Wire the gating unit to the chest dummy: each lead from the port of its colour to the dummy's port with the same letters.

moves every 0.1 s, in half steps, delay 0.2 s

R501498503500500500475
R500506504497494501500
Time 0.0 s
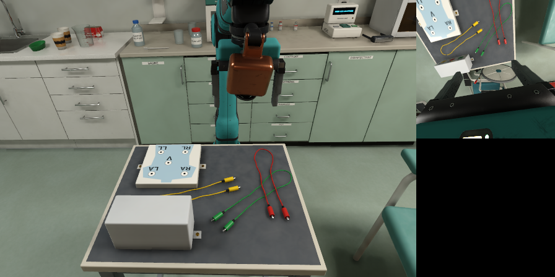C536 R517569370500600500600500496110

R498516511493488500462
R496532518488476500500
R494546525482466498471
R492558528478458498500
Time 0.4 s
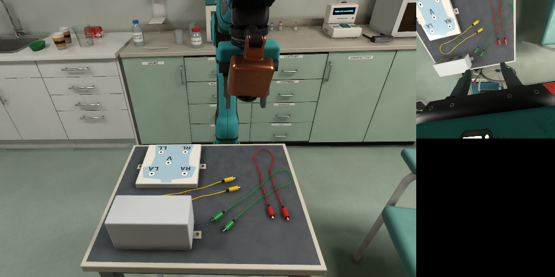C536 R517571371500600498600500500060

R492566528476456497492
R492568528475454494500
R493570526476454493500
R494568525477452491500
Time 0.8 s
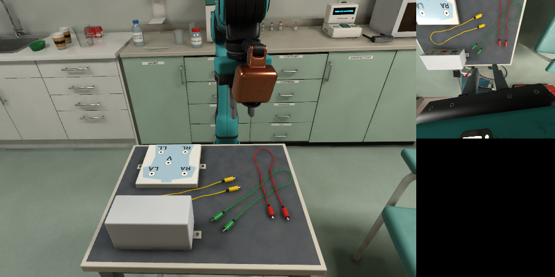C536 R516580375503599488598500521031

R494568525477452491500
R494566525477452488500
R495566523477452488500
R495566523478454486500
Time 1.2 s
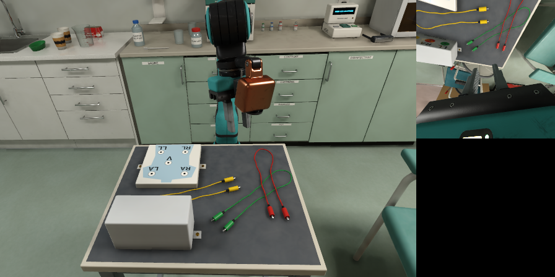C536 R515591378512597478589499545031

R496566521481454486500
R497564520482454484500
R496564518483452482500
R496562518484452481500
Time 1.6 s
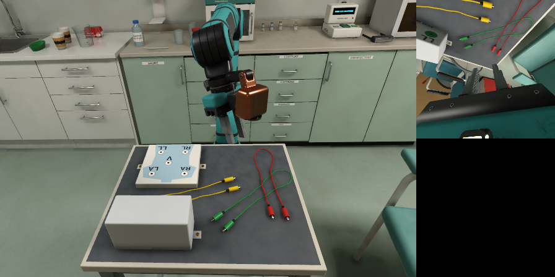C536 R514601381525593472575500566031

R495562520484452481500
R497562520487452480500
R497564520488452478500
R496564518490452478500
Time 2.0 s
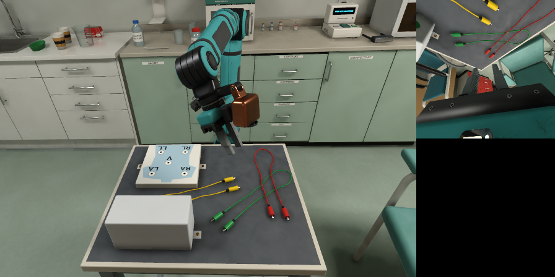C536 R513612384542587472555500583031

R496564518490452478500
R496564518493452477500
R497566520493452477500
R498564518496452476500
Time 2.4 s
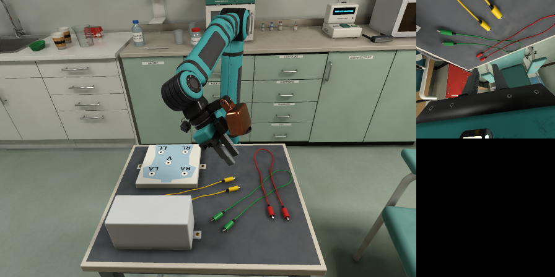C536 R513623387559579482529500596031

R497564517497452475500
R498560515499454476500
R499556513500456477500
R498548511501462479500
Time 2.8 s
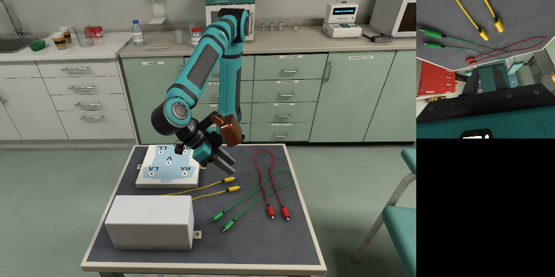C536 R512632389570571495507500600031

R499536509502468482500
R500522504502478489500
R500510504501488494500
hold
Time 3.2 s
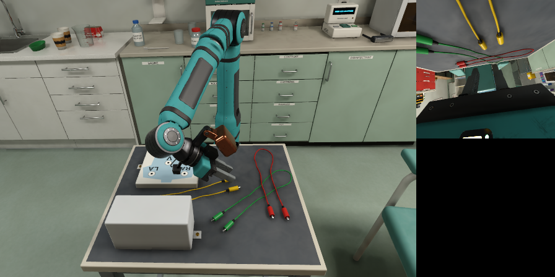C536 R512640390577563510487500599031

hold
hold
R502498501
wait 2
R503496502
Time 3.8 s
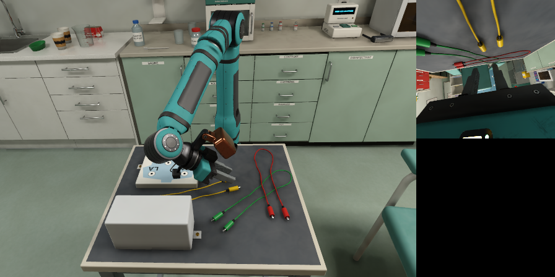C536 R512641390578561513484500599031

hold
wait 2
R501500503499498502500
R501512503497494512500
R502528504496488521500
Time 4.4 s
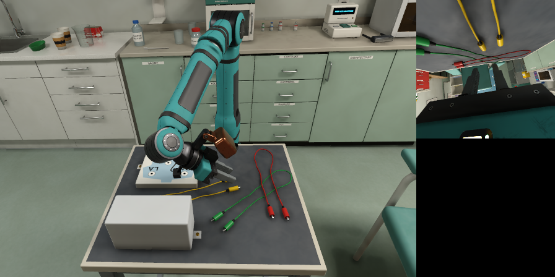C536 R512640390578561513484500599031

R506552506495486527500
R507570507494486525500
R507572507
R505560503
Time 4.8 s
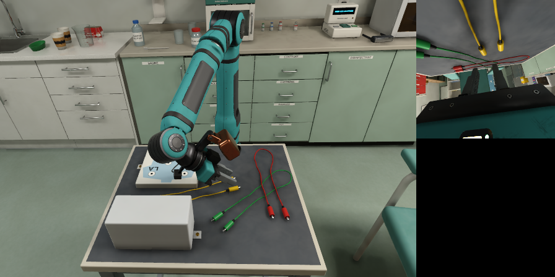C536 R513644391572568515479500598031

R503538502
hold
R501506503
R501500503499500502469
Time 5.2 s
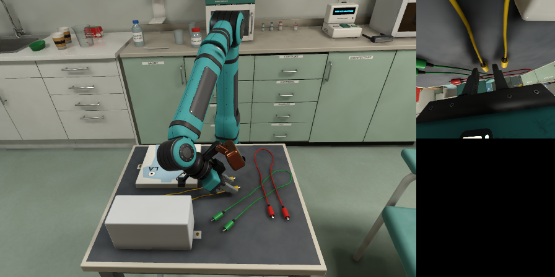C536 R513654391566573517475500597031

hold
hold
hold
hold
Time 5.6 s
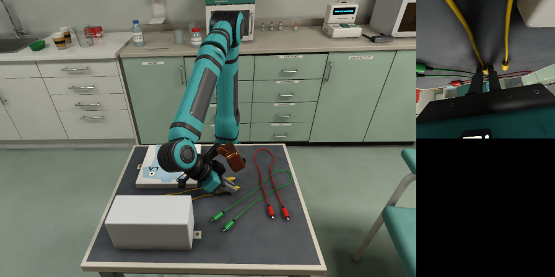C536 R513655391566573517475500597013

hold
R499490502499500509500
R493480503496500518500
R482468506493500531500
R469460509489500540500
R453456511487500548500
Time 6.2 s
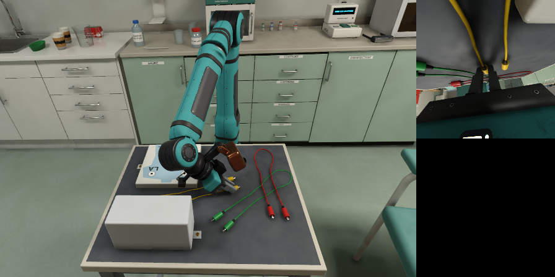C536 R513654391563576516475500597013

R439458514487500551500
R428462517486502553500
R417464520486502553500
R408466523486502553500
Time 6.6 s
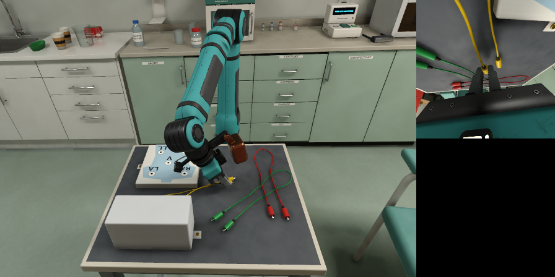C536 R507648393545589512475500597013

R401470524485500554500
R396472528487500555500
R392476527487500555500
R391476529488502554500
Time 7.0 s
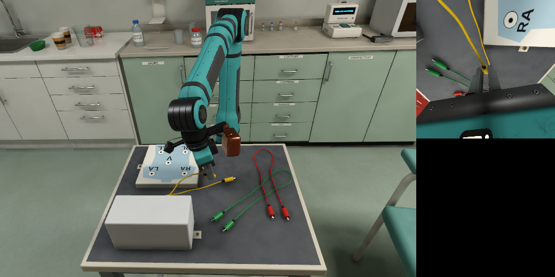C536 R494644396519598504476500597013

R389480528488502554500
R392480527488500554500
R392484527487500555500
R396486528487500555500
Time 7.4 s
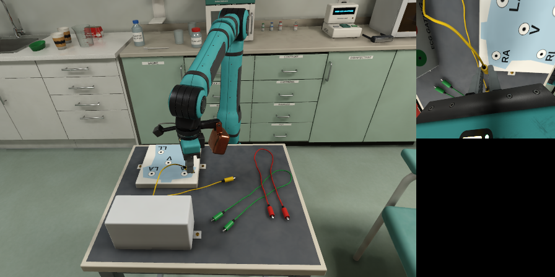C536 R477640399491600498477500597013

R400490525487500555500
R408494523487500555500
R417498520486500553500
R431504516487502551500
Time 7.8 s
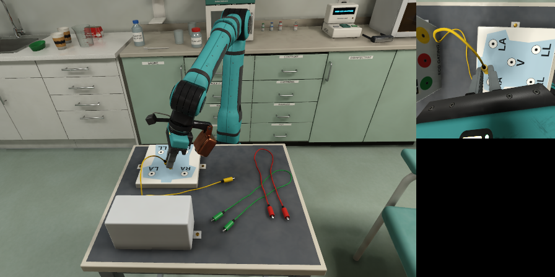C536 R461638403463592491477500597013

R447510514488502549500
R465512511491500541500
R480512506492500532500
R491508504
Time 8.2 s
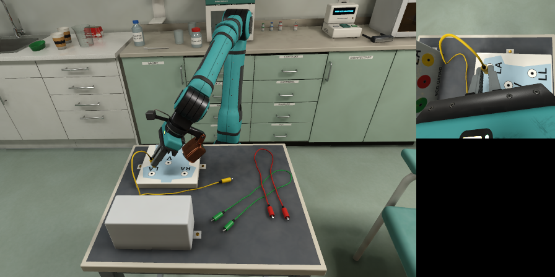C536 R448639406437576486478500598013

hold
hold
hold
hold
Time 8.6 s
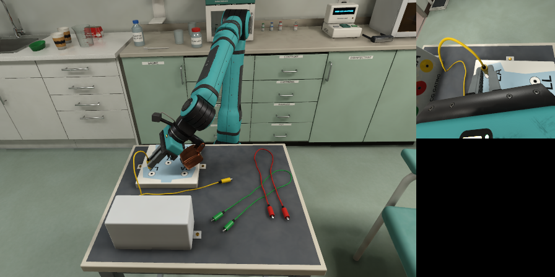C536 R446640406429568484478500597013

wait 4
R499500502
hold
hold
R501498503
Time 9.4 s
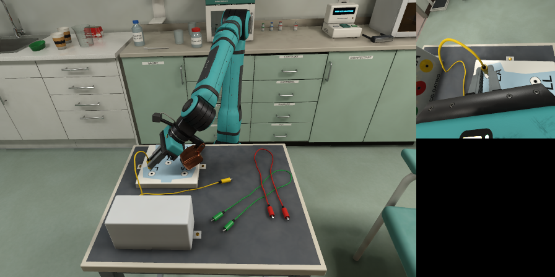C536 R446640406429568484478500597013

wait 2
R502510504501500503500
R501520506
R502526504
R501524503
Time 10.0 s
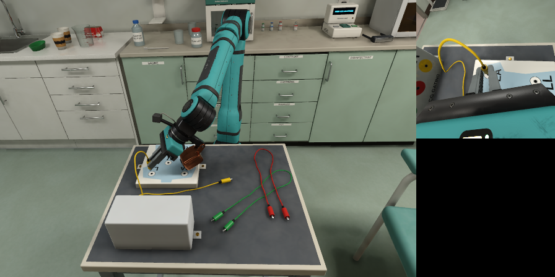C536 R446641407428568484478500598013

R501522503
R501522503
R499526502
R498530503
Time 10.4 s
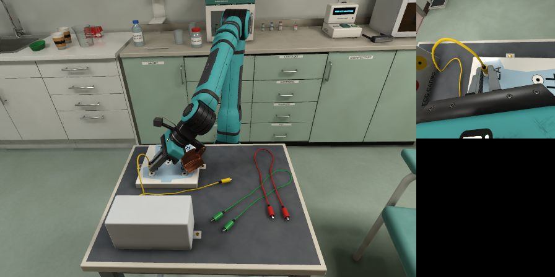C536 R447645407430569484478500597013

R498532503
hold
R496526502
hold
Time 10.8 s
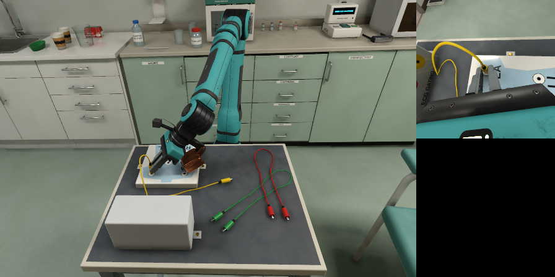C536 R447646407432572484477500597013

hold
hold
hold
R496508502501502506500
R496498502501502498510
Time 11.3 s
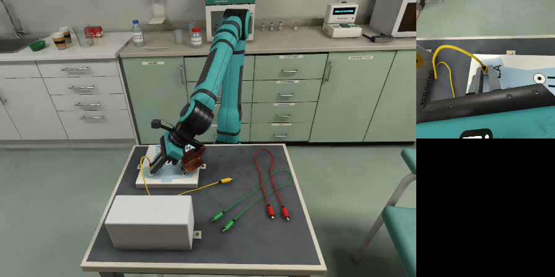C536 R447647407433573484477500597013

R496496502502500497506
hold
R501492503499500502500
R501494503500500500500
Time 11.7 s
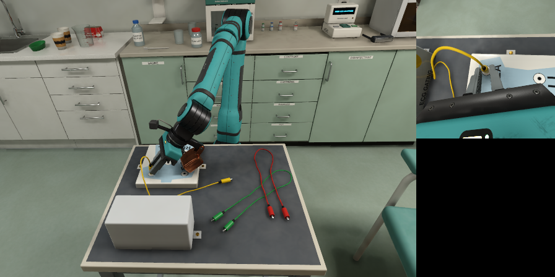C536 R447647407435575485477499597019

R501494503502500489500
R501496503503500480500
R502496501503500480500
hold
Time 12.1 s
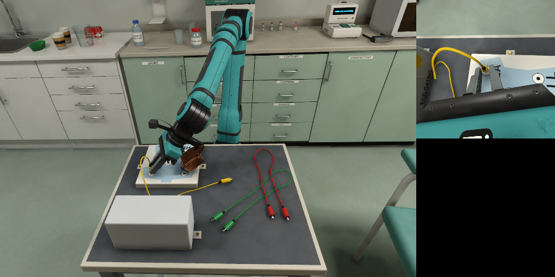C536 R447646407437576486477499597019

hold
R501498503501500498481
hold
hold
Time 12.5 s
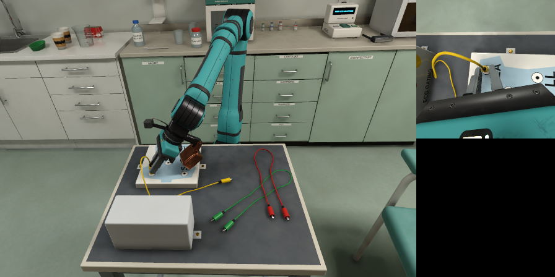C536 R447646407442581486477500597018

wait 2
R499504502
R499508502
R499516502
R499520502
R499520502
hold
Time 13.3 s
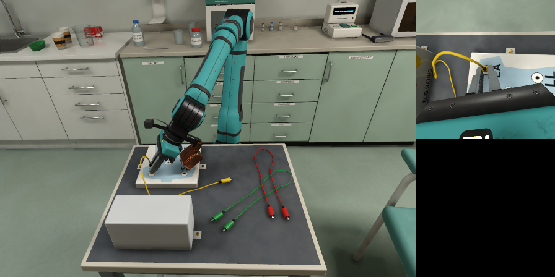C536 R447647407442580486477500597013

hold
hold
R499506502
R498500503502500497517
R498498503
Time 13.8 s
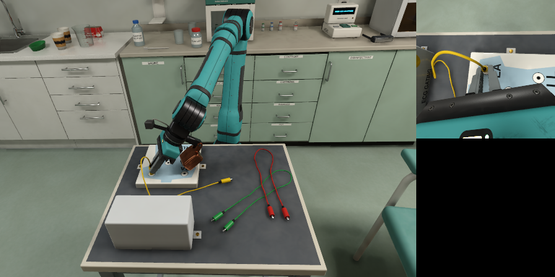C536 R447647407441580486477500597013

R499494502
hold
R503492502
R510482504501500491500
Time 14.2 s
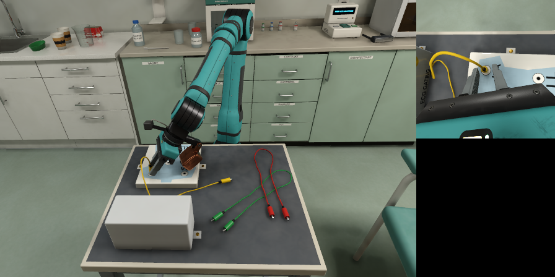C536 R447647407442581487477500597030

R522470506504500482500
R546456509507500469500
R572450509509500459500
R602454506511498452500
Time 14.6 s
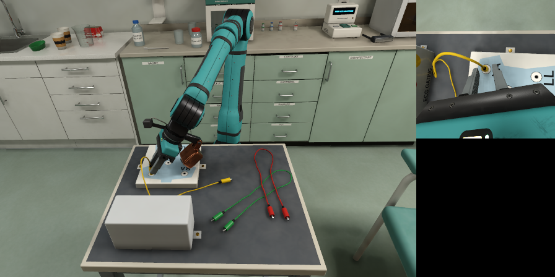C536 R448645407445583487477500597030

R628462501513498449500
R648476492514496447500
R660488484514496447500
R665500477514496447500
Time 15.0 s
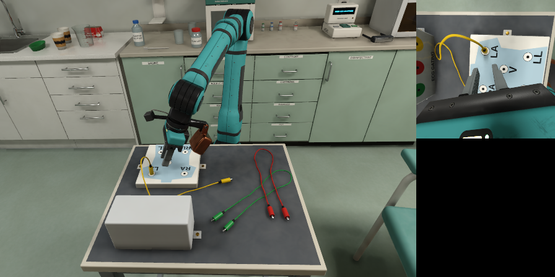C536 R461639408465593492477500597030

R662510473514496447500
R652518474515496446500
R637526476515496446500
R610530481514498447500
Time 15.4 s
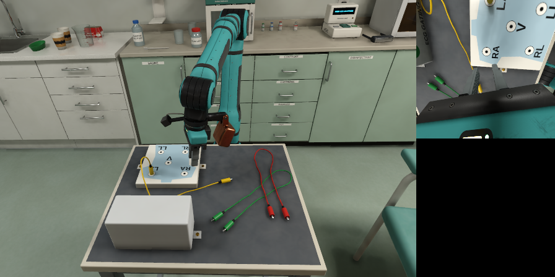C536 R485638405491600498475499597030

R583532488512498451500
R554528493512498458500
R532524498508498468500
R514514499506498478500
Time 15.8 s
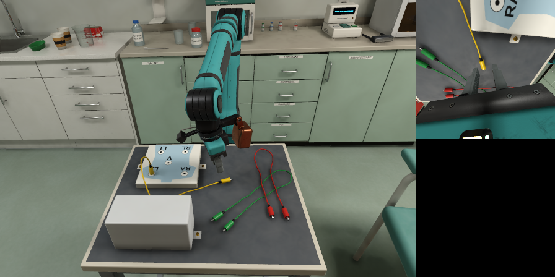C536 R505643401521598506473500596030

R506506501
R503502502500500496500
R502500501
hold
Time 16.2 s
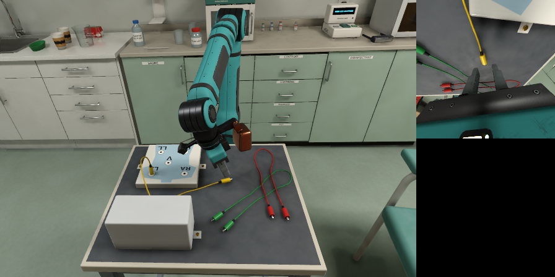C536 R507645401532594510472500596030

hold
R497524498500502500500
R493550496
R495562497
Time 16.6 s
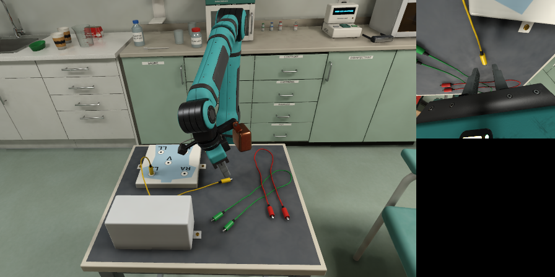C536 R508646401532594510472500596030

R498558499
R501536503
R501518503
hold
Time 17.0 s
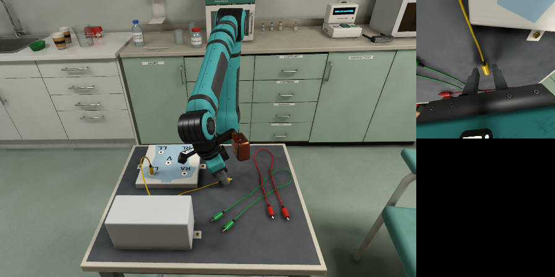C536 R507654400533594510473500596030

R500500500498500499470
hold
hold
hold
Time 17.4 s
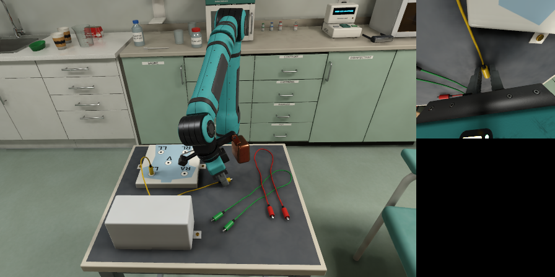C536 R507656400533594509473500596013

R501500503
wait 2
R497480501500510500500
R494460499500520500500
R483436494500534500500
R471422489500542500500
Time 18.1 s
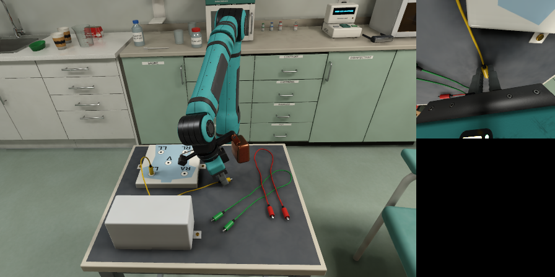C536 R507655400533594508475500597013

R457420485500550500500
R446424481500552500500
R436432477500554500500
R432442477500554500500
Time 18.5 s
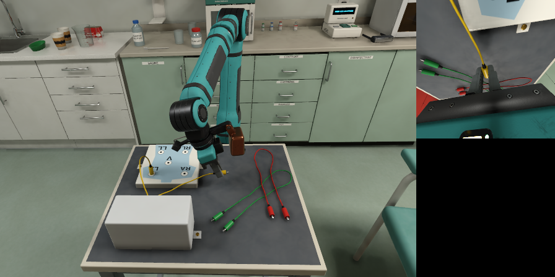C536 R502644398534594501497500600013

R428452477500554500500
R424462479500554500500
R420470477499556502500
R419480478499556502500
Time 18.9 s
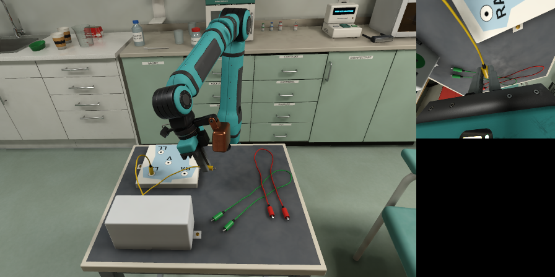C536 R490635394533594490529500596013

R419486478499554502500
R419494478499554502500
R421500480499554502500
R423506481499554502500
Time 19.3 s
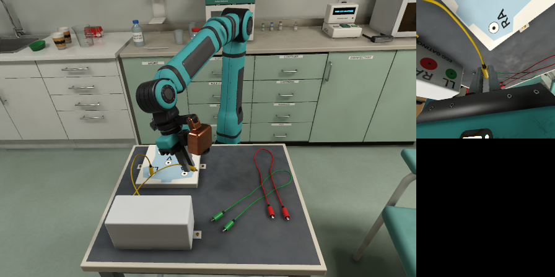C536 R479632391530594482553500585013

R423510481500554500500
R425514480500554500500
R427518478500556500500
R428520477501556503500
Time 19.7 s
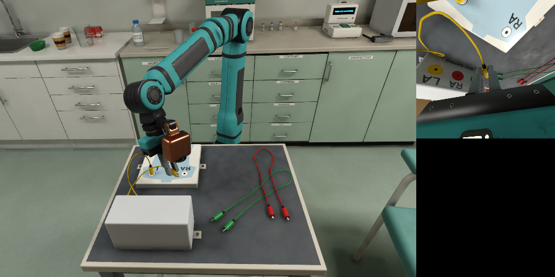C536 R467633387523594474575500566013

R430522476501556503500
R434524474499554502500
R438526471499554502500
R443526470499554502500
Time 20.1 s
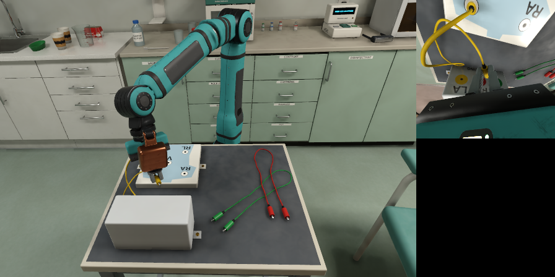C536 R456637383515594469591499541013

R451522470499552502500
R461520469499550502500
R472514473499542502500
R483510478499532502500
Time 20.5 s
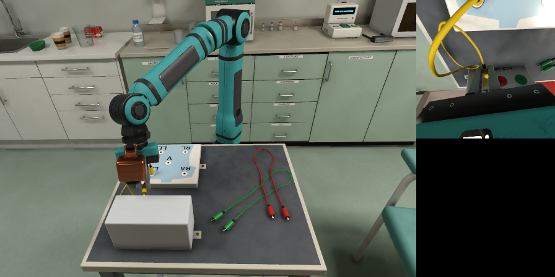C536 R446642378504594466599500511013

R493504489499520502500
R499500494
R501498498500504500500
hold
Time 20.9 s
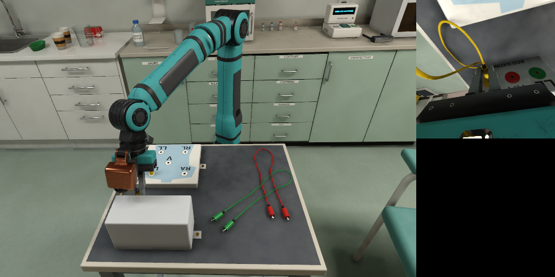C536 R444643375499594466600500496013

hold
hold
R501498494
R502496485
R502496478
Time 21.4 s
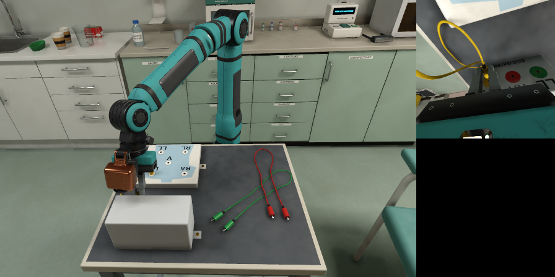C536 R444643375499594466600500496013

R500496477
R499498478
R501498479
R501498479
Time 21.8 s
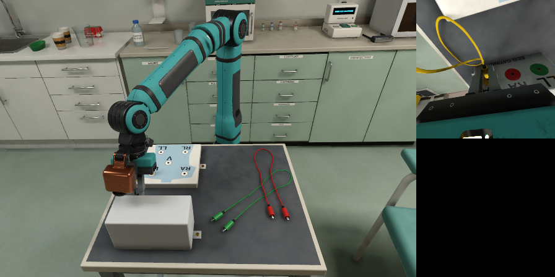C536 R444643372499594466600500496013

R500496477
R501496479
hold
R500496488
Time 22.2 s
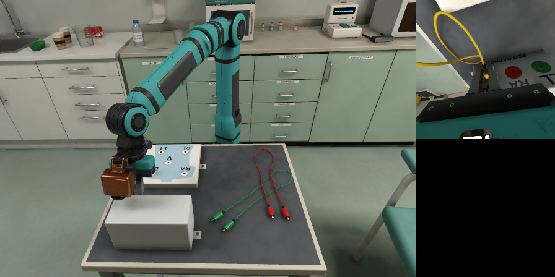C536 R444643369499595467600500496013

hold
hold
R500496496
R502496501494500501517
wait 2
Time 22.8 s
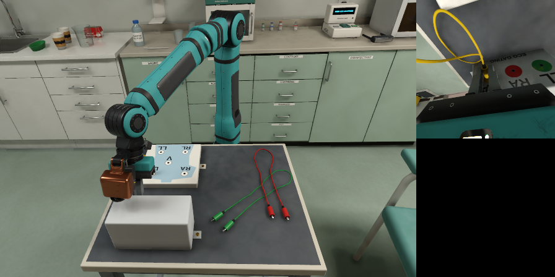C536 R444643369499595468600500496013

hold
R501492506
R504472509500500500500
R509448515
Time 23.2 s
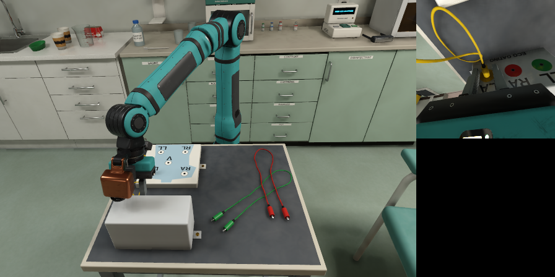C536 R444643368499594466600500496030

R530420528500498500500
R554406538
R587414542496496500500
R613436537493496500500
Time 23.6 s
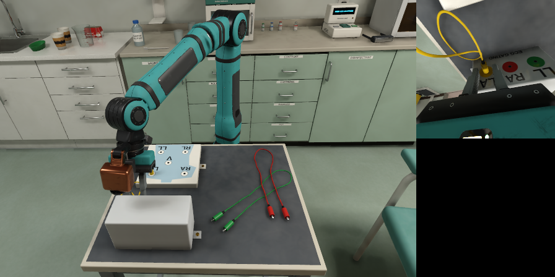C536 R445637370499594466600500496030

R633466528491496499500
R645488516490496501500
R648506507488496500500
R651516499487496499500
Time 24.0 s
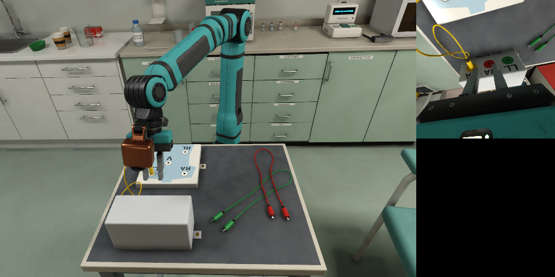C536 R460626376499593463600500498030

R651522492484496499500
R650526485482496498500
R650530482479496499500
R649530479478496498500
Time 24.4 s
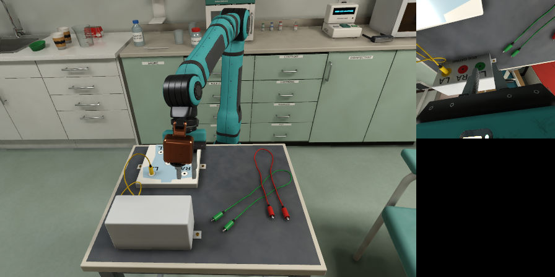C536 R486629376499590456600501500030

R649532479476496497500
R651530480473494498500
R650530482469494497500
R648532485464492497500
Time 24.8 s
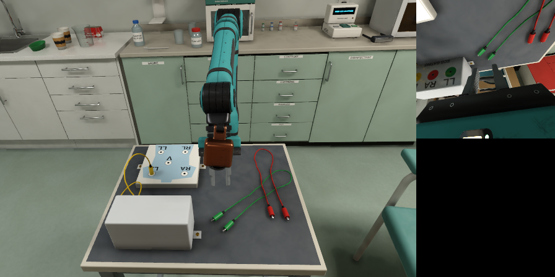C536 R505633373500585448600501501030

R633534490463492496500
R614532495460492496500
R581528498463492496500
R551522501470492496500
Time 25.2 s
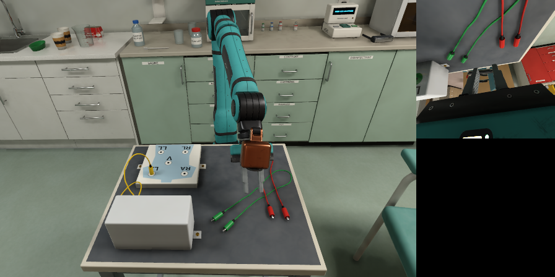C536 R528638370502575434600501504030

R527514502
R512508503489496498500
hold
hold
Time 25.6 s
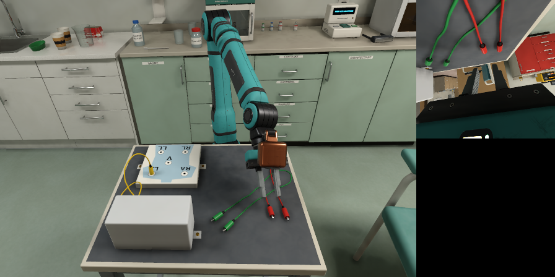C536 R538642370506563423600500508030

hold
hold
R499516497
R500536493
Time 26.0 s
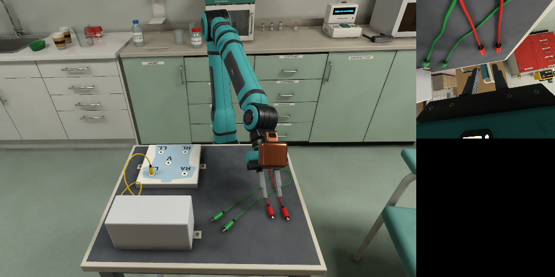C536 R538642370506562422600500508030

R501556491501498498500
R501560491
R500552496
R501540498
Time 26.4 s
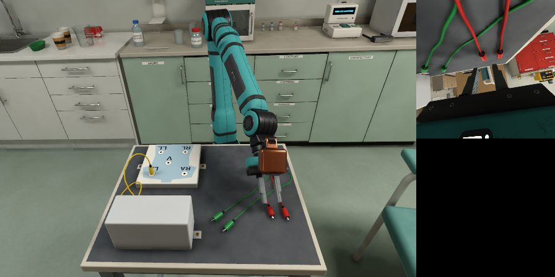C536 R538648368507562422600500509030

hold
hold
hold
R500500500500500500470
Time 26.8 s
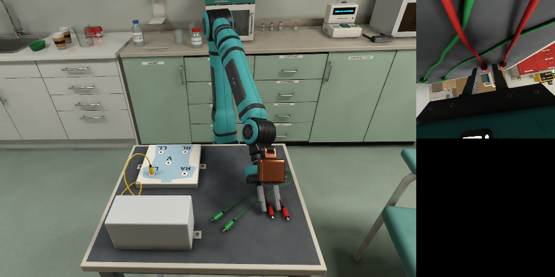C536 R538654368508562422600499509030

hold
hold
hold
hold
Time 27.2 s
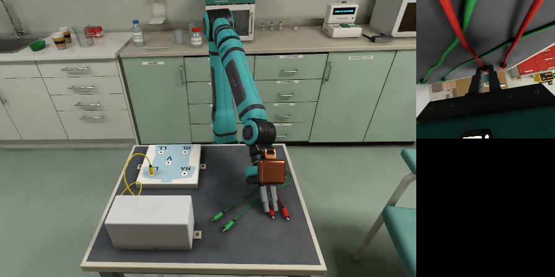C536 R538655368508562422600499509013

hold
R496492502504500500500
R495484504512500503500
R488474509524498503500
R480468513535496505500
R469462521543492506500
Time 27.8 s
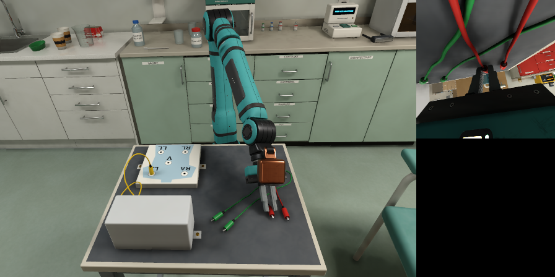C536 R538654368507565424600500509013

R457462528546488505500
R447462536549484504500
R437464541548482506500
R429466546547482508500
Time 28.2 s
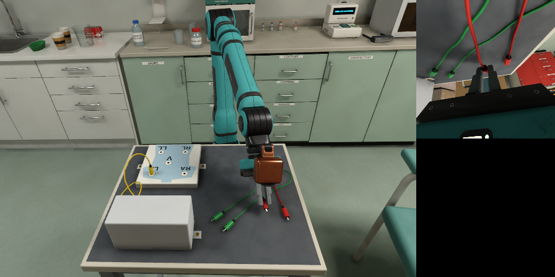C536 R533649371507580440599500513013

R423468549548482511500
R419470551547480512500
R414472553547480512500
R411474553545478514500
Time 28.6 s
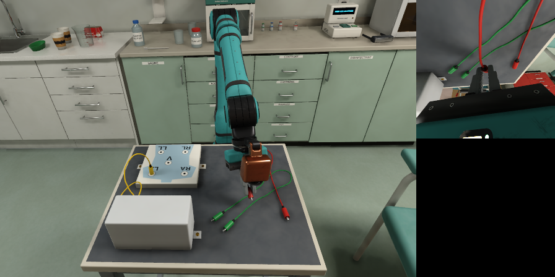C536 R522644377509592462597500523013

R409476557544478516500
R409478557543478517500
R407480556543478517500
R409482557544478520500
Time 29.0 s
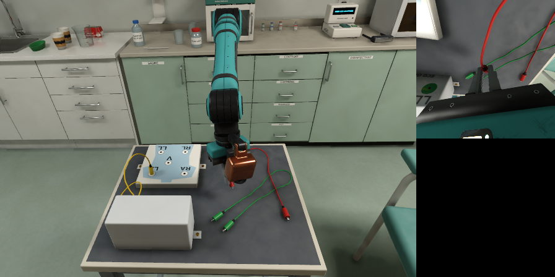C536 R509640385506599486594499534013

R410486555543478522500
R411490553542478523500
R414492553541476525500
R418496548541476525500
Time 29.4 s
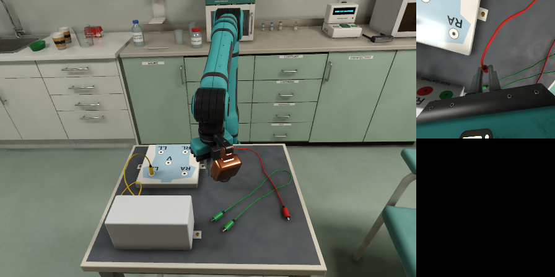C536 R495638393497600508589499546013

R422500546540476527500
R430506541539476529500
R439510538536478529500
R451516531534478528500
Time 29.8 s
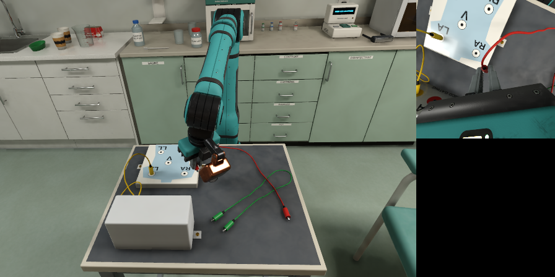C536 R483637401482595528583499556013

R461518521532480529500
R475518513526482523500
R486514508519486519500
R492510505512492512500
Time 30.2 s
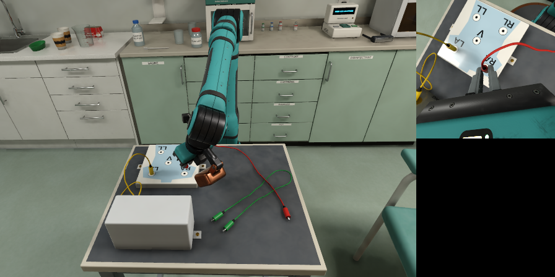C536 R476640405465585541576499565013

R496504502
hold
hold
R501498503
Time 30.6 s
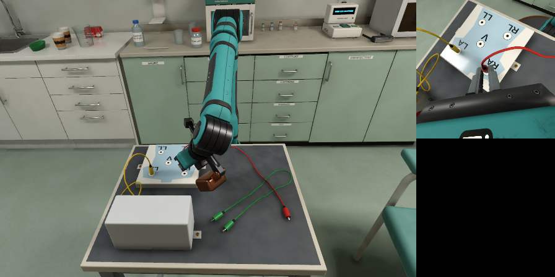C536 R474642406458579545572500569013

hold
R501500503
R502508501
R502516501502498501500
R502522501
R499522502
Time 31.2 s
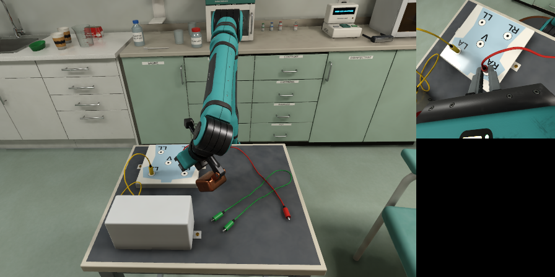C536 R474642406458579545572500569013

R499522502
R501520503
R502522501
R502526501498500499500
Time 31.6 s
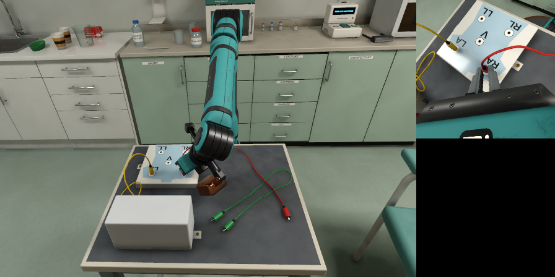C536 R474646406457578545572500570013

R501526503
hold
hold
hold
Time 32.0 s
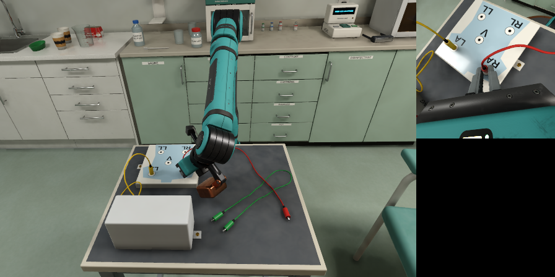C536 R474648406456578545572500570013

R501508503
R501500503498500496517
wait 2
R501494503
R502492501
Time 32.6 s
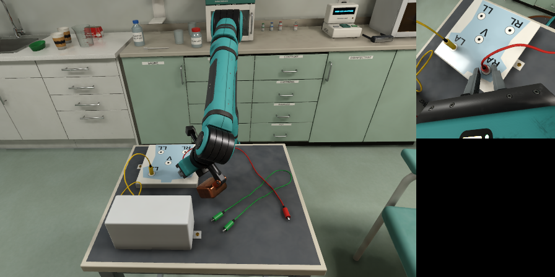C536 R474648405457578545572500570030

R509482494493502493500
R518470485487502487500
R536456468478506479500
R556448450471508475500
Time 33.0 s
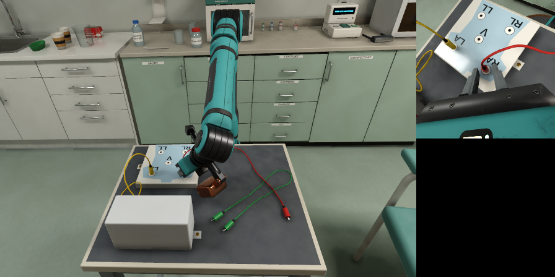C536 R475647405458579544572500569030

R580452434466514472500
R600460425464518471500
R615472420464524471500
R625484422464526471500
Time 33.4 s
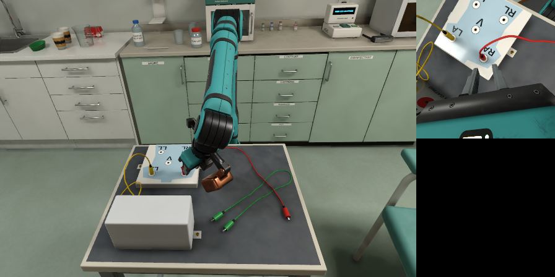C536 R482641399469589534575500567030

R635496426463530472500
R641506432464532475500
R645512439463534477500
R647518445463534480500
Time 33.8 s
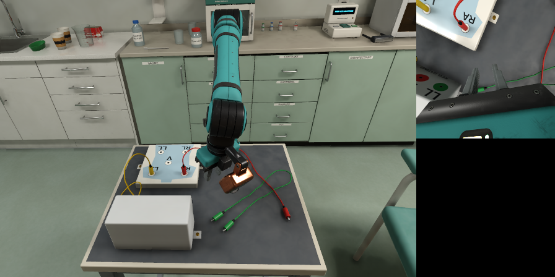C536 R500637387486597519583501556030

R647520452462534481500
R644522457461534483500
R637520460462536486500
R627520465462536486500
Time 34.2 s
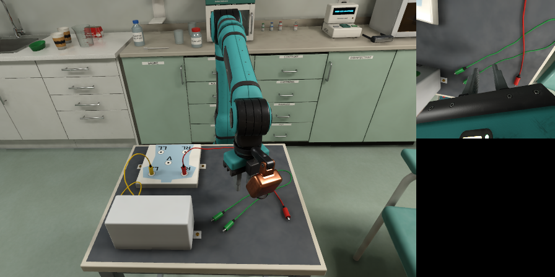C536 R522640377498600502591501541030

R607520472462534489500
R585518480464532490500
R557516488469526493500
R533512492475520494500
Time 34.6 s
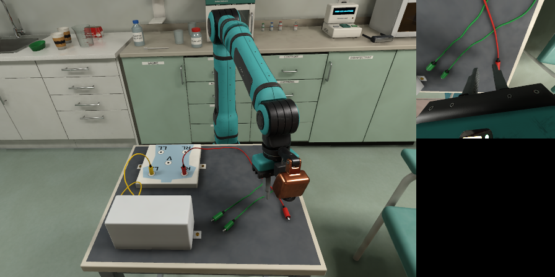C536 R542643371503598482597501523030

hold
hold
hold
hold
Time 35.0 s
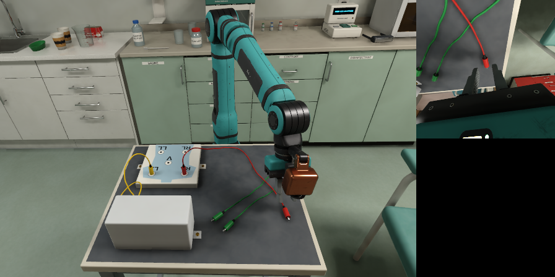C536 R549646369503595468599500511030

R501498503
hold
R500502500
R499524494498502499500
R499550490498504499500
R499560490
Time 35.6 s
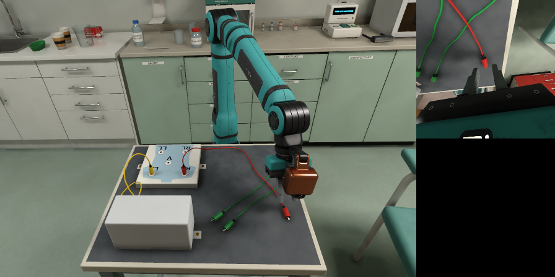C536 R549646369503594466600500510030

R501554491
R500534496
hold
hold
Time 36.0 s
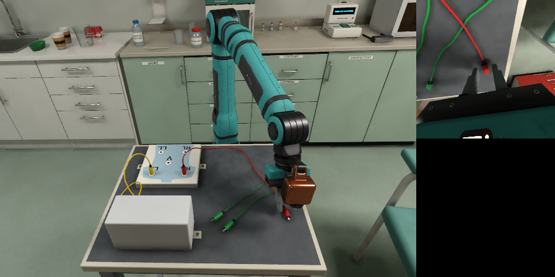C536 R549654368503594466600500508030

R499500502499500502470
hold
hold
hold
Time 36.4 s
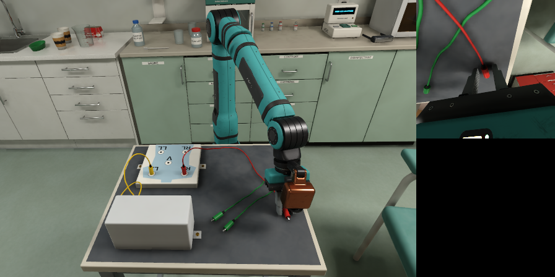C536 R549656367503594466600500508024

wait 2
R491476504
R478450505500502500500
R448428512
R417422520500504500500
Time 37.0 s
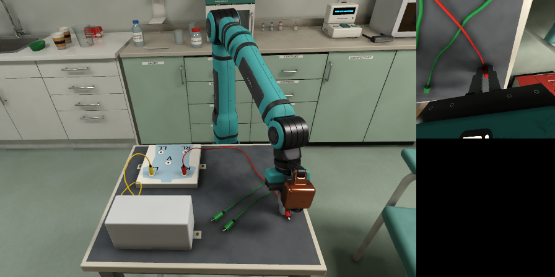C536 R549656367502594466600500508012

R388432530500504500500
R371444538500504500500
R361456543500504500500
R356468547500506500500
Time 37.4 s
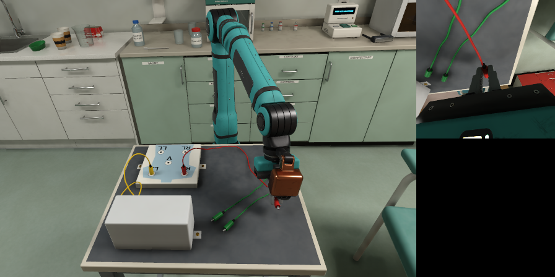C536 R536644370502594466600500506012

R354476546
R351484547501506503500
R351490544
R349494543501506503500
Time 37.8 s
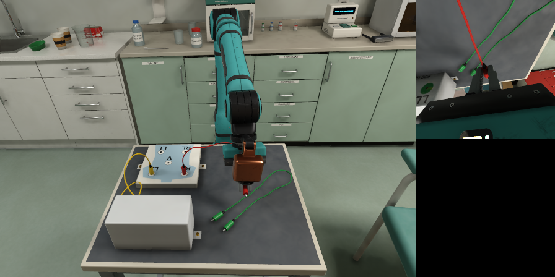C536 R514639377502594465600499504012

R348498538
R346500532501506503500
R346504521499506502500
R348508507501506503500
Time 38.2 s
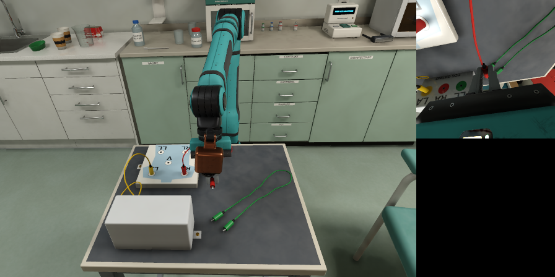C536 R494638382501594465600499502012

R359516481500506500500
R376520461502506501500
R409524446502506501500
R442520445501506503500
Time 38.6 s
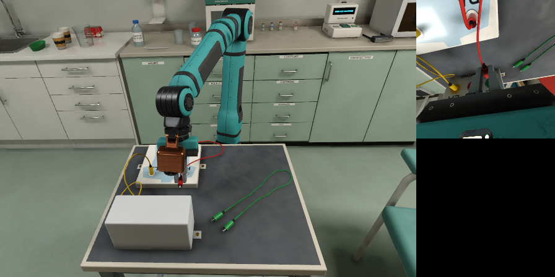C536 R471639384500594465600500499012

R470514461499504502500
hold
hold
hold
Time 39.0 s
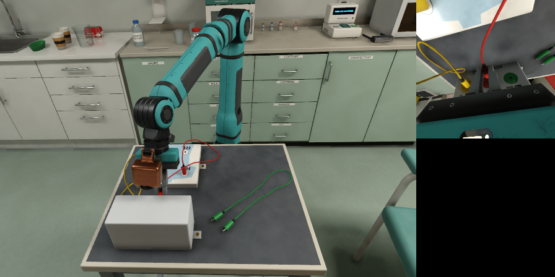C536 R460643376499594466600500496012

hold
R502498489
R503498480
R502498473
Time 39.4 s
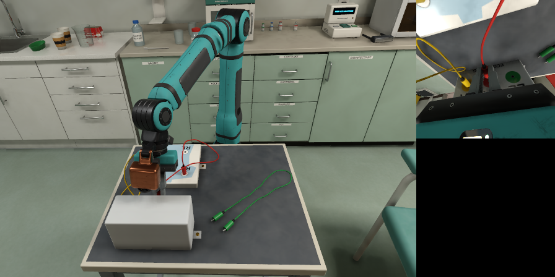C536 R459643374499594466600500496012

R501498475
R500496477
R501496479
R500498477
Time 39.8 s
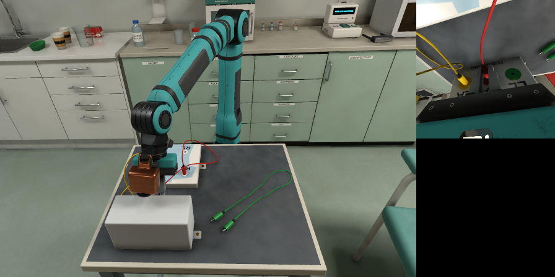C536 R459643371499594466600500496012

R501496475
hold
hold
hold
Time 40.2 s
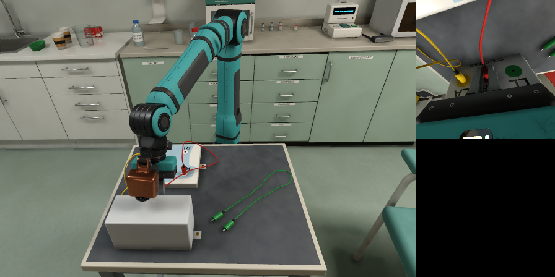C536 R459643368499594467600500496012

hold
R501496494
R501498498496500500518
R502498501
hold
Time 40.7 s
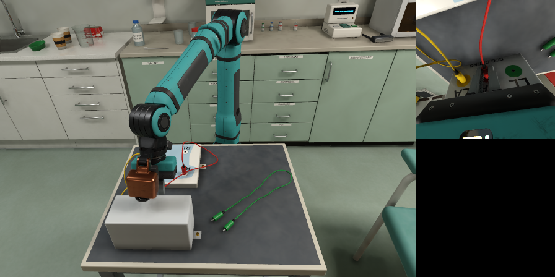C536 R459643368499595467600500496012

hold
R501490506
R504472509
R509446515
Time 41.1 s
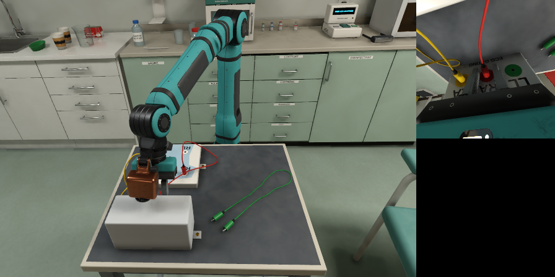C536 R459643368499594466600500496030

R526418530500504500500
R547404538500510500500
R579414539500518500500
R608436531500528500500
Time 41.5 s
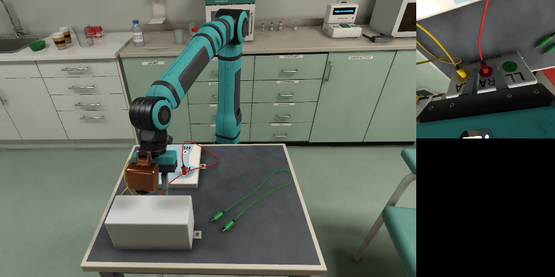C536 R460637370499594466600500495030

R629470509500536500500
R636498485500540500500
R634520462500544500500
R627536447500546500500
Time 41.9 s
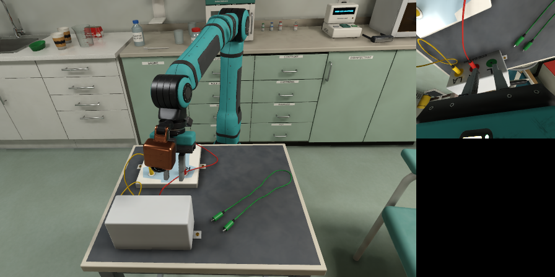C536 R474626374494594466599500483030

R620550438500548500500
R614560436500548500500
R599568446498548499500
R583570460498546499500
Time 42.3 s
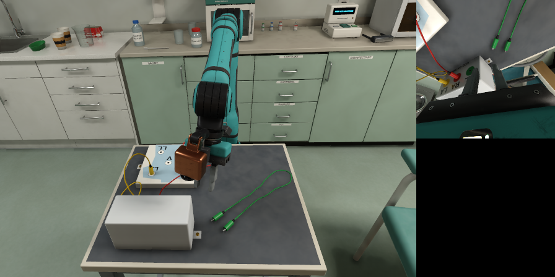C536 R494631367486594469592501460030

R557562476498538499500
R535550489498530499500
R517530496
hold
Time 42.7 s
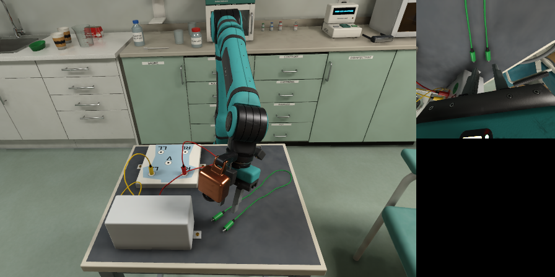C536 R508642360479594473579501439030

R502504501500504500500
hold
hold
hold
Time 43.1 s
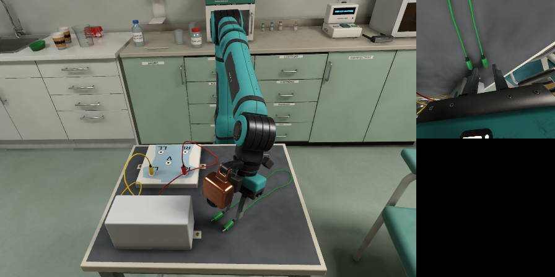C536 R510645359477594475574500433030

hold
hold
hold
R497498501
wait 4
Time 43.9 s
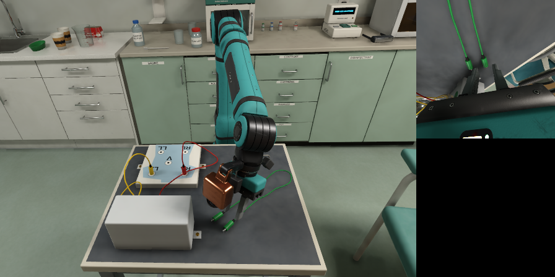C536 R510646359477594475574500432030

R497524498
R493550496500498500500
R491562495
R493556496
R496534500
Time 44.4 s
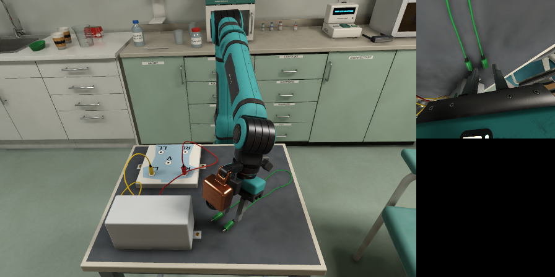C536 R509650358477594475574500433030

hold
hold
R500500500498500499470
hold
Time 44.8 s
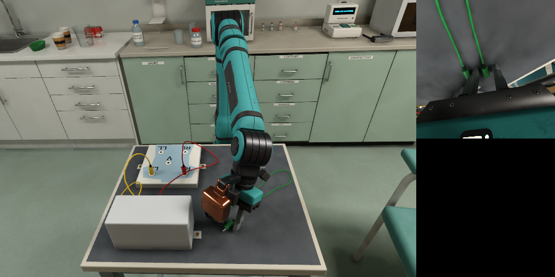C536 R508656358477594475574500433030

hold
R501498503500500500500
hold
hold
R497476505500492500500
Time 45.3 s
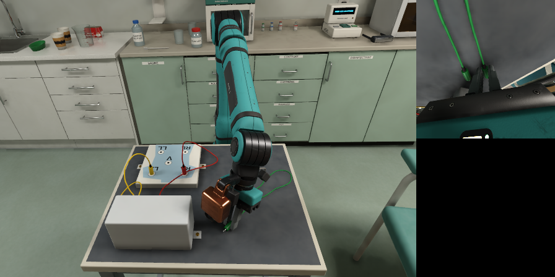C536 R508656358477594474574500433012

R490450508500484500500
R477422521500474500500
R464406536500468500500
R443410554500464500500
R425424569500460500500
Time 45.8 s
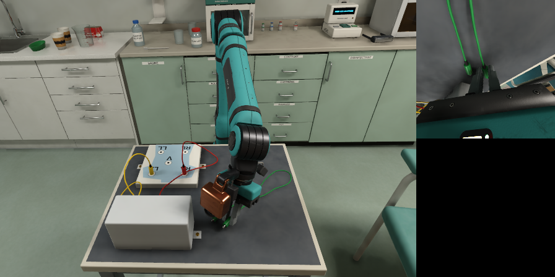C536 R507651359479594473579500438012

R408448577500458500500
R397472575500458500500
R391498562500456500500
R390518545499454502500
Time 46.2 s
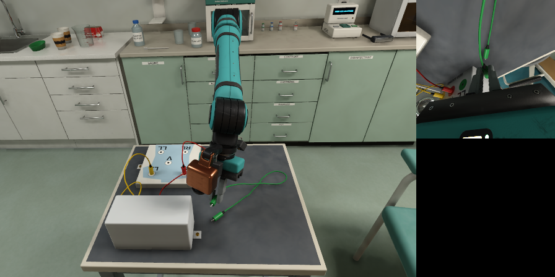C536 R497639368485594470590500455012

R405526521499454502500
R425528503499458502500
R451522491499464502500
R472516488500472500500
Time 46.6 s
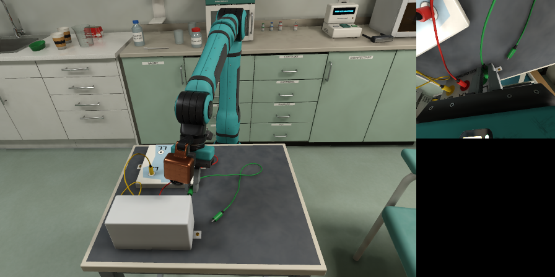C536 R479640375494594466598499481012

hold
hold
hold
R500498500
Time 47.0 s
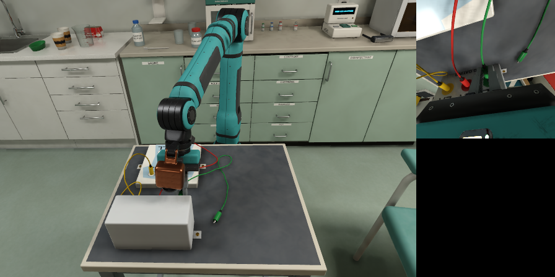C536 R474643374499594466600500495012

hold
hold
hold
hold
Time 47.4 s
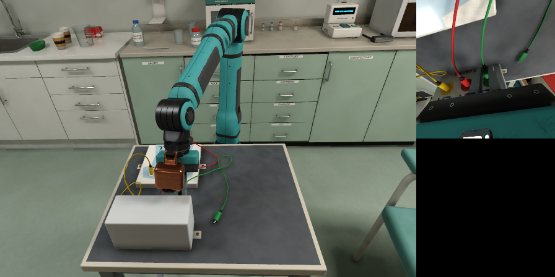C536 R474643373499594466600499496012

hold
R503498502
hold
hold
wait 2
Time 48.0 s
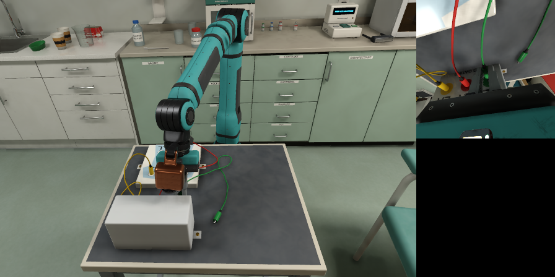C536 R474643373499594466600499496012

R499496494
R498496485499498502500
R496498479
R498498477
R499496478
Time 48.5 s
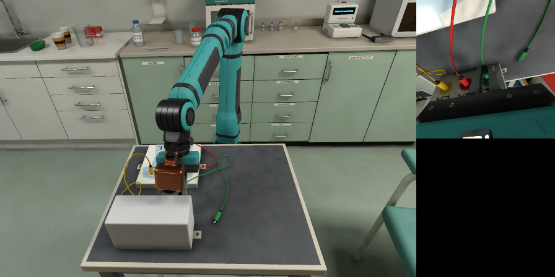C536 R474643372499594466600500496012

R499496478
R500498477
R500496474
R499496478
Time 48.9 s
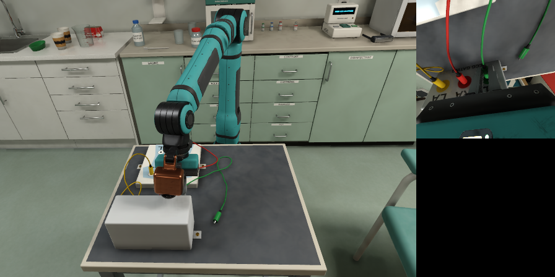C536 R474643369499594466600500497012

hold
hold
hold
hold
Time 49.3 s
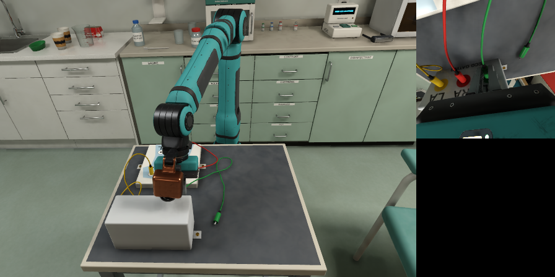C536 R474643368499595467600500497012

hold
hold
R501496494494500501500
R500496500494500501518
R502496501
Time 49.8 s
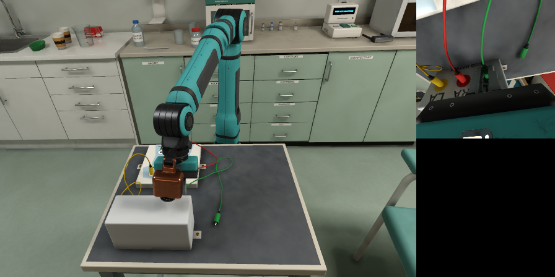C536 R474643368499595468600500497012

hold
hold
R500494507497500501500
R502480508490502501500
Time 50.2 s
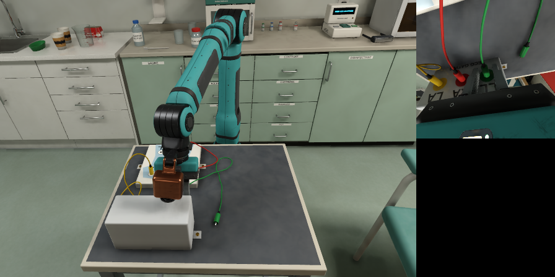C536 R474643367499594466600500497030

R506464513483504501500
R518450520473508502500
R536448525464510501500
R561458519457514504500
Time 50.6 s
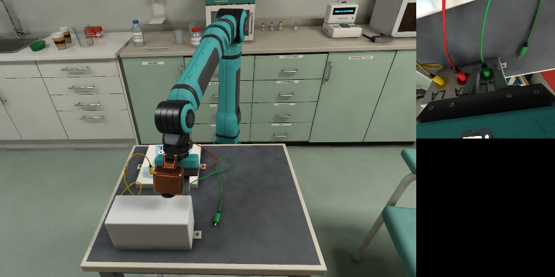C536 R474640368498592461600500495030

R585474508455518505500
R604494487456520506500
R611512472456520506500
R599528465459518505500
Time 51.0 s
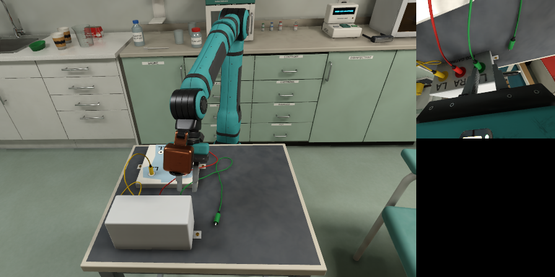C536 R481635371493583445599501489030

R580536469464514506500
R553538479469508504500
R533534488476504504500
R517522496
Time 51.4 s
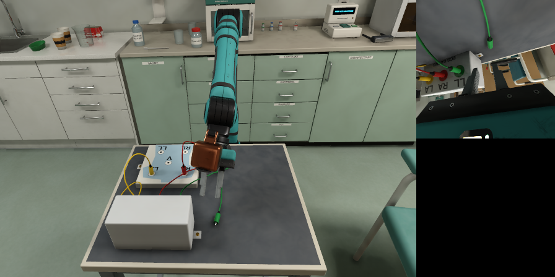C536 R496638366483569430597501478030

hold
hold
hold
hold
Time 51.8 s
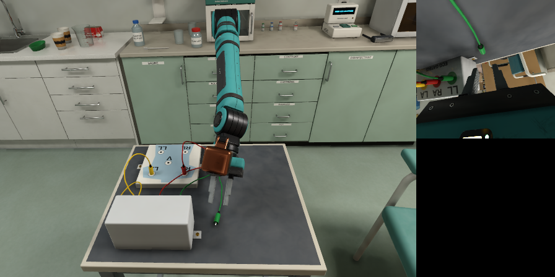C536 R500642365481562424597501476030

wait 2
R498518499500498500500
R496538495
R495558492
R496562491499498497500
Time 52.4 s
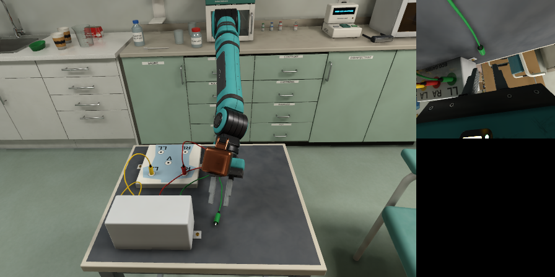C536 R500643365481562424597501476030

R499554494
R499540497
R500524500
hold
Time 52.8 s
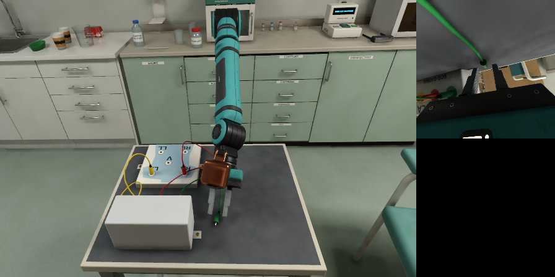C536 R500653363482562423597500477030

hold
R502500501500500500470
hold
hold
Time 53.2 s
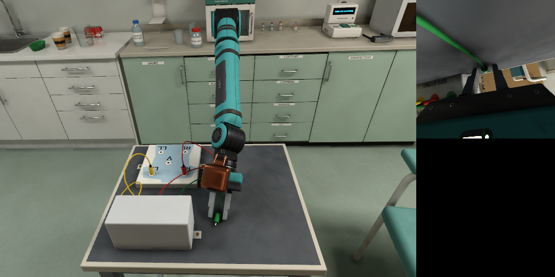C536 R500655363482562423597499477030

R502500501
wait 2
R498488503507504500500
R494476506515510498500
R483460513525518494500
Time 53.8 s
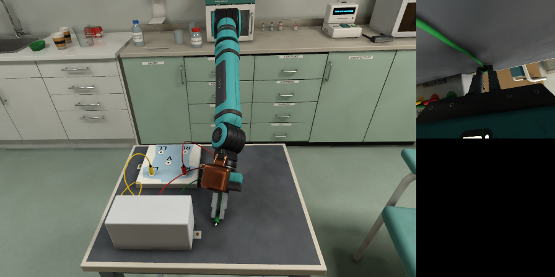C536 R500655363482562423597500477012

R474450524532524489500
R459444536536526487500
R450442547540528485500
R441444558539528482500
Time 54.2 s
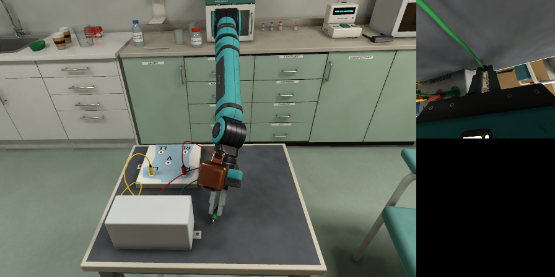C536 R498651364478570432595500470012

R434448565539530482500
R429452574539530479500
R426456579539530479500
R425462583537530478500
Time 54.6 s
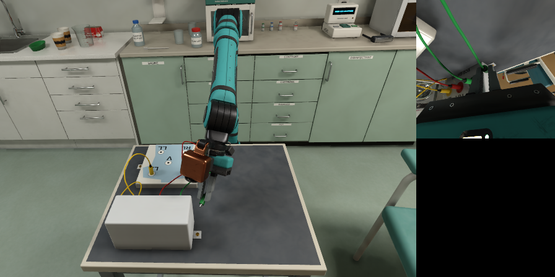C536 R489642372477584451590499456012

R426466586538532476500
R427470589536532475500
R429474592535532474500
R432480595533532473500
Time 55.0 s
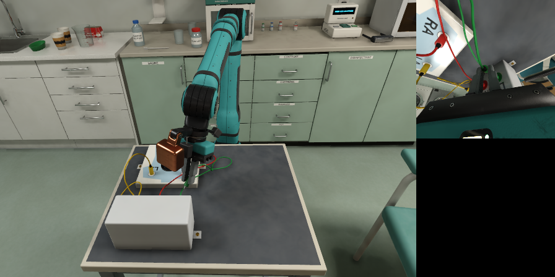C536 R478636384481594472582499442012

R436486597532532471500
R439492596532532471500
R443496596531532469500
R446500596529532468500
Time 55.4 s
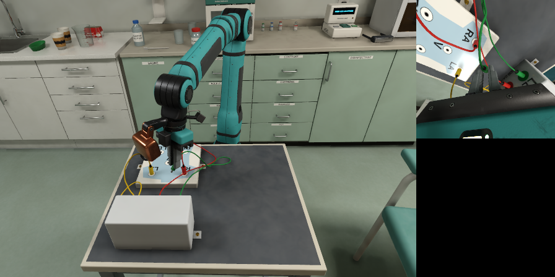C536 R468633398493599491571499429012

R452504597527532467500
R456508595526532465500
R459512592524532465500
R464518586522532464500
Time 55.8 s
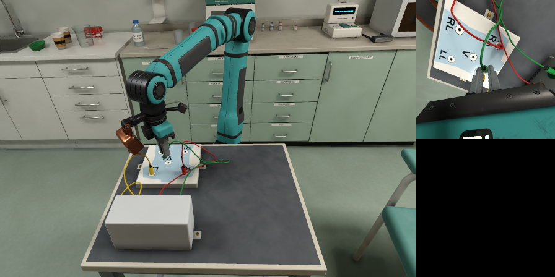C536 R459633412510599506558499418012

R469520582520532463500
R473524575519532462500
R476526565517532461500
R482528552514530462500
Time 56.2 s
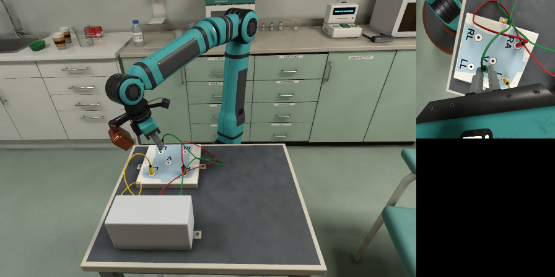C536 R454635425530594513543499410012

R488526539512528465500
R493522526509524470500
R497516517506518478500
R499508509504512486500
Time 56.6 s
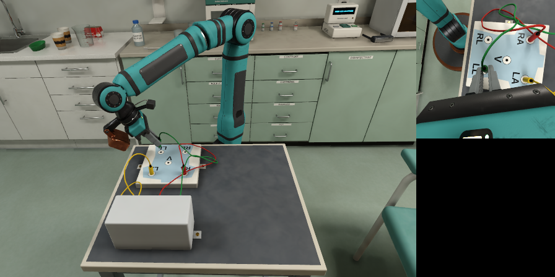C536 R450639434551585514527499404012

hold
hold
hold
hold
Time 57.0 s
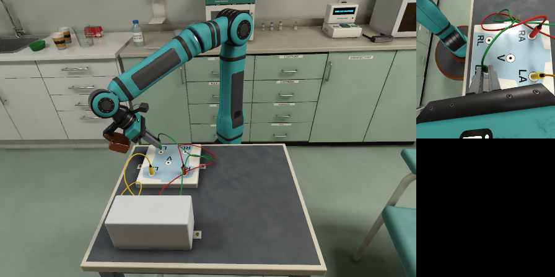C536 R450642435560579512519500402012

R502508501
R503516499
R504522500
R503522502
R503522502
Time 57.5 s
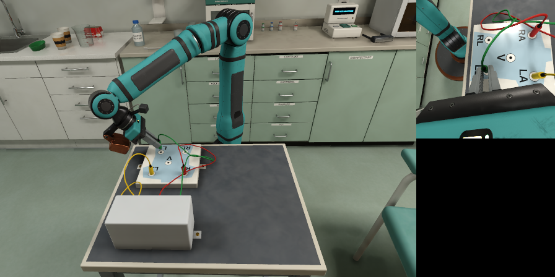C536 R450643435561579512519500402012

R502520501
R502524501
R502526501
R502524501
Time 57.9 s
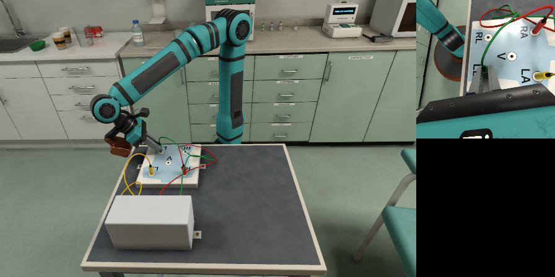C536 R450646435561578512519500402012

hold
hold
hold
hold
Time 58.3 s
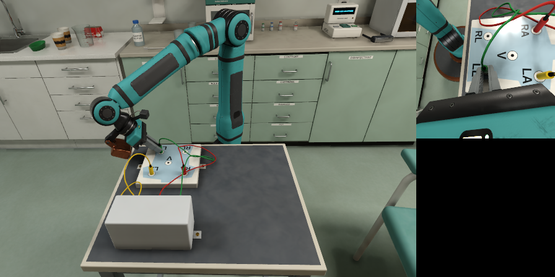C536 R450648435562578512519500402012

R502508501
R502502501500500504518
R502500501
hold
hold
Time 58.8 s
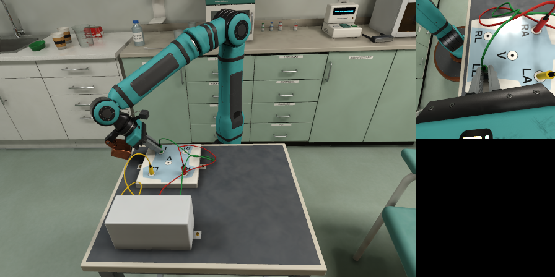C536 R450648435562578512519500402022

R501492503
R490474501500500504500
R478450498496500510510
R464420497495500520500
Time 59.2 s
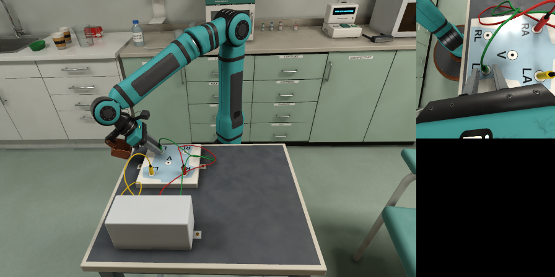C536 R450648435561579512519500402030

R458396495493500531510
R458382495493500538500
R462380493493500538510
R468398494493500534500
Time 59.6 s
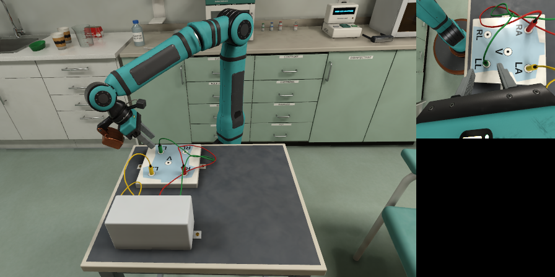C536 R444636434552585510519500402050

R475420494495500527500
R485450498
R494472499
hold
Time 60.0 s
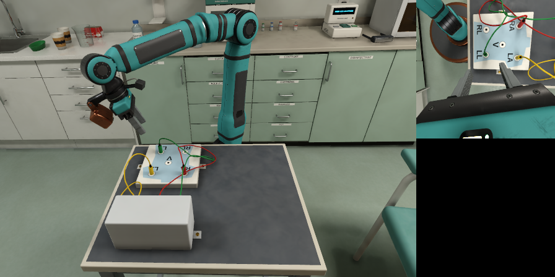C536 R439620433535593507519500402060

hold
hold
hold
hold
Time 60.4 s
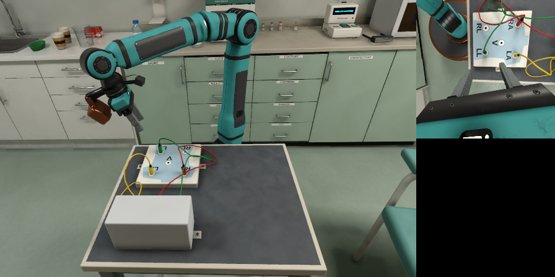C536 R439619433534594507519500402060

hold
hold
hold
hold
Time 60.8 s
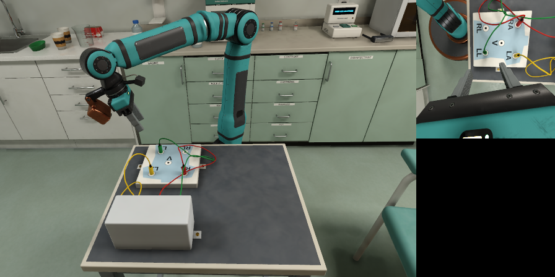C536 R439619433534594507519500402060

hold
hold
hold
hold
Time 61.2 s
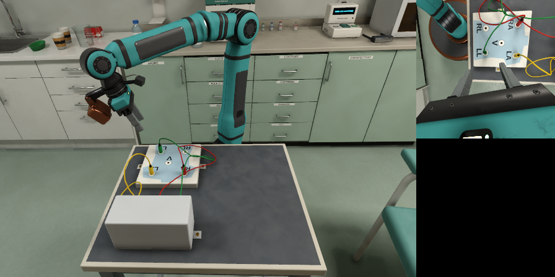C536 R439619433534594507519500402060

done
